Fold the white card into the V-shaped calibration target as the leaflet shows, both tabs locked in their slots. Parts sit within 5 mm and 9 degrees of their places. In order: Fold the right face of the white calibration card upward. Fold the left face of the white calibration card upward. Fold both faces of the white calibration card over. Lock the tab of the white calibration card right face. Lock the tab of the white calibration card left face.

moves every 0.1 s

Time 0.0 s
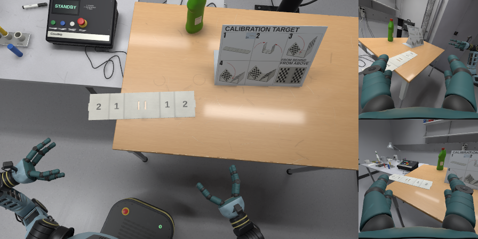C575 R531721255456507590590502544112t519434631i519566631m481566631r481434631e537785176 L388725274589507546546474415112t519566631i519434631m481434631r481566631e338793223

R500499499 L500500499
R500498499 L500498499
R500493499e500494500 L500493499e500494500
R500487499e500487500 L500486499e500487500
R500479499e499480500 L499479499e501479499
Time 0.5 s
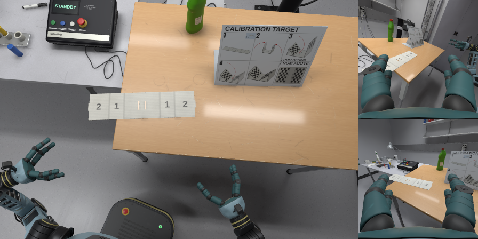C575 R531720255456507590590502544112t519434631i519566631m481566631r481434631e538783176 L388723274589507546546474415112t519566631i519434631m481434631r481566631e338791224

R499472499e500473500 L499473499e499473501
R499466499e503468502 L499466499e496468503
R499465499e503467502 L500465499e496467504
R500467499e502469501 L500467499e498469502
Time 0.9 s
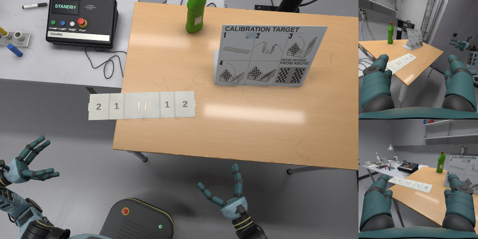C575 R531710255456507590590502544112t519434631i519566631m481566631r481434631e538774176 L388713274589507546546474415112t519566631i519434631m481434631r481566631e337781224

R500470499e500471500 L500470499e500471500
R500471499e500472500 L500471499e501472499
R500471498e500472500 L500471498e501472500
R500471498e500472500 L500471499e500472500
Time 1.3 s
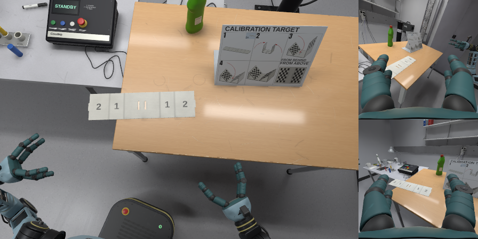C575 R531700255456507590590502544112t519434631i519566631m481566631r481434631e538765176 L388704274589507546546474415112t519566631i519434631m481434631r481566631e337772224

R500471499e500472500 L499471499e500472500
R500472499e499472500 L499472499e501472499
R500471499e500471500 L499471499e500471500
R499471499e500472500 L500471499e500472500
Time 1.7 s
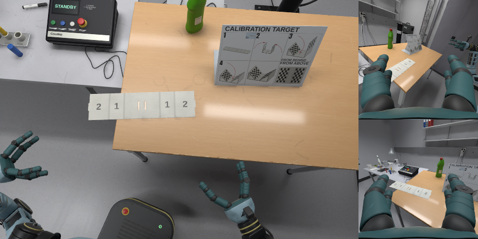C575 R531691255456507590590502544112t519434631i519566631m481566631r481434631e538755176 L388694274589507546546474415112t519566631i519434631m481434631r481566631e337763224

R499471499e500472500 L500471499e500472500
R499472499e500472500 L500472499e500472499
R500474499e498474499 L500474498e502474498
R500479499e496478498 L500479498e505478495
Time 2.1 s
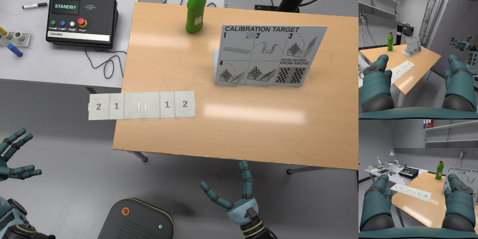C575 R531682255456507590590502544112t519434631i519566631m481566631r481434631e538746176 L388686274589507546546474415112t519566631i519434631m481434631r481566631e337754224

R500486498 Le505486496
L500493499
hold
hold
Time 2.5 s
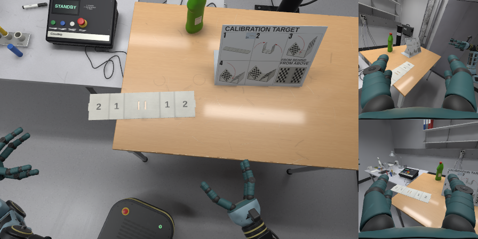C575 R531679255456507590590502544112t519434631i519566631m481566631r481434631e537743176 L388682274589507546546474415112t519566631i519434631m481434631r481566631e338750223

hold
R500499499
hold
B501499501
B506495505
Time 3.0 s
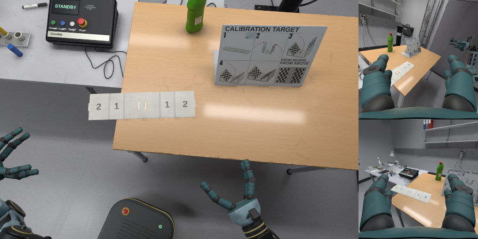C575 R531679255456507590590502544112t519434631i519566631m481566631r481434631e538743176 L388682274589507546546474415112t519566631i519434631m481434631r481566631e338750223

B516487512
B527478520
B536470527
B543465531
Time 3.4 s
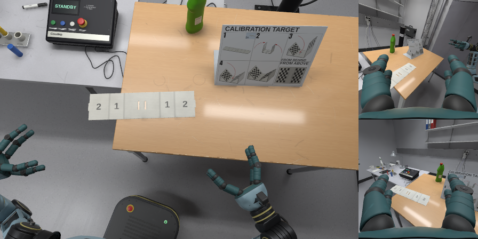C575 R537678267451507587587502549112t519434631i519566631m481566631r481434631e549743188 L393682278586507551550474418112t519566631i519434631m481434631r481566631e347750225

B547462534
B547462535
L498500499 B545464533
B540468529
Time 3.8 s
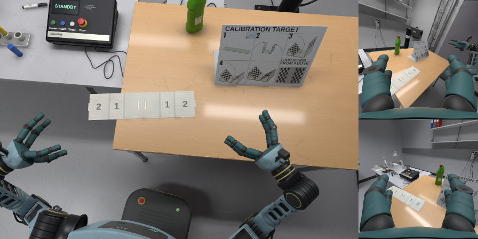C575 R550679291443507582582503557112t519434631i519566631m481566631r481434631e569743214 L406682288580507559559474423112t519566631i519434631m481434631r481566631e364750229

B532474524
B522482517
B512490509
hold
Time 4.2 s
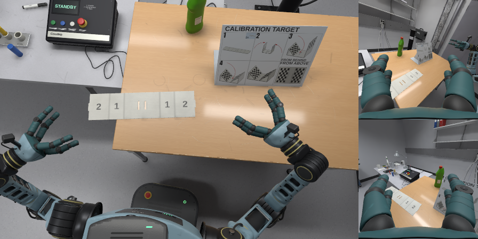C575 R556679304438507578579503562112t519434631i519566631m481566631r481434631e578743227 L412682293577507563563474427112t519566631i519434631m481434631r481566631e373750232

hold
hold
hold
hold
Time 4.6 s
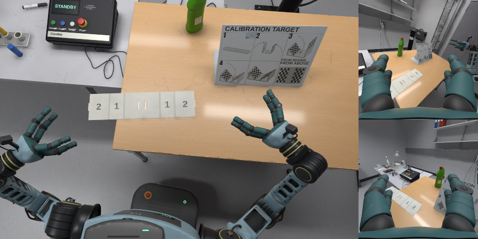C575 R554679304438507578579502562112t519434631i519566631m481566631r481434631e578743227 L410682292577507563563474427112t519566631i519434631m481434631r481566631e373750232

hold
hold
hold
hold
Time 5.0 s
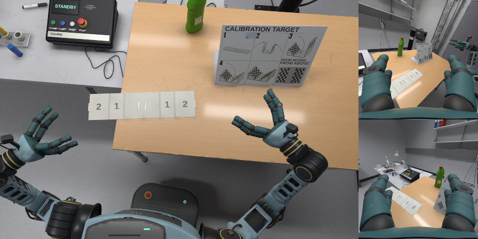C575 R555679304438507578579502562112t519434631i519566631m481566631r481434631e578743227 L411682292577507563563474427112t519566631i519434631m481434631r481566631e373750232

hold
R500501500499500500500t500501500i500499500m500499500r500501500 L500501502499500500500t500499500i500501500m500501500r500499500
R499510504495501501500t500512500i500488500m500488500r500512500 L496510513493498500500t500488500i500512500m500512500r500488500
R498521509490502502500 L491520527487496500500i500512500m500512500
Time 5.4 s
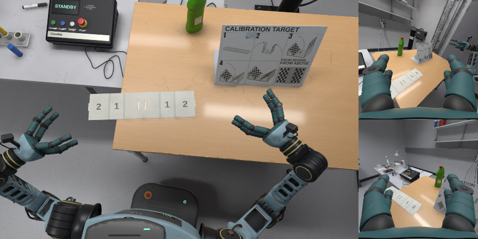C575 R555680304438508578579503562109t519437632i519563632m481563632r481437632e578743227 L411683294577508563563473427110t519563631i519437631m481437631r481563631e372750232

R498532514486503502500t500511500i500489500m500489500r500511500 L487531539482494501500t500489500i500511500m500511500r500489500
R497539517484503502500t500511499i500490499m500490499r500510499 L485537545480493501500t500489500i500511500m500511500r500489500
R497544520483503502500t500511500i500489500m500489500r500511500 L483543547479492501500t500489500i500511500m500511500r500489500
R496548521483503502500t500511500i500489500m500489500r500511500 L482546547479492501500t500489500i500511500m500511500r500489500
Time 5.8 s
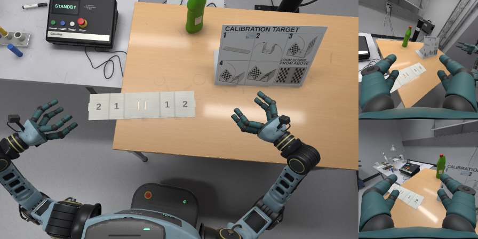C575 R554691310440519578580515558079t519453631i519549631m481549631r481451631e578744225 L406694307573522565567459438080t519547631i519451632m481451632r481549631e368746230

R496552523483503503500t500512500i500489500m500489500r500511500 L481550545478492502500t500489500i500511500m500511500r500489500
R496555524483503502500t500512500i500489500m500489500r500511500 L480553543478492502500t500489500i500511500m500511500r500489500
R496557526482503502500t500512500i500489500m500489500r500511500 L480556539478492502500t500489500i500511500m500511500r500489500
R495559526483503502500t500512500i500488500m500488500r500512500 L480557536478491502500t500488500i500511500m500511500r500489500
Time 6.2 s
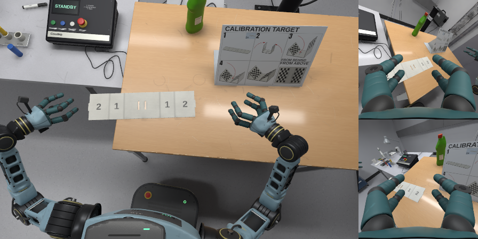C575 R553709318442532575581529551052t519468631i519536631m481536631r481464631e576746224 L401711322568539562572447455054t519534631i519464632m481464632r481536632e364741231

R495560527483504502500t500507500i500488500m500488500r500512500 L480558533478491502500t500489500i500512500m500512500r500488500
R495560527483504502500t500505500i500493500m500493500r500507500 L480558530479491502500t500494500i500511500m500511500r500489500
R494560527483504502500t500503500i500494500m500494500r500506500 L481558526479492502500t500496499i500506499m500506499r500494499
R494559527483503502500t500505499i500494498m500494498r500506498 L482558523479492502500t500496499i500505499m500505499r500496499
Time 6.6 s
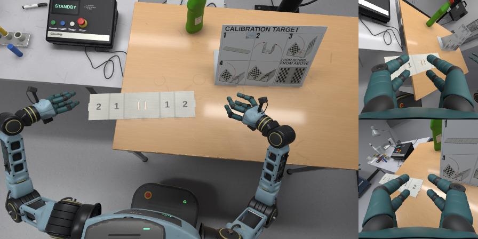C575 R551729327443544570582540542034t519476631i519526632m481526632r481474632e574747226 L395730332562554557576440475032t519524631i519476631m481476631r481525631e361737234

R494557527483503502500t500512497i500483495m500483495r500517495 L484556519478492502500t500499500i500502500m500502500
R494555526483504502500t500501500i500498500m500498500r500502500 L485554517479492502500i500501500m500501500r500499500
R493552524483504502500t500497501 L487550514482493502500e494486515
R492549523483504502500 L489547511486495501500e498491514
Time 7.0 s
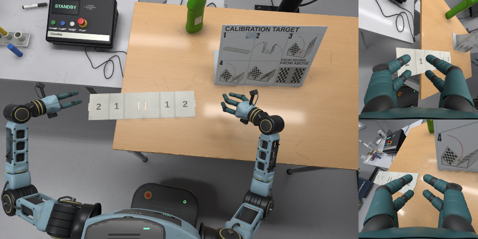C575 R549748336443554562581550530022t519480631i519519630m481519630r481481630e571747232 L390748339557567547578438495029t519522631i519477631m481477631r481523631e359732239

R492544521483504502500 L491544509
R492540519483504502500i500502500m500502500r500498500 L493540507496498501500
R492535517483503502500 L496535506
R492530515483503502500 L499530506
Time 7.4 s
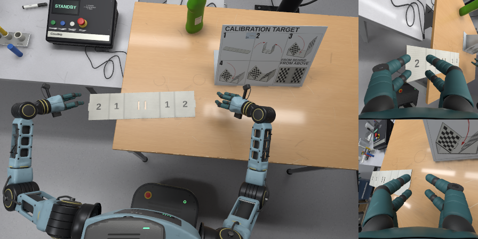C575 R547762343443564553580557517028t519478631i519522631m481522631r481478631e567744240 L388762342556571543578438501029t519523631i519477631m481477631r481523631e360733242

R493525513484503502500 L501525505
R493521511484504502500 L503522505
R493517509488503501500 L504517504
R493513506 L505513504
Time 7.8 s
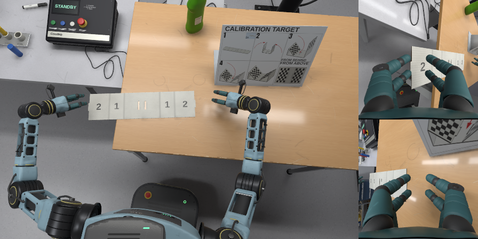C575 R544770347443570543579562504029t519478631i519523631m481523631r481477631e563740248 L388770344555571543579438502029t519523631i519477631m481477631r481523631e362735243

R495508503 L504508502
hold
hold
hold
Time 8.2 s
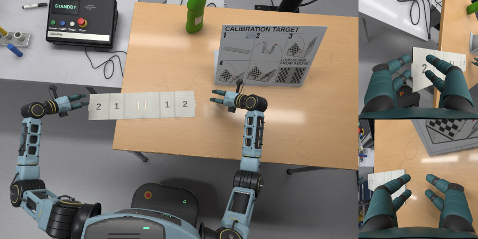C575 R543772348443571541579561502029t519478631i519523631m481523631r481477631e562739250 L389772345555572543579438502029t519523631i519477631m481477631r481523631e363736244

hold
hold
R501499499
L501498498
R502498498
hold
R501499498
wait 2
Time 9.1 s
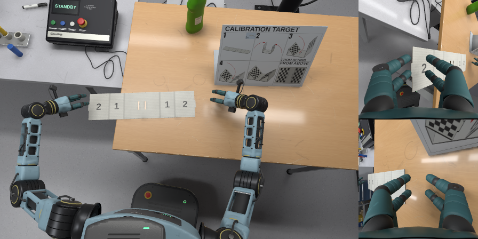C575 R543772348443571541579561502029t519478631i519523631m481523631r481477631e562739250 L389772345555572543579438502029t519523631i519477631m481477631r481523631e363736244

L502506499
L504512499
L507514499
L511511499
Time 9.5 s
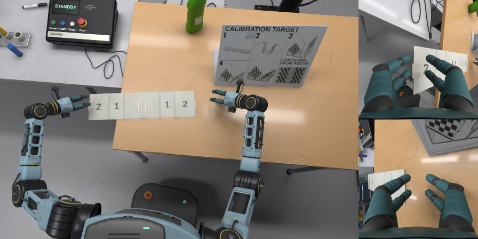C575 R543772348443571541579561502029t519478631i519523631m481523631r481477631e562739250 L390775345555571543579438502029t519523631i519477631m481477631r481523631e363737244

L516506499
L522503500
L531501500
L539500501
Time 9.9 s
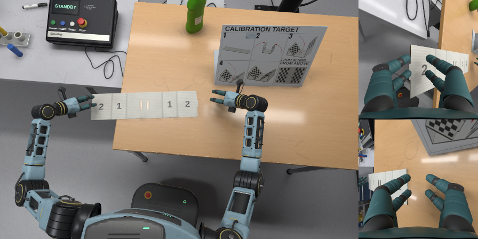C575 R543772348443571541579561502029t519478631i519523631m481523631r481477631e562739250 L398777345555572543579439502029t519523631i519477631m481477631r481523631e365739244

L545499501
L546498501
L540498500
L531498500
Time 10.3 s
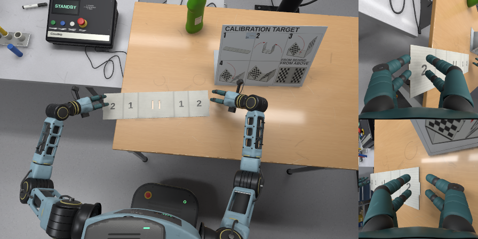C575 R543772348443571541579561502029t519478631i519523631m481523631r481477631e562739250 L411777345555572543579439502029t519523631i519477631m481477631r481523631e367741246

L519499499
hold
hold
hold
hold
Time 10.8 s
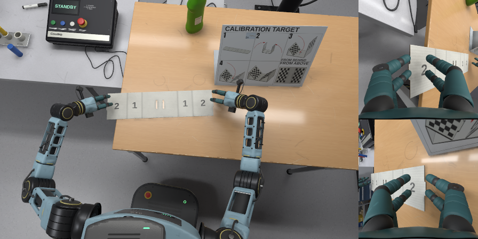C575 R543772348443571541579561502029t519478631i519523631m481523631r481477631e562739250 L415777345555572543579439502029t519523631i519477631m481477631r481523631e368742246

R498506501
R495512502
R492514501
R489511500 L501499499
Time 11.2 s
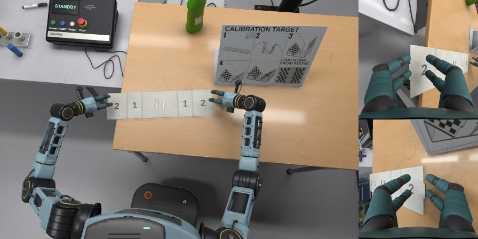C575 R542775349443571541579561502029t519478631i519523631m481523631r481477631e561739250 L415777345555572543579439502029t519523631i519477631m481478631r481523631e368742246

R486507499 L503499499
R485502498 L504498499500499500500
R489496498 L504494499
R492491498 L504490499
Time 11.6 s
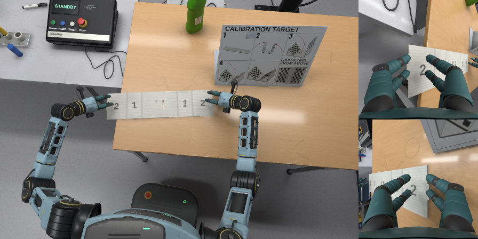C575 R538776349444572541579561502029t519478631i519523631m481526631r481477631e559740250 L416776345554572543579439502029t519523631i519477631m481473632r481523631e369742246

R495487498m500497500 L504486500
R496484499m500494500 L504483500m500507499
R495482498500500499500m500492499 L506481499500500501500m500509499
R492481498500500496500m500490499 L509480499500500504500m500511498
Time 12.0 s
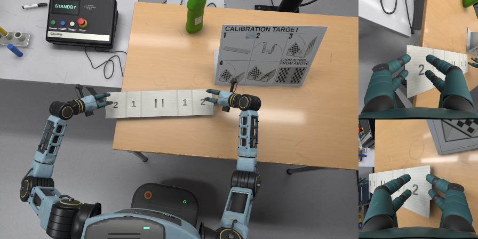C575 R537771349445572541580560502029t519478631i519523631m481531632r481477631e559740250 L416771345553573543580440503029t519523631i519477631m481470632r481523631e368741247

R488480498500500491500m500487498 L513480499500500509500m500513498
R484480498501500486500m500484497 L517480500500500515500m500515497
R480480498501500482500m500481496 L520480500499500519500m500518497
R478480498501500478500m500481496 L522480501499500522500m500519496
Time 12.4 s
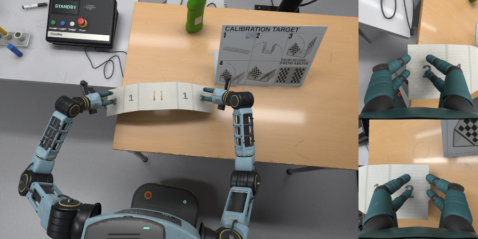C575 R533765348458581541589546502029t519478631i519523631m481526632r481478631e559739251 L421765345540581543589454502029t519523631i519477631m481475632r481522631e368738252

R476480498501500476500m500485496 L524480501499500524500
R474480498501500475500m500494498 L526480501500499525500m500506498
R471480498502500475500m500505501 L529480501500499526500m500495501
R468481497502500474500m500508502 L532481501499499526500m500492502
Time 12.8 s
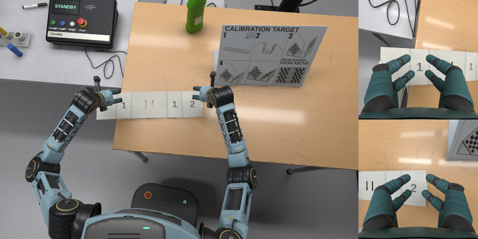C575 R524760348481589542598520502029t519478631i519523631m481517630r481477631e556736255 L429760345517589542598480503029t519523631i519477631m481483630r481523631e374736263

R465484497501500474500m500507502 L535483501499500526500m500493502
R468487497501500476500 L533486501499500523500
R489494498501500489500 L512493499500500511500
R514501499500500503500 L487501498501500497500e487497492
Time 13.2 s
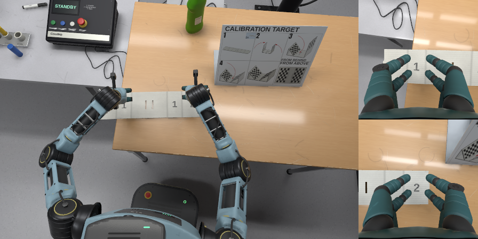C575 R517756348501591542600498503029t519477631i519523631m481522631r481477631e549732260 L436757346498591542600501503029t519523631i519477631m481478631r481523631e385734275

R533509500500500514500m500501500 L468509496501500487500m500499500e465499473
R541513500499500518500 L460512496501500482500
R543508500499500519500 L458507496501500481500
R542501501499500518500 L460499497501500482500
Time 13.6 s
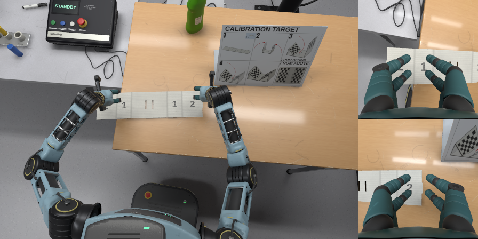C575 R529759348483589541598517502029t519478631i519523631m481522631r481477631e556735256 L424760345515589542598483503029t519523631i519477631m481478631r481523631e373734265

R533495500500500515500 L468493497501500485500
R524493498500500512500 L477492496501500489500
R519494497500500512500 L482495495501500488500
R518497496500500515500 L483498494501500486500
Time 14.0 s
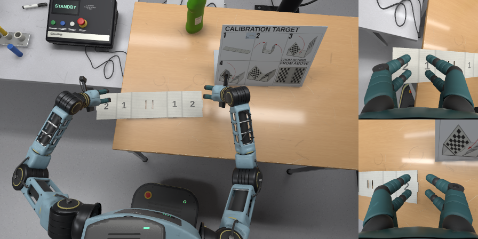C575 R537758348470586541595532503029t519478631i519523631m481523631r481477631e561736253 L416758344528586543595468503029t519523631i519477631m481478631r481523631e366731257

R520502495499500517500 L483502493501500483500
R520506494499500518500 L482505493501500482500
R519510493499500518500 L483510491501500482500
R519515492499500518500 L483514491501500482500
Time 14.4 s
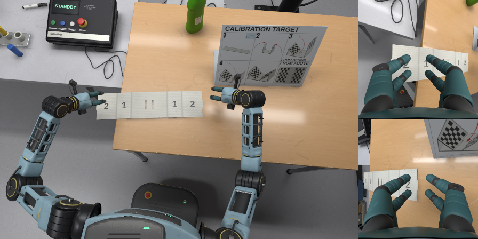C575 R542760346454579541587550503029t519478631i519523631m481523631r481477631e563737250 L411760342545578543586450502029t519523631i519477631m481478631r481523631e361732249

R518517491500500518500 L484517490501500483500
R516518492500500516500 L485518491501500484500
R512514494500501511500 L489513493
hold
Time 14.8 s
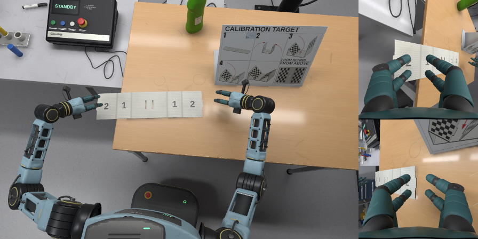C575 R547765344441570541577563502029t519478631i519523631m481523631r481477631e564740248 L407765340557570544577436502029t519523631i519477631m481478631r481523631e362736242

L498503498500500498500
R501500499500500501500
hold
hold
hold
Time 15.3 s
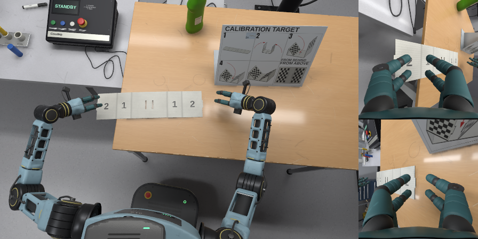C575 R547765344440569541576564502029t519478631i519523631m481523631r481477631e564740247 L407765340557569543577436502029t519523631i519477631m481478631r481523631e362736241

R496502499498498503500 L501513501
R491505499496497505500 L502525504500501500500
R488507499495496508500 L502532506
R486508499495495508500 L502530506
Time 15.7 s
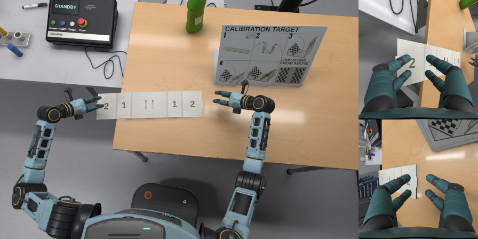C575 R545767344436568537573568502029t519478631i519523631m481523631r481477631e563739249 L407771341558569543576435501029t519523631i519477631m481478631r481523631e364738242

R486508500495495509500 L502524504
R486508499494495509500 L501518501
R486507499494495509500 L501515499
R487507499494495508500 L501512499
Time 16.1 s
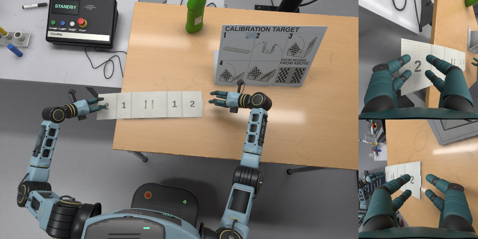C575 R540769344428563529566575501029t519478631i519523631m481523631r481477631e560735254 L407779343558569543576436501029t519523631i519477631m481478631r481523631e366741243

R490505499496497506500 L501508499
hold
hold
Lm500499500
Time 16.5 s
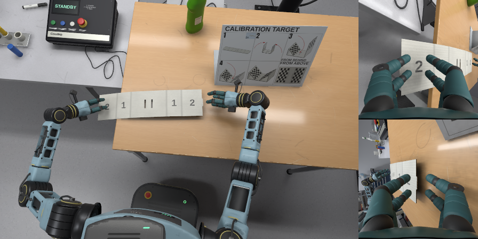C575 R537771344424560525562579500029t519478631i519523631m481523631r481477631e558732257 L407781343558569543576436501029t519523631i519477631m481478631r481523631e367742243

hold
hold
hold
R490506495 L501500499m500498501
R479512493 L500501499
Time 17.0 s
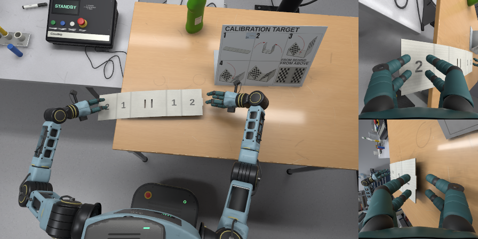C575 R536772344424560525562579500029t519478631i519523631m481523631r481477631e558733257 L408781343558570543577436501029t519523631i519477631m481478631r481523631e367742243

R470513493
R468509495 L500500499
R470504496
R473501497
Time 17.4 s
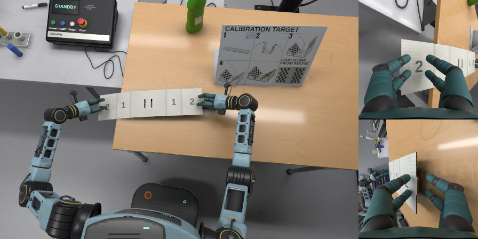C575 R526775343424560525562579500029t519478631i519523631m481523631r481477631e554739254 L407781343558569543576436501029t519523631i519477631m481477631r481523631e367742243

R482500498e496504498 L501495499
L502490499
R497499498 L505480499
L512471499m500500499
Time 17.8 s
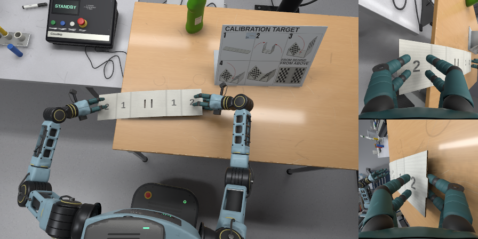C575 R522775343424560525562579500029t519478631i519523631m481523631r481477631e553740253 L408778343558570543577436501029t519523631i519477631m481476632r481523631e366741243

L525464500501500499500m500501499
L541463500501500498500
L554470501
L562479501500500497500
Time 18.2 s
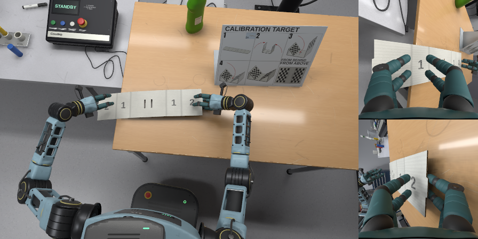C575 R522775343424560525562579500029t519478631i519523631m481523631r481477631e554740253 L421767343558569543576435501029t519523631i519477631m481477631r481523631e366740246

L566486502500500497500
L568490502500500496500
L569493502
L569496502501501496500
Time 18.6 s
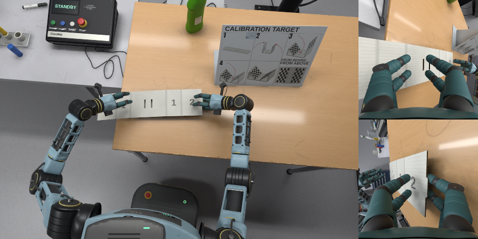C575 R522775343424560525562579500029t519478631i519523631m481523631r481477631e554740253 L443764343561567543574432502029t519523631i519477631m481477631r481523631e374744252

L569497501501501496500e534514523
L570498501501500496500e536513522
L570498501501500496500
L570499501501500496500
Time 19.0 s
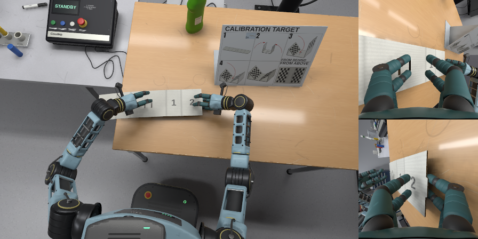C575 R522775343424560525562579500029t519478631i519523631m481523631r481477631e554741253 L465764344563564543571429501029t519523631i519477631m481477631r481523631e385748259

L569501501501500496500
L568504501
L560509501500500497500
L550515500500500497500
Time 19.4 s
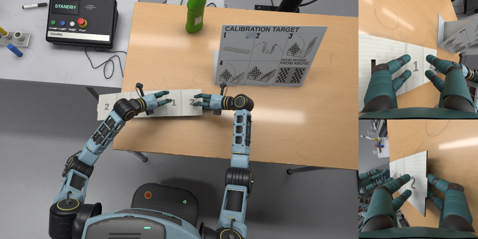C575 R523775343424560525562579500029t519478631i519523631m481523631r481477631e554741253 L486766344566562543568427501029t519523631i519477631m481477631r481523631e400752264

L536521500
L523524499501500498500
L512526499
L505524498e504503496
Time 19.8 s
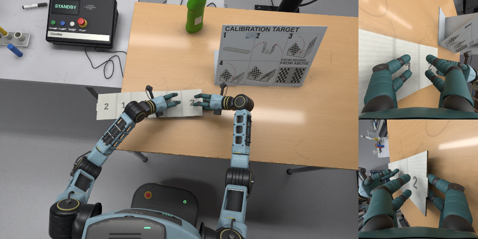C575 R523775343424560525562579500030t519478631i519523631m481523631r481477631e554741253 L494773344567561543567426501029t519523631i519477631m481478630r481523631e407753264

L501518499
Lm500499501
Ri500498500
Ri500497500 Lm500495502
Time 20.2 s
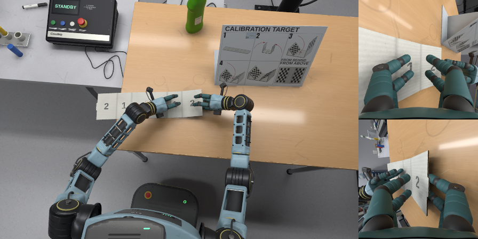C575 R522775343424560525562579500031t519478631i519525631m481523631r481477631e554740253 L493776344567560543567426501029t519523631i519477631m481483629r481523631e407754263

Lm500493503
Lm500491503
Ri500496499 Lm500490503
Lm500490503
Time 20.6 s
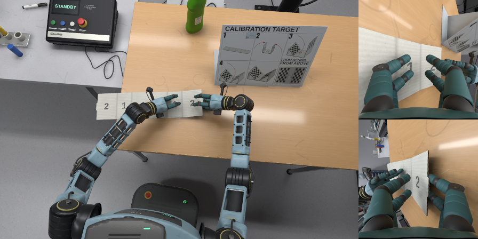C575 R523775343424560525562579500030t519478631i519524632m481523631r481477631e554740253 L494776344567561543567426501029t519523631i519477631m481482630r481523631e407754263

Ri500495499 L501500499502501501500m500489503
L501493498507505503500m500488503
Ri500495499 L501486497512510506500m500487503
L501482498516513507500m500488502
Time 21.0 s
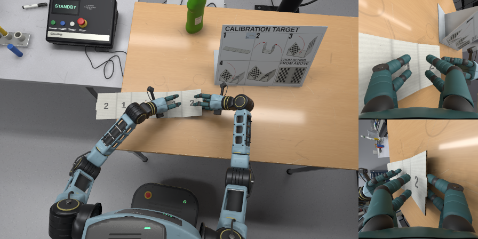C575 R523775343424559525561579500028t519478631i519522631m481523631r481477631e554740253 L494773344567560544569429491029t519523631i519477631m481475632r481523631e406753264

L500482498518514508500m500491501
L500486498519514508500
L499490498519514509500m500498500
Ri500500499 L499494498519515509500m500503499
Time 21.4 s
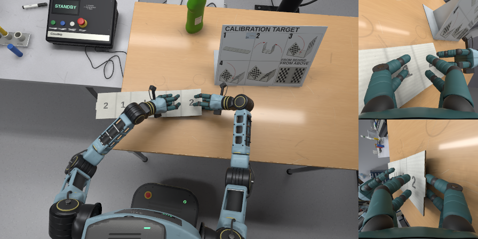C575 R523775343424560525562579500026t519478631i519520631m481523631r481477631e554740253 L494769344569557545572440466029t519523631i519477631m481470633r481523631e402751266

Ri500502500 L499497498518515508500m500507499
L499499498518515508500m500507499
Ri500502501 L499500498518514508500m500505499
L499500497518514508500m500503499
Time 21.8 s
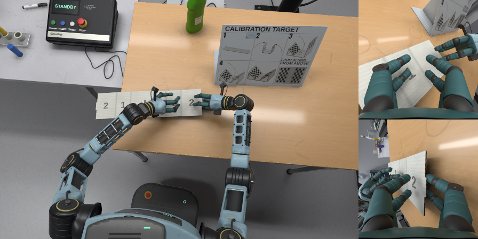C575 R523775343424560525562579500028t519478631i519522631m481523631r481477631e554740253 L494769343571553545569455443029t519523631i519477631m481476631r481523631e399749267

L499501497518514509500
L499503496518515509500
L499506497519515509500e489491506
L499509496518515508500
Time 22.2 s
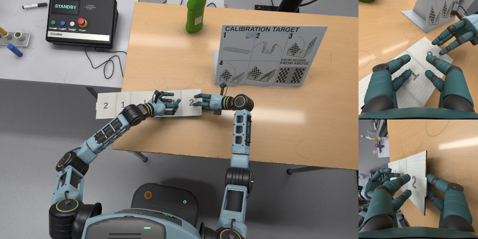C575 R523775343424560525562579500029t519478631i519522631m481523631r481477631e554740253 L494770342574551544562476425029t519523631i519477631m481477631r481523631e396747268

L500513496518514508500
L501516495518514508500
L501517495517513508500
L500517497512509505500
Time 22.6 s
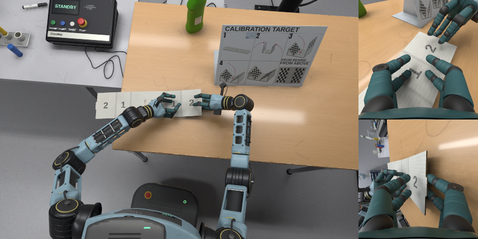C575 R523775343424560525562579500029t519478631i519523631m481523631r481477631e554741253 L494775341576549543551496414029t519523631i519477631m481477631r481523631e393746269

L500515498506505503500
L500511498
hold
Ri500497499 Lr500499500
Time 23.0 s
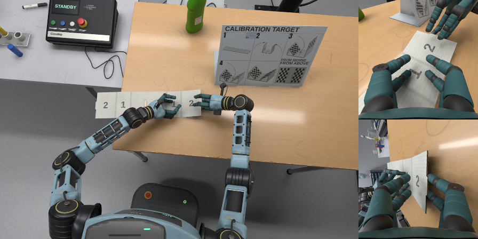C575 R522775342424559525561579500031t519478631i519525632m481523631r481477631e554740253 L494777341577548542548500412029t519523631i519477631m481477631r481523631e393745269

hold
hold
R498494499i500496498
R495489499500501500500 L499507499
R491481499500501501500i500495498
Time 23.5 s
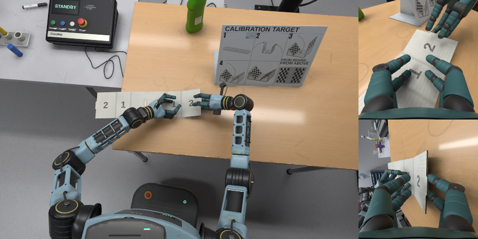C575 R522773342424560525562579500030t519478631i519524631m481523631r481477631e554741253 L494777341577548542548500412029t519523631i519477631m481477631r481523631e393745269

R488476499500501502500 L499508499r500499501
R485475499500500504500i500495499
R483477499500500505500 Lm500501501
R481480499500500507500 Lm500501501
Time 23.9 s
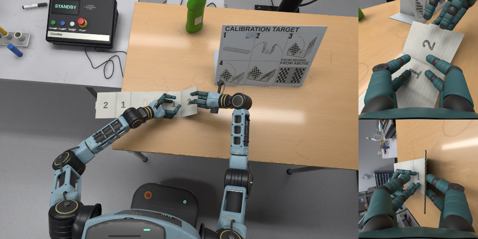C575 R517765342422557526558581500028t519478631i519522631m481524631r481477631e553741252 L494777341577547542548500412029t519523631i519477631m481477631r481522631e393745269

R481483499500500507500 Lr500500501
R480486499500500508500m500498500
R481489499500500508500
R481491500500500508500i500500501
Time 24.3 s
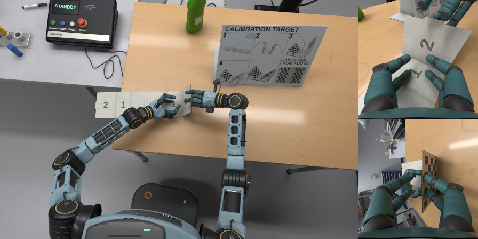C575 R511760342417550526552586500026t519478631i519520630m481524631r481477631e550742252 L494777341577547542548500412029t519523631i519477631m481477631r481523631e393745269

R482494500500500507500i500502501m500497500
R488496500i500503501
R493498500
Rm500497499 Lr500499500
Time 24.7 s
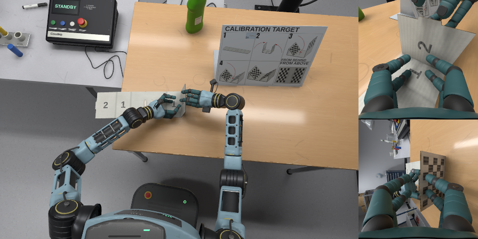C575 R507759342415546526547588500028t519478631i519522631m481524632r481477631e548743252 L494777341577547542548500412029t519523631i519477631m481477632r481523631e393745269

hold
Rm500496499 Lm500501500
hold
Re506498500
Re515495500
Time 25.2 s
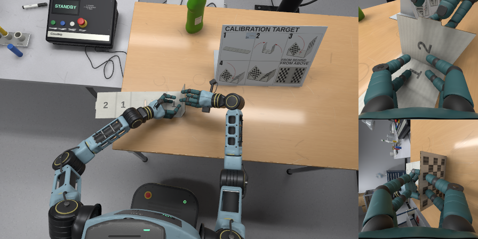C575 R507759342415546526547588500028t519478631i519522631m481523631r481477631e549743252 L494777341577547542548500412029t519523631i519477631m481478631r481523631e393745269

Rm500496499e523491499
Re526488500 Lm500500499
R502500500m500496499e526487500
R509503500 Lr500499499
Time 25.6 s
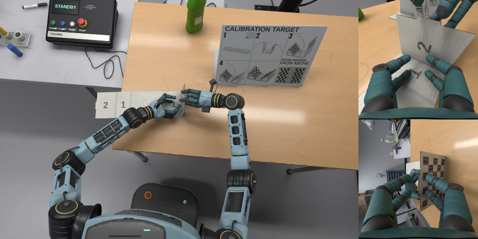C575 R507759342415546526547588500029t519478631i519522631m481522631r481477631e556740252 L494777341577547542548500412029t519523631i519477631m481477631r481522631e393745269

R519506500
R527511500 Lm500501500
R530516500 Lr500499500
R533517500 Lr500499501
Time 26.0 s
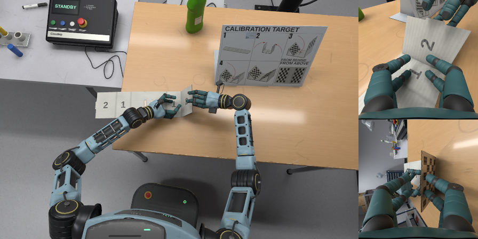C575 R515763342415545526547588500029t519478631i519522631m481521631r481477631e560738251 L494777341577547542548500412029t519523631i519477631m481477630r481523630e393745269

R534515501 L499507499499500501500
R533503501m500500501 L497496500494496499500m500501501
R528491502m500502501 L494484502489491497500
R518478501505498497500 L494480503485487495500
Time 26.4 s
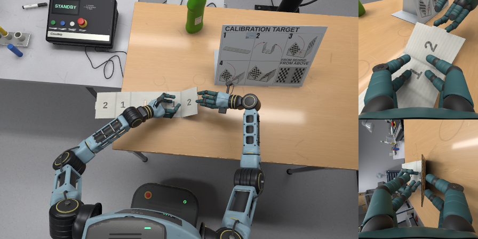C575 R526764343415545526547588500029t519478631i519522631m481521631r481477631e562736252 L494775342576550543552493415029t519523631i519477631m481478631r481522631e393746269

R506468499511496495500m500502500 L494480503483486493500
R492466498516494493500 L493486502482485493500r500501500
R479469498518493492500 L489488502482485492500m500499500
R467476499518493492500 L481488503482485493500
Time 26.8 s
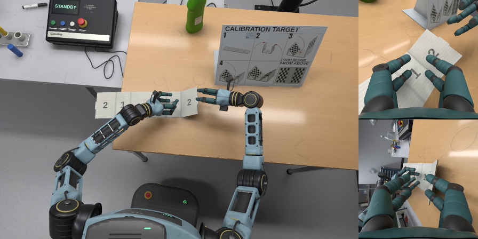C575 R523754343417548529554583517029t519478631i519522631m481522631r481477631e565735251 L491770343572553545564473428029t519523631i519477631m481478631r481523631e394747268

R457483499518493492500 L473486503483485493500
R449490499518492492500 L461486501483485493500e479494493
R444496498519492492500 L451488499482485492500e471491489
R442500498519493492500 L442491498482485493500
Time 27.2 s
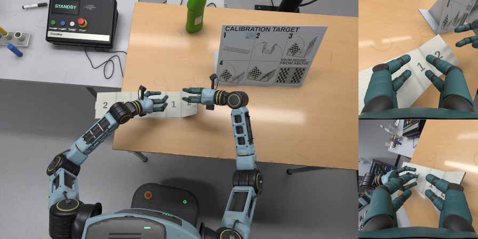C575 R507751344419550531559571538029t519478631i519522631m481522631r481477631e561738251 L478766344569556545572455447029t519523631i519477631m481477631r481523631e388746265

R441502498519493492500 L437494497482485493500
R441504497519493492500 L436496497482486493500
R442508497519493492500 L436497496482486493500
R442511496518493492500 L436498497482486493500
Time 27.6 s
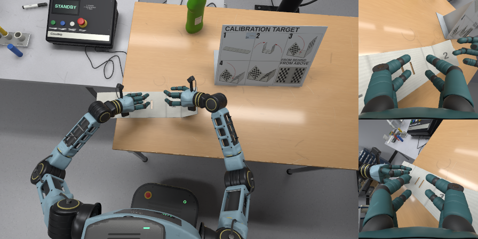C575 R488753344422551535562556556029t519478631i519522631m481522631r481477631e555740252 L457765344566560544575441470029t519523631i519477631m481477631r481523631e376742259

R443513496518493492500e477505505 L435499497482485493500
R444514496519493492500e477504505 L434501497482485493500
R444514496519493492500 L434502497483486493500
R444515495519493492500 L434503497484493492500
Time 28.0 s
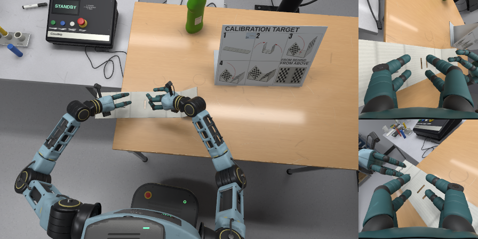C575 R470757344423551540561537570029t519478631i519522631m481522631r481477631e547742254 L436766343564564542572431494029t519523631i519477631m481477631r481523631e366736253

R445516495519493492500 L434504496486501491500
R446518495519493492500 L435505496488507489500
R446520494518493492500 L436506497490510488500
R447522493518493492500 L438509497493508490500
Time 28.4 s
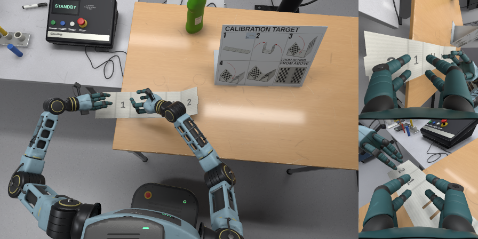C575 R452763343425550543557516581029t519477631i519522631m481522631r481477631e537743255 L415768343573562529564423501029t519523631i519477631m481477631r481523631e363733250

R448523493518493492500e467495504 L440513497
R454526494514495494500e468493504 L447522497
R461529496 L457530497
R474531497 L475536498
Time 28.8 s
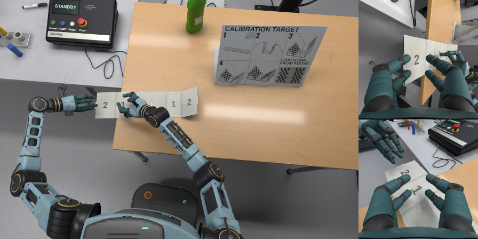C575 R436772342425548546553501585029t519478631i519522631m481522631r481477631e527741256 L399775343577559526561421501029t519523631i519477631m481477631r481523631e364733252

R485530498501500499500 L494537498
R494522498 L514528499
R499513498 L527515499
L525505499
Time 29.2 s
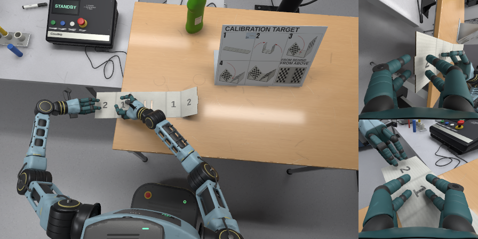C575 R434777342425547547553499585029t519478631i519522631m481523631r481478631e521741256 L402783342576559526561421500029t519523631i519477631m481477631r481523631e367737253

L516502499
Rr500499501
R502506499
Rm500499500
hold
Rr500498501
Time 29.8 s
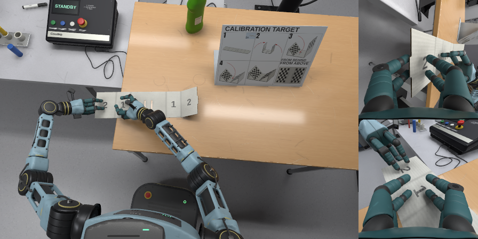C575 R434777342425548547553500585029t519478631i519522631m481523631r481478631e521741256 L405784342576559526561421500029t519523631i519477631m481477631r481523631e368738253

Rm500498500
L500499501
L500500501
hold
Rr500497501
hold
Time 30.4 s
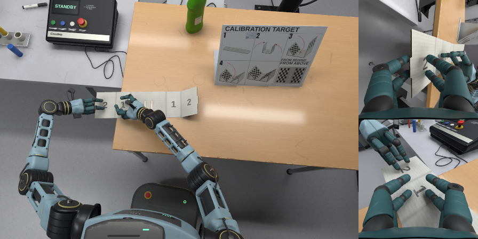C575 R434777342425548547553500585029t519478631i519522631m481523631r481478631e521741256 L405784343576559526561421500029t519523631i519477631m481477631r481523631e368738253

Rm500498500
hold
Rr500497502 L500494500
Rm500498500 L499483499
L500472499
L502465499
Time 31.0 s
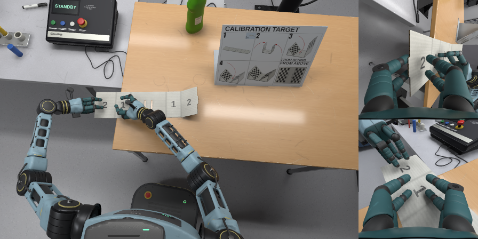C575 R434777342425548547553500585029t519478631i519522631m481523631r481478631e521741256 L405780343576560526562421500029t519523631i519477631m481477631r481523631e366736253

L507463500500501499500
Rr500496501 L512463500500501498500e491488500
L516466500501501496500
L519470500501500494500i500504500
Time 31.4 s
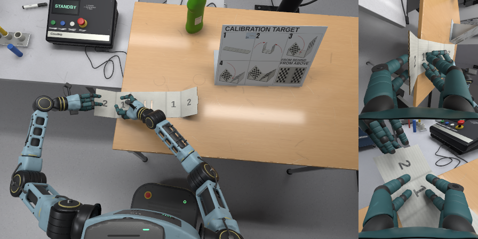C575 R434777342425548546553500585029t519478631i519522631m481523631r481478631e521741256 L408768343577558526560420500031t519523631i519475632m481476632r481523631e363733252

Rm500497500 L521475500500500493500i500504499m500502499
Rm500497499r500496501 L522480500500500491500i500504499m500503499
L522485500500500491500m500504499
Rr500496501 L521489500501500492500
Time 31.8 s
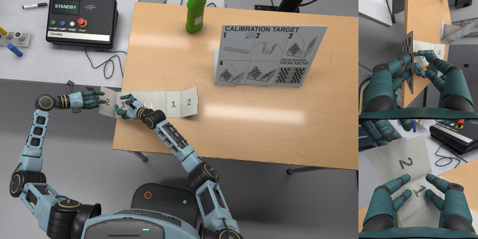C575 R434777342425548547553500585029t519478631i519522631m481523631r481478631e521741256 L414761343582552526554416500028t519523631i519478631m481475631r481523631e364733252

L517493500500500493500i500499500m500505499
L513496500m500505499
L504499500500500498500m500505499
Rr500495501 L491502499500500501500m500505499
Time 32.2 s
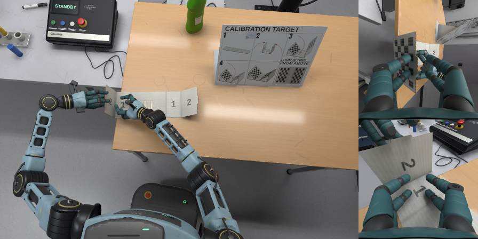C575 R434777342425548546553500585029t519478631i519522631m481522631r481478631e521741256 L418760343584547526549413500029t519523631i519478631m481476631r481523631e365735252

L480507499500500503500m500505499
Rm500498500 L474513499500500504500m500505499
L470516499500500506500
L468515499501499507500
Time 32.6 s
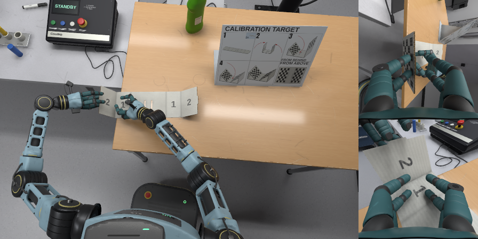C575 R434777342425548547553500585029t519478631i519522631m481522631r481478631e521741256 L411763343583550526552414500029t519523631i519478631m481479631r481523631e364734252

R503500499497502500500m500499500 L467511498502497509500
R505487501492506502500 L468505498503495512500m500501500
R514476502487510503500 L470501497504494514500m500498501
R531469502485513505500r500501500 L474499496505494516500m500497501
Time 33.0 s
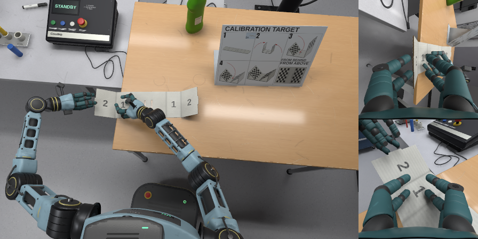C575 R435775342427550547557506582029t519478631i519522631m481521631r481474632e523741256 L400766343575558531561421500029t519523631i519478631m481480631r481523631e361731249

R547469501484514505500m500501500r500503499 L479504495506493516500
R557472501483514506500r500504499 L486513496506493516500m500498500
R560476501483514506500e539504496 L492517497505495514500
R561479502483514506500 L496513498504497509500
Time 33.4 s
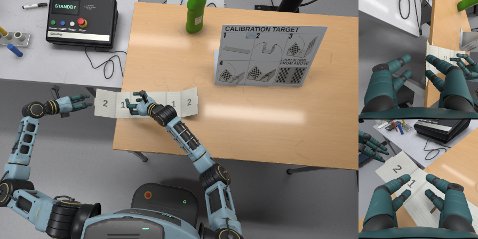C575 R451765343431554548568524570029t519478631i519522631m481522631r481477631e534744255 L394769342562568540574433500029t519523631i519478631m481478631r481523631e357726244

R562482502483514505500
R564484502483514505500
R565485501483514505500
R565485501483514506500
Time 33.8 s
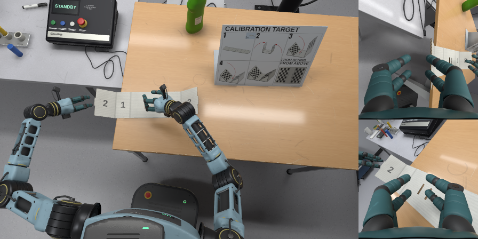C575 R471760343435559549575540552029t519478631i519522631m481522631r481477631e546744252 L393771342559569542576435500029t519523631i519478631m481478631r481523631e356726243

R565485501483513506500
R565487501483513506500
R565489501483513505500e528491496
R566492501483514505500e527490496
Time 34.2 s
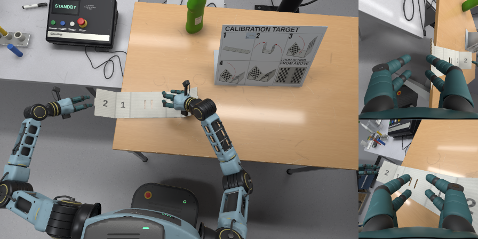C575 R491756343438563547578553532029t519478631i519522631m481522631r481477631e555743250 L393771342559569542576435500029t519523631i519478631m481478631r481523631e356726243

R566495501483514505500e526490496
R567498500483514506500
R567502500484513505500
R566507498488510504500
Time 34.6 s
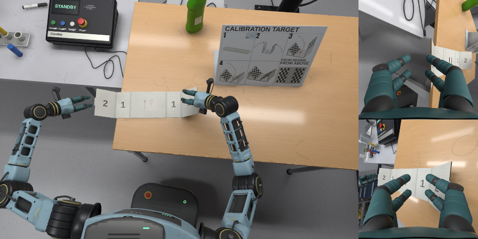C575 R512756343441568544578562509029t519478631i519522631m481522631r481477631e563740247 L393771342559569542576435500029t519523631i519478631m481478631r481523631e356726243

R560514497492506503500
R551524496496503501500
R538532497
R523538498499501500500
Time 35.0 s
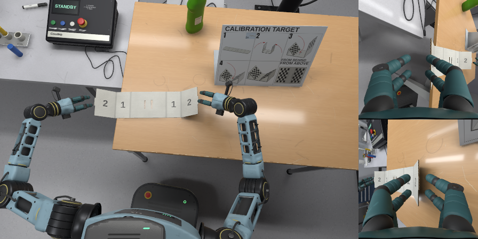C575 R529762342441569542576564501029t519478631i519522631m481522631r481477631e568740244 L393771342559569542576435500029t519523631i519478631m481478631r481523631e356726243

R511535498
R503523498
hold
hold
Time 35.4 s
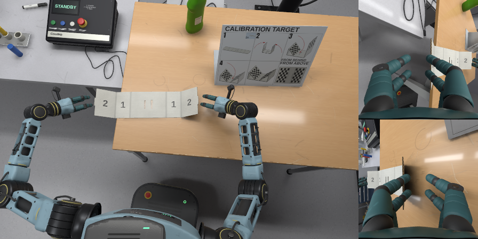C575 R532771342441569542576565500029t519478631i519522631m481522631r481477631e567742242 L393771342559569542576435500029t519523631i519478631m481478631r481523631e356726243

hold
R501500499
hold
hold
L501499498
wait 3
R497500499 L502504498
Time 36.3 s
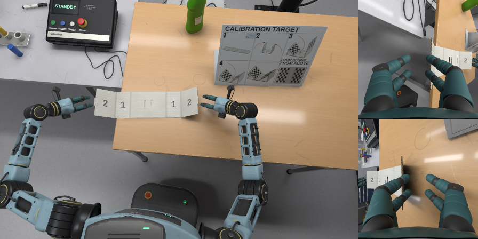C575 R532771342442569542576564500029t519478631i519522631m481522631r481477631e567742242 L394771342559569542576435500029t519523631i519478631m481478631r481523631e356726243

R494501499 L504508498
R489503499 L508508498
R485503499 L513504498
R478497498 L525493499
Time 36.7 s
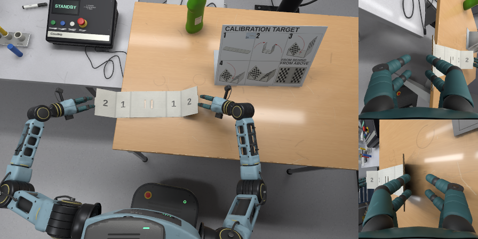C575 R528772342442569542577564500029t519478631i519522631m481522631r481478631e566743242 L396774342559569542576435500029t519523631i519478631m481478631r481523631e357727243

R471491498 L535484499e498493505
R467489498 L538483500
R468493498 L536489499
R470501498r500499501 L532499499
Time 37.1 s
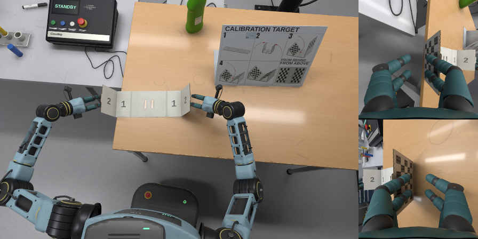C575 R518770342442569542577564500029t519478631i519522631m481522631r481478631e563744244 L407769342558569542577436500029t519523631i519478631m481478631r481522631e356726244

R474509498 L528508499
R479516498r500498501 L522516499
R483518498 L519518499
R483504498r500499500 L518504499
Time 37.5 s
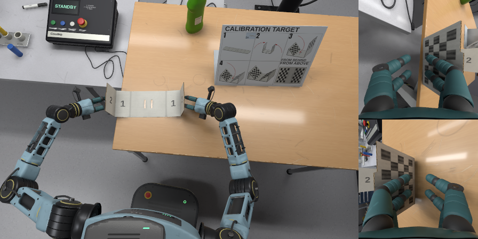C575 R511774342442569542576565500029t519478631i519522631m481522631r481478631e560746244 L415774342559569542576435500029t519523631i519478631m481478631r481522631e359729246

R481486499 L521486499r500501500
R474473498e495493510 L527473499
R468470498500500499500r500495501 L533470500500499501500r500506501
R461474498500500497500 L539474500500499503500r500507502
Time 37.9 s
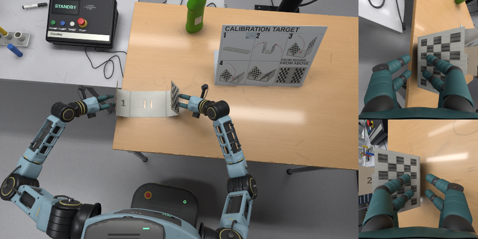C575 R503767342442570542577564500029t519478631i519522631m481522631r481483630e558745246 L423767342558570542577436500029t519523631i519478631m481478631r481517629e359729248

R457481498500500494500r500491502 L543481500500500506500r500509503
R459491498500500489500r500490502 L542490500500500511500r500510503
R462498499501500485500r500491502 L539499500500500515500r500510503
R469505499501500482500 L532505500500500518500
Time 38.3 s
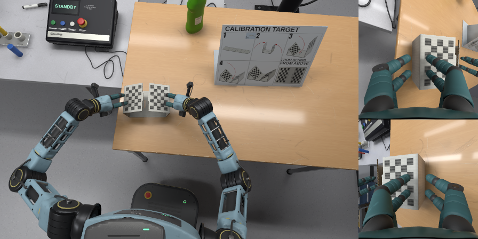C575 R490764342451576542584554500029t519477631i519522631m481522631r481473631e552742252 L435764342550576542584446500029t519523631i519478631m481477631r481528632e364731255

R475510499501500480500 L526510500500499520500
R479513499501500479500 L522513500500499522500r500499500
R482512499501500478500r500503500 L519513501500499522500r500494499
R486509499501500480500r500504500 L514511500500500521500r500489499
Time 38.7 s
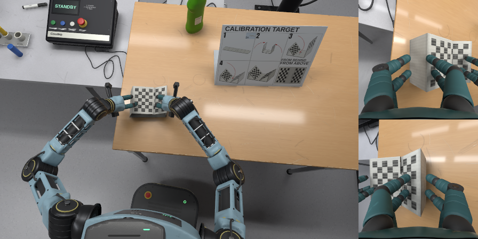C575 R484768342469585542594534500029t519477631i519522631m481522631r481472632e545739257 L443767342532585542594465500029t519523631i519478631m481477631r481538632e372734263

R490505500501500482500r500505500 L510509500500500519500r500484499
R494502500501500488500 L504507500500500514500r500479498
Rr500503499 Lr500477497
Lr500481496
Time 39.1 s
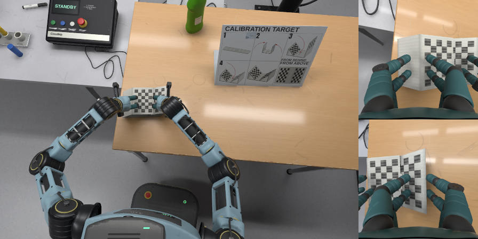C575 R482769342481588543598521500029t519478631i519523631m481523631r481476632e540736260 L444769342521588542597477500029t519523631i519478631m481477631r481525632e377735268

R500499498500500499500 Lr500485497
Rr500502500
Rr500502500
hold
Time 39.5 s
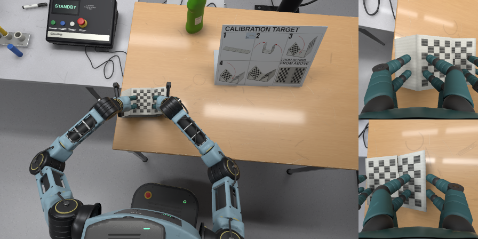C575 R482769342481589543598521500029t519478631i519523631m481523631r481477631e540736260 L444769342520588543598478500029t519523631i519478631m481477631r481518630e378735268

R505500500500499500500 L503502499500499501500r500495499
R511500500500498500500 L510502499500498501500r500497499
R520500501r500502499 L518502500r500498499
R527499501r500503499 L526501500500498501500r500501500
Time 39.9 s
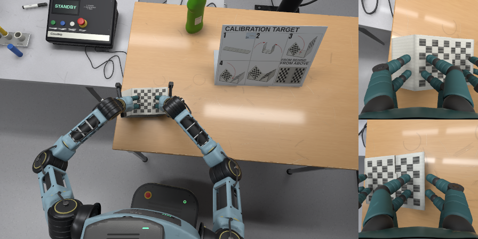C575 R485769342480589542598521502029t519478631i519523631m481523631r481477631e542736260 L447769342519588543598479501029t519523631i519478631m481477631r481514629e380736269

R530499500e521500496 L530500500r500504501
R530499500 L530499500r500506502
R529498500500499504500r500500501 L523497500500500500500r500507502
R529495501499500510500r500499500 L514493499r500507502
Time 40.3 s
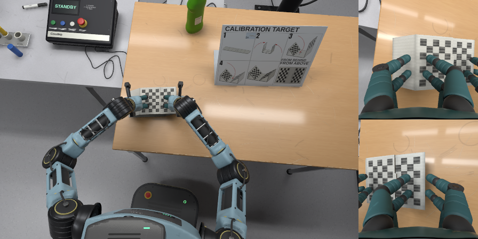C575 R495769342478588542597523502029t519478631i519523631m481523631r481479631e548737258 L456769342518589543598479502029t519523631i519478631m481477631r481518630e387738272

R530493500499500516500 L504488499r500507502e502495506
R530492500499500521500r500499500 L497485499r500506502
R531493500499500523500 L490481499
R532496501499500523500 L485478498r500503501
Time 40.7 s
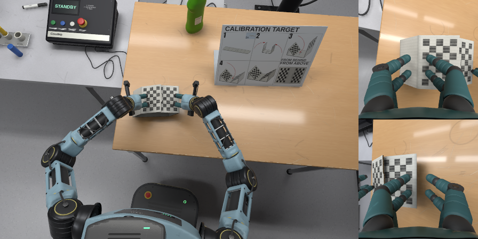C575 R504767342459582541590544502029t519478631i519523631m481523631r481478631e556739252 L455764342518589543598479502029t519523631i519478631m481477631r481524632e387736274

R532501501499500521500 L481475498r500502500
R531505501500500520500 L478475498
R529508500500500517500 L478476498
R526510500500500514500 L479480498r500499500
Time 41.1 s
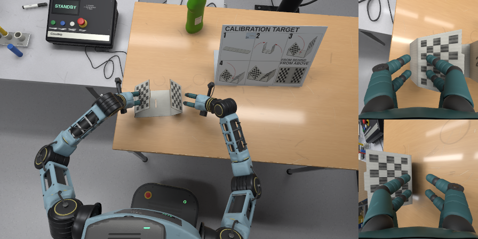C575 R513768343443571541578562502029t519478631i519523631m481523631r481478631e561742247 L448756342518589543598479502029t519523631i519478631m481477631r481525632e382733273

R519509499500500509500 L485486498
L491491499r500498499
R504502499 L496496499
hold
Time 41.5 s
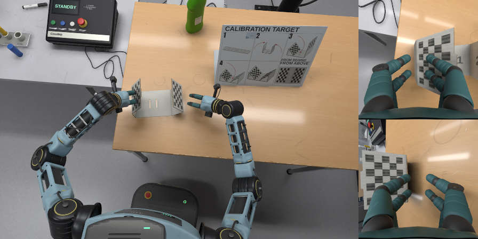C575 R517770343439568541575567502029t519478631i519523631m481523631r481478631e562744245 L445753342518589543598479502029t519523631i519478631m481477631r481523631e380732273

hold
hold
hold
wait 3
R499500499 L495501482504499502500
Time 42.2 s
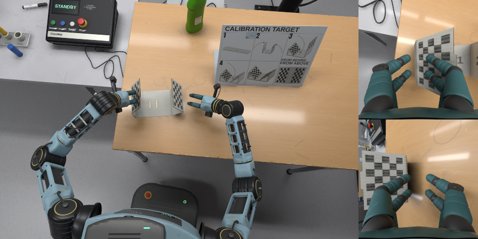C575 R517770343439568541575567502029t519478631i519523631m481523631r481478631e562744245 L445753341518589543598479502029t519523631i519478631m481477631r481522631e380732272

L491503464509498504500
L492507447515497506500e468499468
L499512440519497508500e473503467
L511520440522497509500e491520468
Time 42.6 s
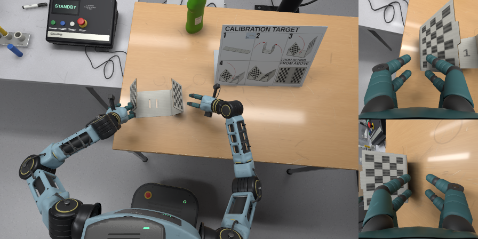C575 R517770343439568541575567502029t519478631i519523631m481523631r481478631e562744245 L442756327511581558599486502029t519523631i519478631m481477631r481522631e371732264

R501499499 L523527446523497509500e512541467
L534531461523497509500e534557467
R500499500 L542533478524496508500e550562467
R495495501 L544532500524496509500e559557470
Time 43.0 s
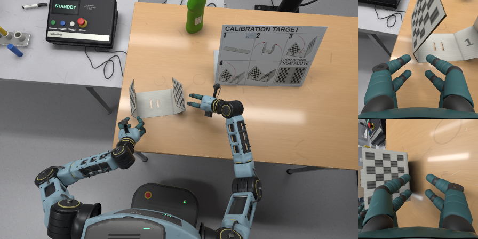C575 R517770343439568541575567502029t519478631i519523631m481523631r481478631e562743245 L452766316501564577600494503029t519523631i519478631m481477631r481523631e378747254

R490490502500499499500 L542529518524496509500e561547473
R486486503 L530524533518498507500e552533480
R484484504500498498500 L517521540e540521485
R483484504500498498500 L506521533e527514487
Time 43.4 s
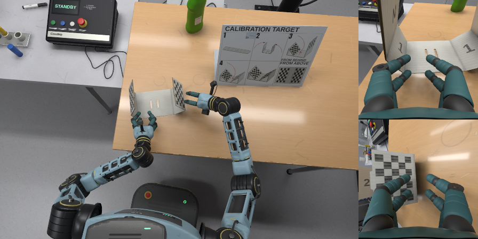C575 R513766344439569540575566503029t519478631i519523631m481523631r481478631e560742248 L461773327495549587600500506029t519523631i519478631m481477631r481523631e395759247

R483484504500498498500 L501521520e516508489
R488488502 L499516509
hold
R497497500 L500505500
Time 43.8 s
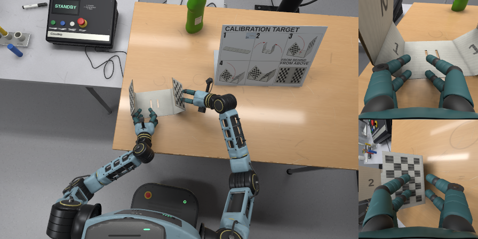C575 R509762345440569539576564504029t519478631i519523631m481523631r481478631e559740250 L461777330495548588600500505029t519523631i519478631m481478631r481523631e398761244

hold
R499500501 L500505500499500500500r500500501
hold
Lm500500501
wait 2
R499501501
hold
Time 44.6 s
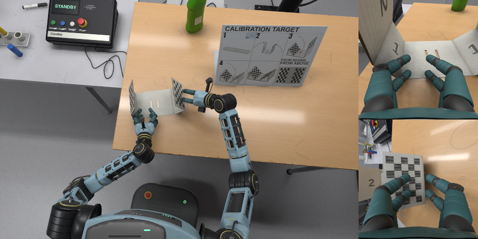C575 R509762345439569539576565504029t519478631i519523631m481523631r481478631e558740251 L461777330495548588600500505029t519523631i519478631m481477631r481522631e399761243

hold
hold
R488502502500496499500 L499506501
R477504504501494497500 Lr500501501
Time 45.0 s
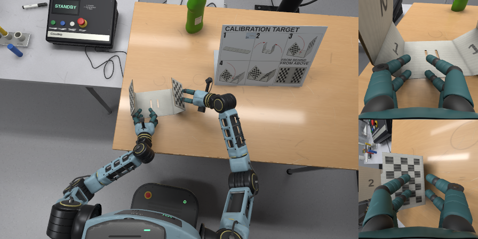C575 R508763346439569539576564504029t519478631i519523631m481523631r481478631e558740251 L461777330495548588600500505029t519523631i519478631m481477631r481522631e399761244

R473509504501494493500
R475512502502496489500
R477512499502498484500
R476510497502500481500
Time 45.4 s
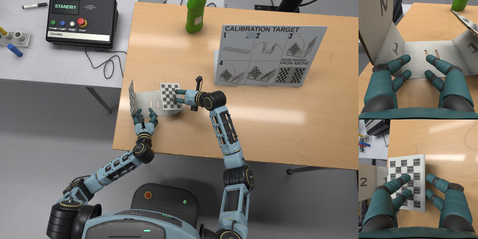C575 R501766346444575536582556510029t519478631i519523631m481523631r481477631e553738255 L461777330495548588600500505029t519523631i519478631m481477631r481522631e399761244

R476507497503500480500 Lr500502500
R478505497503500481500
R482503498503500484500
R486502499502500488500e492492508
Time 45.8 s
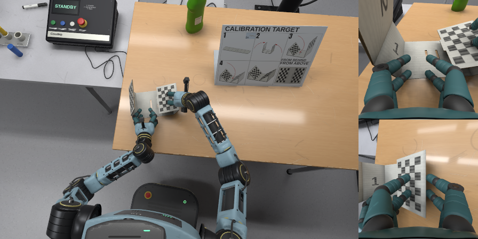C575 R494768346461584538592538511029t519478631i519523631m481523631r481477631e549736258 L461777330495548588600500505029t519523631i519478631m481478631r481523631e399761244

hold
hold
Rr500500501 Lr500501501
hold
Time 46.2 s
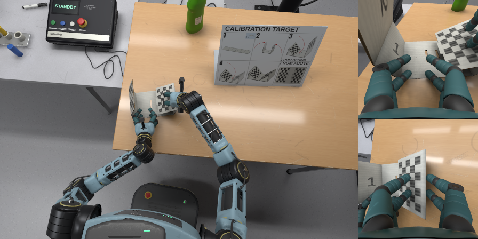C575 R492768345466586539594532511029t519478631i519523631m481523631r481477631e548735259 L461777330495548588600500506029t519523631i519478631m481478631r481523631e399761244

hold
R496502500501500496500
R494502500501500493500m500498500
R492503499501500491500
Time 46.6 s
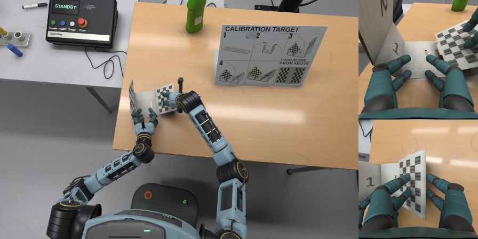C575 R492769345469587539595529511029t519478631i519523631m481523631r481477632e547734260 L461777330495548588600500505029t519523631i519478631m481478631r481522631e399761244

R492503499501500491500 Lm500499501
hold
R496502500501500496500
Rr500500499
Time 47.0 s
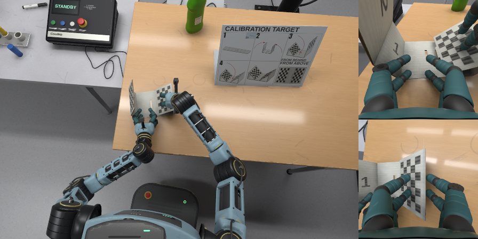C575 R490769345476589540597521512029t519478631i519523631m481523631r481477632e545733261 L461777330495548588600500505029t519523631i519478631m481478631r481523631e399761244

hold
hold
Rm500497500
Rm500497499
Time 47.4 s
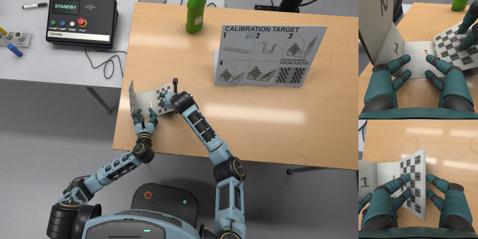C575 R490769345476589540597521512029t519478631i519523631m481523631r481477631e545733261 L461777330495548588600500505029t519523631i519478631m481478631r481522631e399761244

hold
R499502500
R499504500
R499506500r500501501
R499508500m500497500
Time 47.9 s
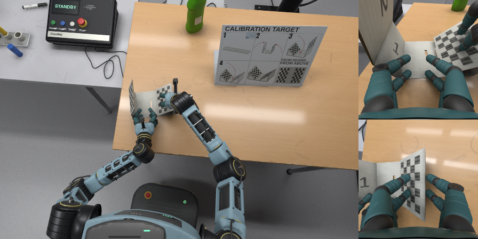C575 R490770345476589540597521512029t519478631i519523631m481523631r481477631e545734261 L461777330495548588600500505029t519523631i519478631m481478631r481522631e399761244

R498507500
R497506500 Lm500498500
R496504500
R496503500r500502500
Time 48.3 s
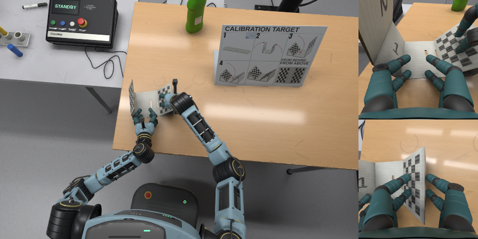C575 R489771345476589540597521512029t519478631i519523631m481523631r481477632e544734261 L461777330495548588600500505029t519523631i519478631m481477631r481522631e399761244

R495502499
R495502499
Rm500496499
Rm500495499 Lm500499501r500503501
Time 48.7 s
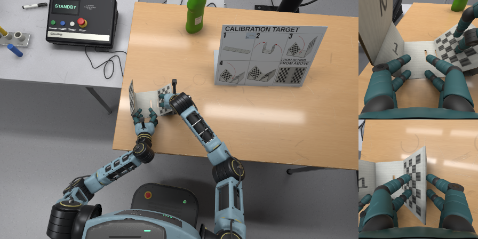C575 R488771345477589540597520511029t519478631i519523631m481525632r481478631e543734261 L462777330496548588600500505029t519523631i519478631m481477631r481522631e398761244

hold
Rm500493499 Lm500500501
Rm500493498r500500499
Ri500498500
R499500500499500503500m500492498
R502498500499500506500 Lr500503501
R503498500498500512500i500498499m500492498
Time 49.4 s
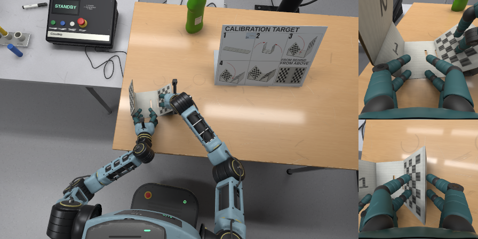C575 R489771345475588540597523511029t519478631i519523631m481524631r481477631e544734261 L461777330495548588600500505029t519523631i519478631m481477631r481522631e399761244

R505499501497500518500m500492498 L500506500
R505502501497500521500i500500499 L503500495500497500500r500503501
R504505501497500522500i500501500m500492498 L507493488502494500500
R503505500498501517500 L510487471507494498500
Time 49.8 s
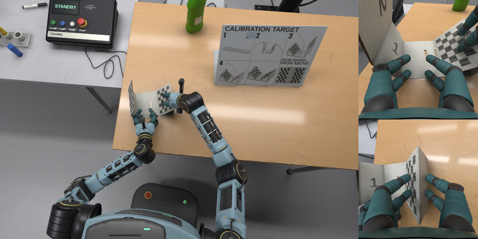C575 R490772346457582537590542511028t519478631i519522631m481521630r481477631e547738257 L462777329493548588600500508029t519523631i519478631m481476632r481523632e400762243

L507480455514495496500r500502500e503507464
R501502498m500497500r500502500 L494472452519497492500r500499499e489504453
Rm500498501r500504500 L478465461520498488500m500501499r500498499e480499444
Rm500499501 L460461477519497484500e474493442
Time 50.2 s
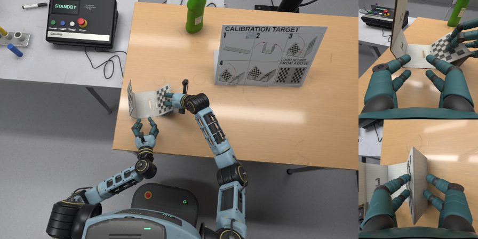C575 R490772346450579537586550510029t519477631i519522631m481518630r481474631e548739256 L461768316493533594599490511029t519523631i519478631m481477632r481524631e398763230

Rm500500501r500505500 L450460493517497481500e475489443
Rm500501501r500506500 L449464513515497480500e491492450
Rm500502501r500506499 L455470531512497479500e512498464
Rr500507499 L467482544510497477500e532506481
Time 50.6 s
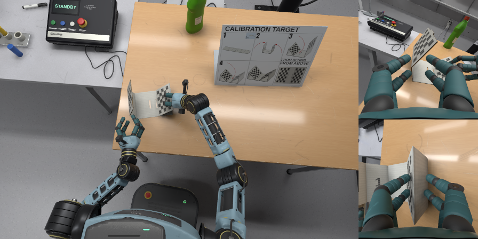C575 R490772345450579537586550510029t519477631i519522631m481520631r481475632e548739256 L446757318496520598594467511029t519523631i519478631m481478631r481523631e393761214

Rm500502500r500507498 L479492550507498476500e543511497
L491500545506499476500e550512503
Rm500501500r500507498 L500504536504499477500e552509504
Rm500501500 L504503523503499483500e540505503
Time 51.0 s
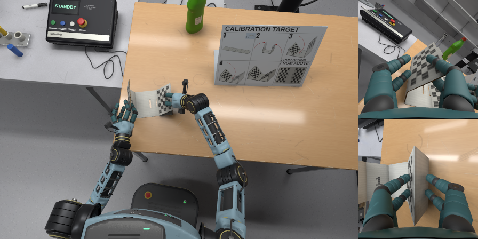C575 R490772346450578537586550509029t519477631i519522631m481522631r481476631e548739256 L442755333499514599582443509029t519523631i519478631m481478631r481523631e407764213

Le524502502
Rr500507498 L502501504
hold
L500500500500500499500
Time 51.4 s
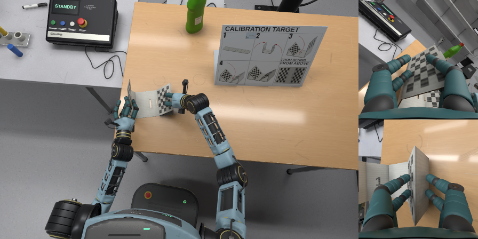C575 R490772346450578537586550509029t519477631i519522631m481523631r481477631e548739256 L443756336499513599576436509029t519523631i519478631m481478631r481523631e413765213

Rm500500499
hold
hold
Rm500499500
hold
Rm500498500r500506499 L500500500
hold
hold
Rm500498500
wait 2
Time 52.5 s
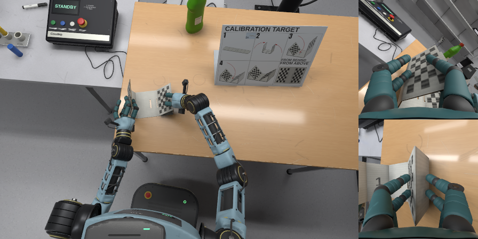C575 R490772346450578537586550509029t519477631i519522631m481523631r481477631e548739256 L443756337500514599576436509029t519523631i519478631m481478631r481523631e413765214

Rm500498500 L504499479500501501500e514495475
L507499459500501502500e529486449
L507498444500501504500e531477434
Rr500506499 L502498444500500505500e516473437
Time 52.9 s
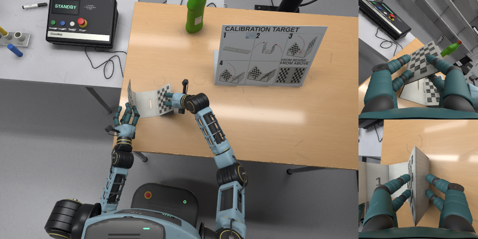C575 R490772346450578537586550509029t519477631i519522631m481523631r481477631e548739256 L444756327501514599577437508029t519523631i519478631m481478631r481523631e419762201

Rm500497500 L485500458500500504500e501476452
L470502478e491484471
L467503507500500499500e491501501
L473502533501500497500e492516530
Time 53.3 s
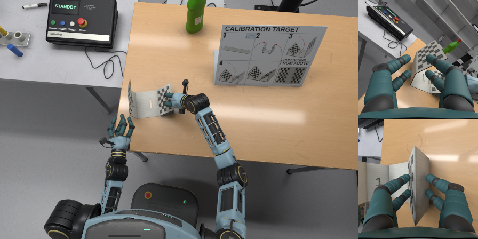C575 R490772345450578537586550509029t519477631i519522631m481523632r481477631e548739256 L438756318500514599579439508029t519523631i519478631m481478631r481523631e417756190

L483500551501500496500e493525552
Rm500497499 L494499556e496524560
L516500545500499500500e514516549
L537502529499499503500e533507533
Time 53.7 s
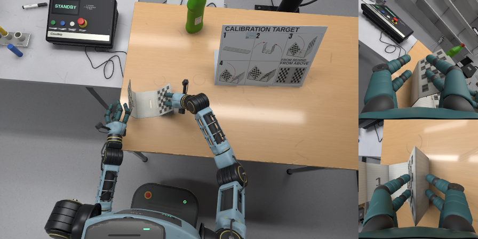C575 R490772346450579537586550509029t519477631i519522631m481523631r481477631e548739256 L435757334501513599577437508029t519523631i519478631m481478631r481523631e417763206

L551505515498500509500e536502522
L553507508498500515500e526501518
L542507505498500516500e512502516
L528506503498500515500e503502514
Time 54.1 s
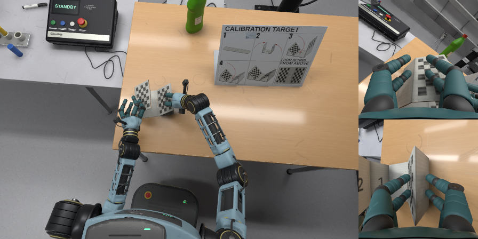C575 R490772346450578537586550509029t519477631i519522631m481523631r481477631e548739256 L450759338498515599584447510029t519523631i519478631m481478631r481523631e427764213

L517505501498501513500e499502510
L510505500499501513500e498502507
L506504500499501512500
Rm500497499 L502503499499500512500
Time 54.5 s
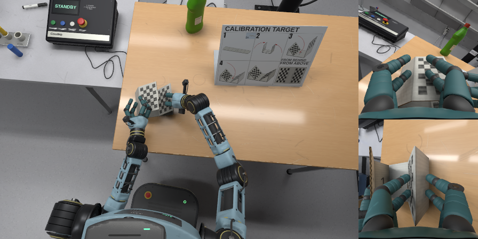C575 R490772346450578537586550509029t519477631i519522631m481523631r481477631e548739256 L455761339496516599591460510029t519523631i519478631m481478631r481523631e427764215

L498502499498500511500r500499500
L494501499498500511500e499500500
L488500498498500510500
L482501497499500509500r500498500
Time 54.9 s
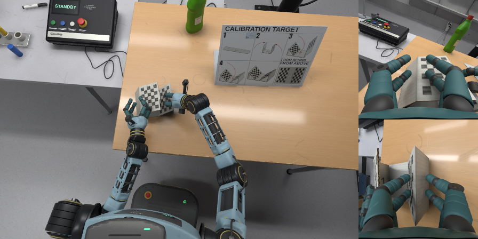C575 R490772346450578537586550509029t519477631i519522631m481523631r481477631e548739256 L454761339494517598595472510029t519523631i519478631m481478631r481523631e426765215

L481503497499500507500
L482505497r500498500
L488505498
hold
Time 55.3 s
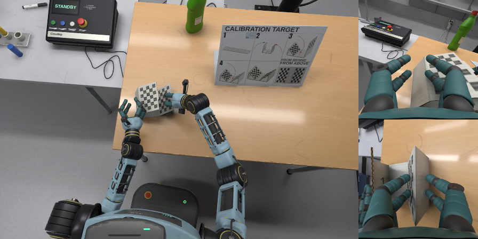C575 R490772346450578537586550509029t519477631i519522631m481523631r481477631e548739256 L448762338494517598597478510029t519523631i519478631m481478631r481522631e422765214

hold
hold
hold
L488492496502505506500
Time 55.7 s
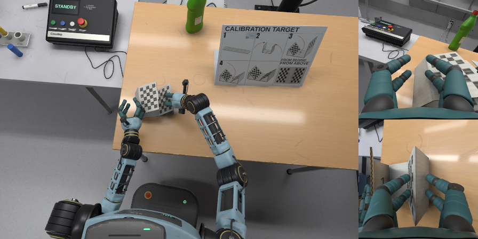C575 R490772346450578537586550509029t519477631i519522631m481523631r481477631e548739256 L447763338494517598597478510029t519523631i519478631m481478631r481522631e422765214

Rm500496500 L477484492503509511500
L467479483505513515500e431494491
Rr500507499 L467480474505515517500
L478484463505516518500r500501500
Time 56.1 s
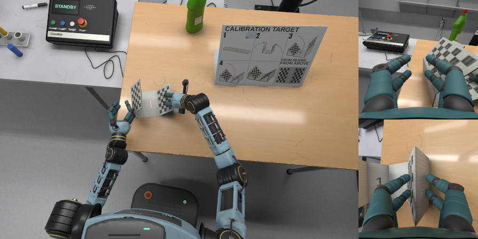C575 R490772346450578537586550509029t519477631i519522631m481523631r481477631e548739256 L438757332505512599600494496029t519523631i519478631m481478631r481522631e404763211

L492489455505516518500t500499500r500499500
Rm500496499 L508493454505516518500t500493498i500509498m500509498r500490497
L519495459506516518500t500497500i500503500m500503500r500498500e472477472
L526499471506515518500t500491497i500513496m500512496r500487496e477485490
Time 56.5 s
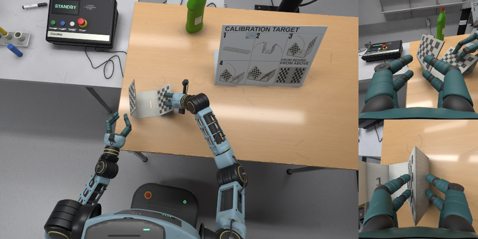C575 R490772346450578537586550509029t519477631i519522631m481523631r481478631e548739256 L440754319520509598597514479020t519518631i519482630m481482630r481517630e389755201

L530501483505515518500t500501501i500498501m500498501r500503501e477491507
L530503495505516518500i500497501e475496523
L526504503505515517500e472496533
Rm500496498r500506498 L517503504503511512500e478496528
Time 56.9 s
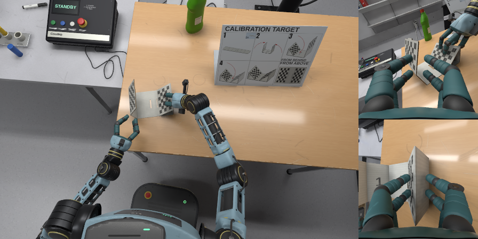C575 R490772346450578537586550509029t519477631i519522631m481523631r481478631e548739256 L449755317534508594587534465022t519519631i519481631m481481631r481519631e382753205

Lt500501500
hold
hold
Rm500496499
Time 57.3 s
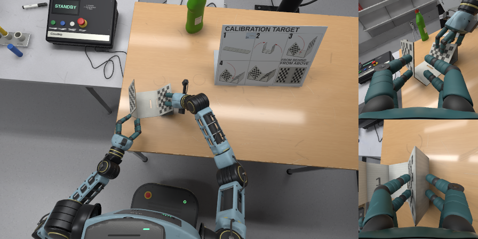C575 R490772346450578537586550509029t519477631i519522631m481523631r481478631e548739256 L450756317537509592585537462023t519520631i519481631m481481631r481519631e378752209

hold
L500500508500500502500
L500500524500500504500
Rm500496500r500506499 L499500534500500505500t500497499i500504499m500504499r500496499
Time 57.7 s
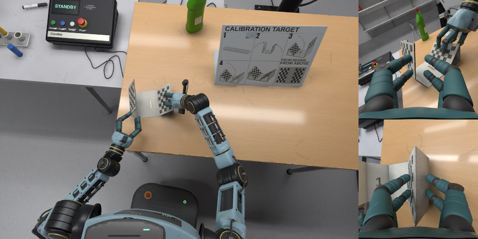C575 R490772346450578537586550509029t519477631i519522631m481523631r481478631e548739256 L450756321537510592584539462023t519520631i519481631m481481631r481519631e378753213

L498500533t500488496i500517494m500517494r500483494
L498500523t500495499i500507498m500507498r500493498
L498499512t500488495i500518492m500518492r500482492
Lt500505502i500492503m500493503r500507503
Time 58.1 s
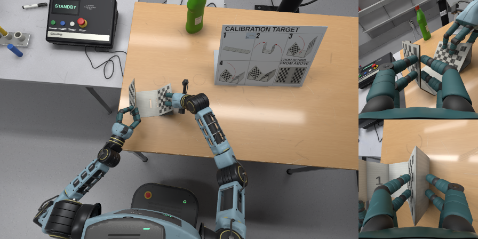C575 R490772346450578537586550509029t519477631i519522631m481522631r481477631e548739256 L450756329537511592583541462001t519510628i519493627m481492627r481509628e377754222

Li500490505m500490505r500509504
Lt500497500i500505499m500505499r500492498
Lt500483492i500525487m500525487r500474486
Lt500474485i500537474m500537474r500463474
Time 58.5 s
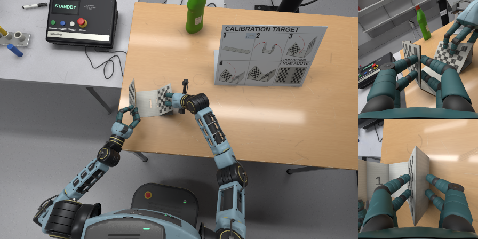C575 R490772346450578537586550509029t519477631i519522631m481522631r481477631e548739256 L450756329537511592583541462000t519508628i519493628m481493628r481508629e377753223

Lt500503501i500498501m500499501r500500501
Lt500494498i500511495m500512495r500485493
Lt500484492i500524486m500525485r500472482
Lt500478488i500530479m500531478r500466475
Rr500507499
Li500528480
hold
Lr500466475
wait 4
L501500498
Rm500497499r500507498
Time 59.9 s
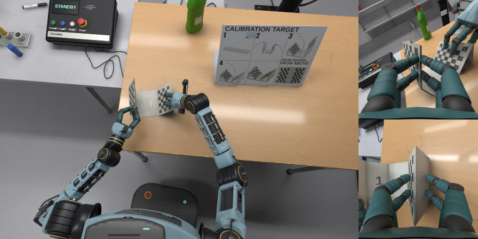C575 R490772346450578537586550509029t519477631i519522631m481522631r481477631e548739256 L450756329536511593583541463000t519508628i519495627m481495628r481508629e377754222

hold
hold
L504501499499501508500e490494516
R501502499 L507502499498501516500
L509504500497501522500i500527482m500529480r500466474
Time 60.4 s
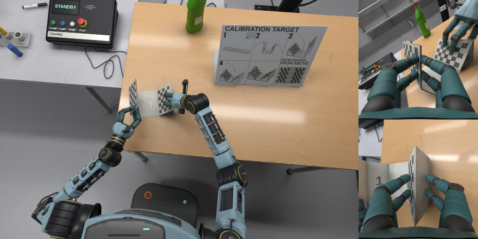C575 R490772346450578537586550509029t519477631i519522631m481523631r481477631e548739256 L451756329535515592579549462000t519508628i519495627m481495628r481508629e376753226

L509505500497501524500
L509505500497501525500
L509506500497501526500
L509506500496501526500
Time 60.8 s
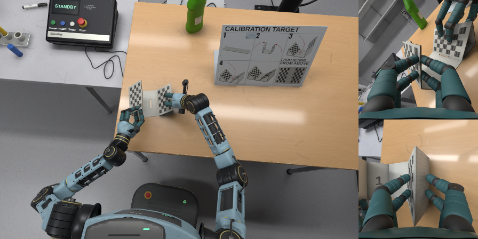C575 R490772346450578537586550509029t519477631i519522631m481522631r481477631e548739256 L454758329529526592562568461000t519508628i519495628m481495628r481508629e375751235

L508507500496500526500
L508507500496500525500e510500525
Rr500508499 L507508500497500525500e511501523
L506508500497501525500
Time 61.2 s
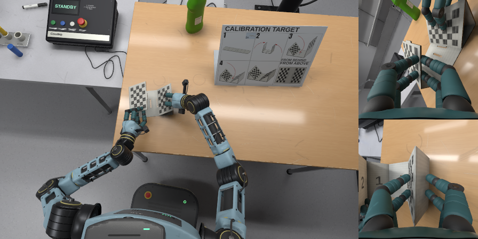C575 R490772346450578537586550509029t519477631i519522631m481522631r481477631e548739256 L456761329520536591541582459000t519509629i519496627m481496627r481508629e378752242

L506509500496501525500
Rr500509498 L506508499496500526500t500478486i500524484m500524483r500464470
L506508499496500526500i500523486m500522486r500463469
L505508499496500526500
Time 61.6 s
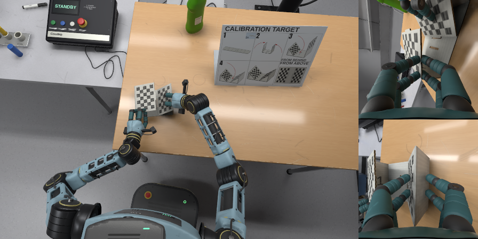C575 R490773346450578537586550509029t519477631i519522631m481523631r481476632e548739256 L457764329509542590516589457000t519509629i519497626m481498626r481510630e383753248

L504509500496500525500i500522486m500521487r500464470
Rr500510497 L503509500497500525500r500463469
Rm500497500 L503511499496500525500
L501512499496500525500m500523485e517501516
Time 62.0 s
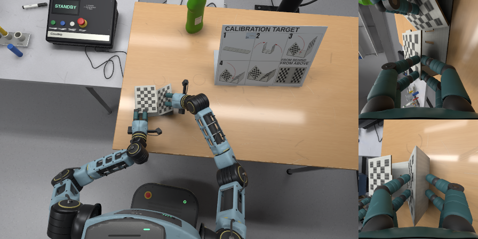C575 R490772345450578537586550509029t519477631i519522631m481523631r481477631e548739256 L458767329496545589491589455000t519509629i519497627m481495627r481508629e389754252

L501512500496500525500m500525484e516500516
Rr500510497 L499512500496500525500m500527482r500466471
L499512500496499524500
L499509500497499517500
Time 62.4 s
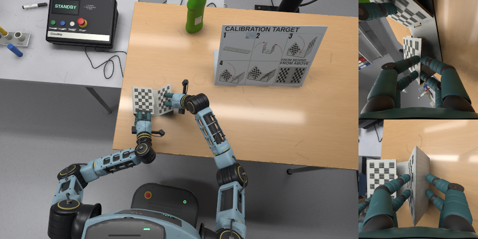C575 R490772346450578537586550509029t519477631i519522631m481523631r481477631e548739256 L458770329484544588467582453000t518509629i519497627m481494627r481507629e394754257

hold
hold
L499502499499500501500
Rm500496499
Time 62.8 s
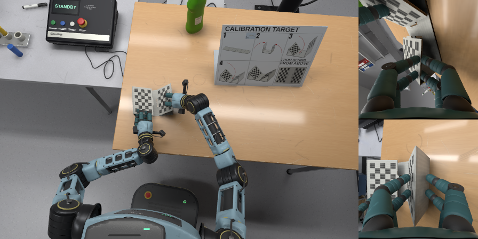C575 R490772346450578537586550509029t519477631i519522631m481523631r481477631e548740256 L458771329481544588462579452000t518509629i519496627m481494627r481507629e396755258

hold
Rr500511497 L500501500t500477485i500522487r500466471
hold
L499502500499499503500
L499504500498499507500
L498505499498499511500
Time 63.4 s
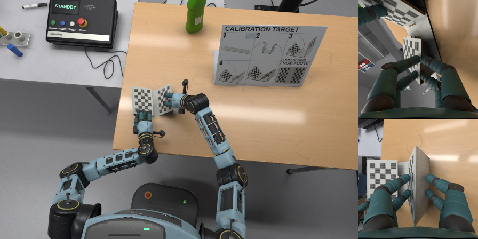C575 R490772346450578537586550509029t519477631i519522631m481523631r481477631e548740256 L458771329479543588460578452000t518509629i519496627m481494628r481507629e397755258

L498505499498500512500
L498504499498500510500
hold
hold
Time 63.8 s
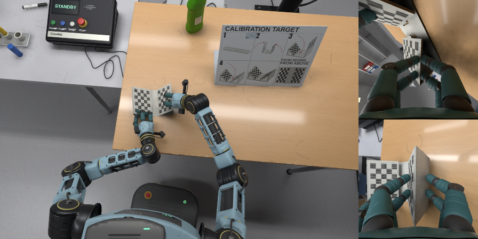C575 R490772346450578537586550509029t519477631i519522631m481523631r481477631e548740256 L457772329475542587450572451000t518509629i519496627m481494627r481507629e398754259

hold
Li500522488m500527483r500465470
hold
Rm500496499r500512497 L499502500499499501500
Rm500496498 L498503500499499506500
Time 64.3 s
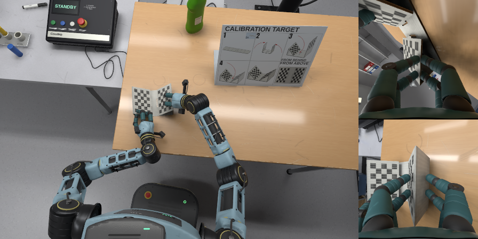C575 R490772346450578537586550509029t519477631i519522631m481523631r481477631e548740256 L457772329474541587449571451000t518509629i519496627m481494628r481507629e398754259

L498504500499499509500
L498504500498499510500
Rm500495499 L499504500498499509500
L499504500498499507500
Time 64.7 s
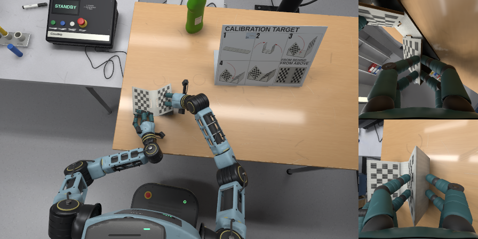C575 R490772346450578537586550509029t519477631i519522631m481523631r481477631e548740256 L457773329469539587442565450000t518509629i519496627m481494628r481507629e400754260

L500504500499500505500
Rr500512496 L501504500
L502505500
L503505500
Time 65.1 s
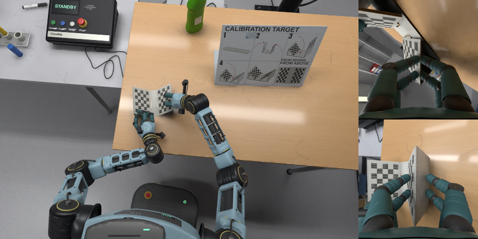C575 R490772345450578537586550509029t519477631i519522631m481523631r481477631e548739256 L457773329468538587440563451000t518509629i519496627m481494627r481507629e401754261

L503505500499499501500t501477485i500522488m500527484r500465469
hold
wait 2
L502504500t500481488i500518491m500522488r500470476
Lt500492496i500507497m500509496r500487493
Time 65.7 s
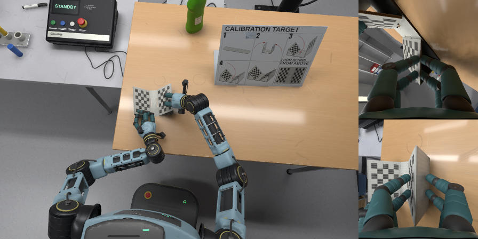C575 R490772346450578537586550509029t519477631i519522631m481523631r481478631e548739256 L458773329468538587440563450000t519509629i519496627m481494628r481507629e402755261

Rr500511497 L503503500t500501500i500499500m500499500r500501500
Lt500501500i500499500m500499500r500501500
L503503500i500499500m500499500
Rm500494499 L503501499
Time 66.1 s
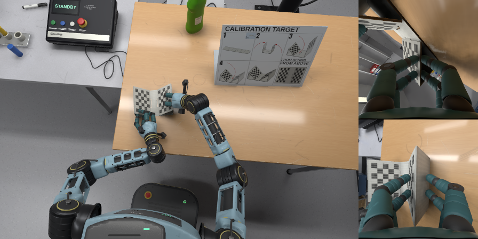C575 R490772346450578537586550509029t519477631i519522631m481523631r481478631e548739256 L458774329467538586440562450002t518511629i519493628m481491628r481509630e403755261

L503500492
Rt500497500i500503501m500497500r500508498 L503499485t500501500i500499500m500499500r500501499
R500499499i500503500m500498500 L503496475t500502500e498502495
R501495499t500495500i500506500m500501500r500504498 L503491468500500499500t500506500i500494501m500495500r500507500e498503492
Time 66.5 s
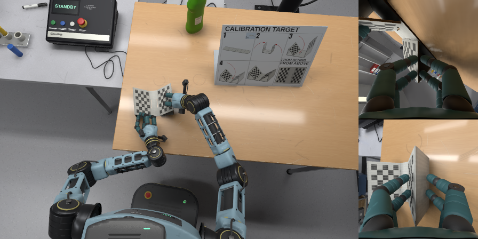C575 R490772346450579537586550509033t519475631i519524631m481524631r481478631e548739256 L459774324468539586440562450004t518512629i519492628m481490628r481510629e403755260

R502488499t500491500i500510500m500508500r500496499 L502482462501497494500t500514501i500483502m500485502r500517501e500509483
R505479498m500510500r500494500 L501473459503495488500t500507501i500489502m500490502r500510501e504515472
R510467495t500494500m500509500r500490501 L499466460504492483500t500516501i500481502m500481502r500517501e508518465
R516458491m500505500r500491501 L496464463505491481500t500512501i500485502r500513501e511518461
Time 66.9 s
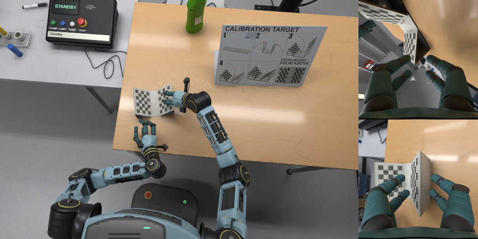C575 R492765345450579537586550510050t519466631i519533631m481533631r481472631e550738256 L459765312469541586451570448035t518527631i519475630m481475631r481526631e403759253

R526454484r500493501 L493465470505490482500i500488501m500488501e513515463
R533455478 L492469475505491483500t500504500e513512466
R539461472 L492474482504492485500i500497500m500497500e512509472
R541469469 L493479486504493487500t500501500e510507478
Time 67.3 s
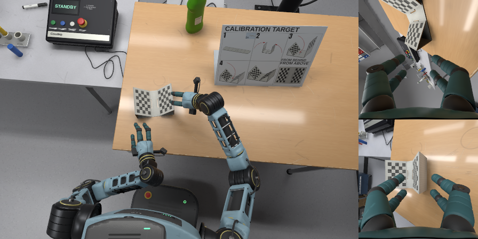C575 R502751338451578538586550509051t519466631i519534631m481534631r481467631e558737254 L457756304470544584470579447051t518534631i519467631m481466631r481534631e406763241

R536478472 L494485491503495491500e509505483
R528486477 L496490495502496494500e508503487
R517492485 Le506502491
hold
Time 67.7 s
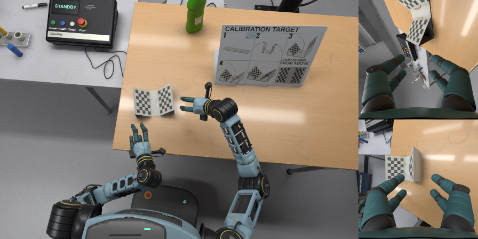C575 R511747331450578538586550510051t519466631i519534631m481534631r481466631e567737248 L456753303469545584478582448051t518534631i519466631m481466631r481534631e409765236

hold
hold
hold
hold
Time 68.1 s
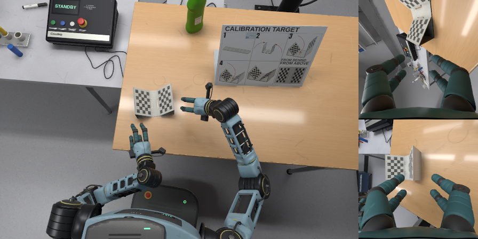C575 R511747331450579537586550510051t519466631i519534631m481534631r481466631e567737248 L456753303469545584478582448052t518534631i519466631m481466631r481534631e409765236

hold
R500499498
L499500499
hold
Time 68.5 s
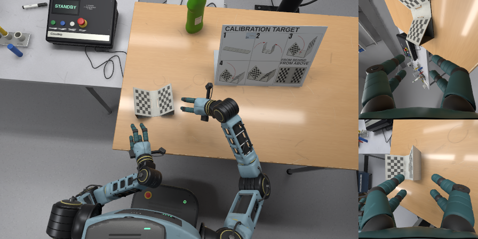C575 R511747330450579537586550510051t519466631i519534631m481534631r481466631e567737248 L456753303469545584478582448052t518534631i519466631m481466631r481534631e409765236

hold
hold
hold
hold
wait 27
done
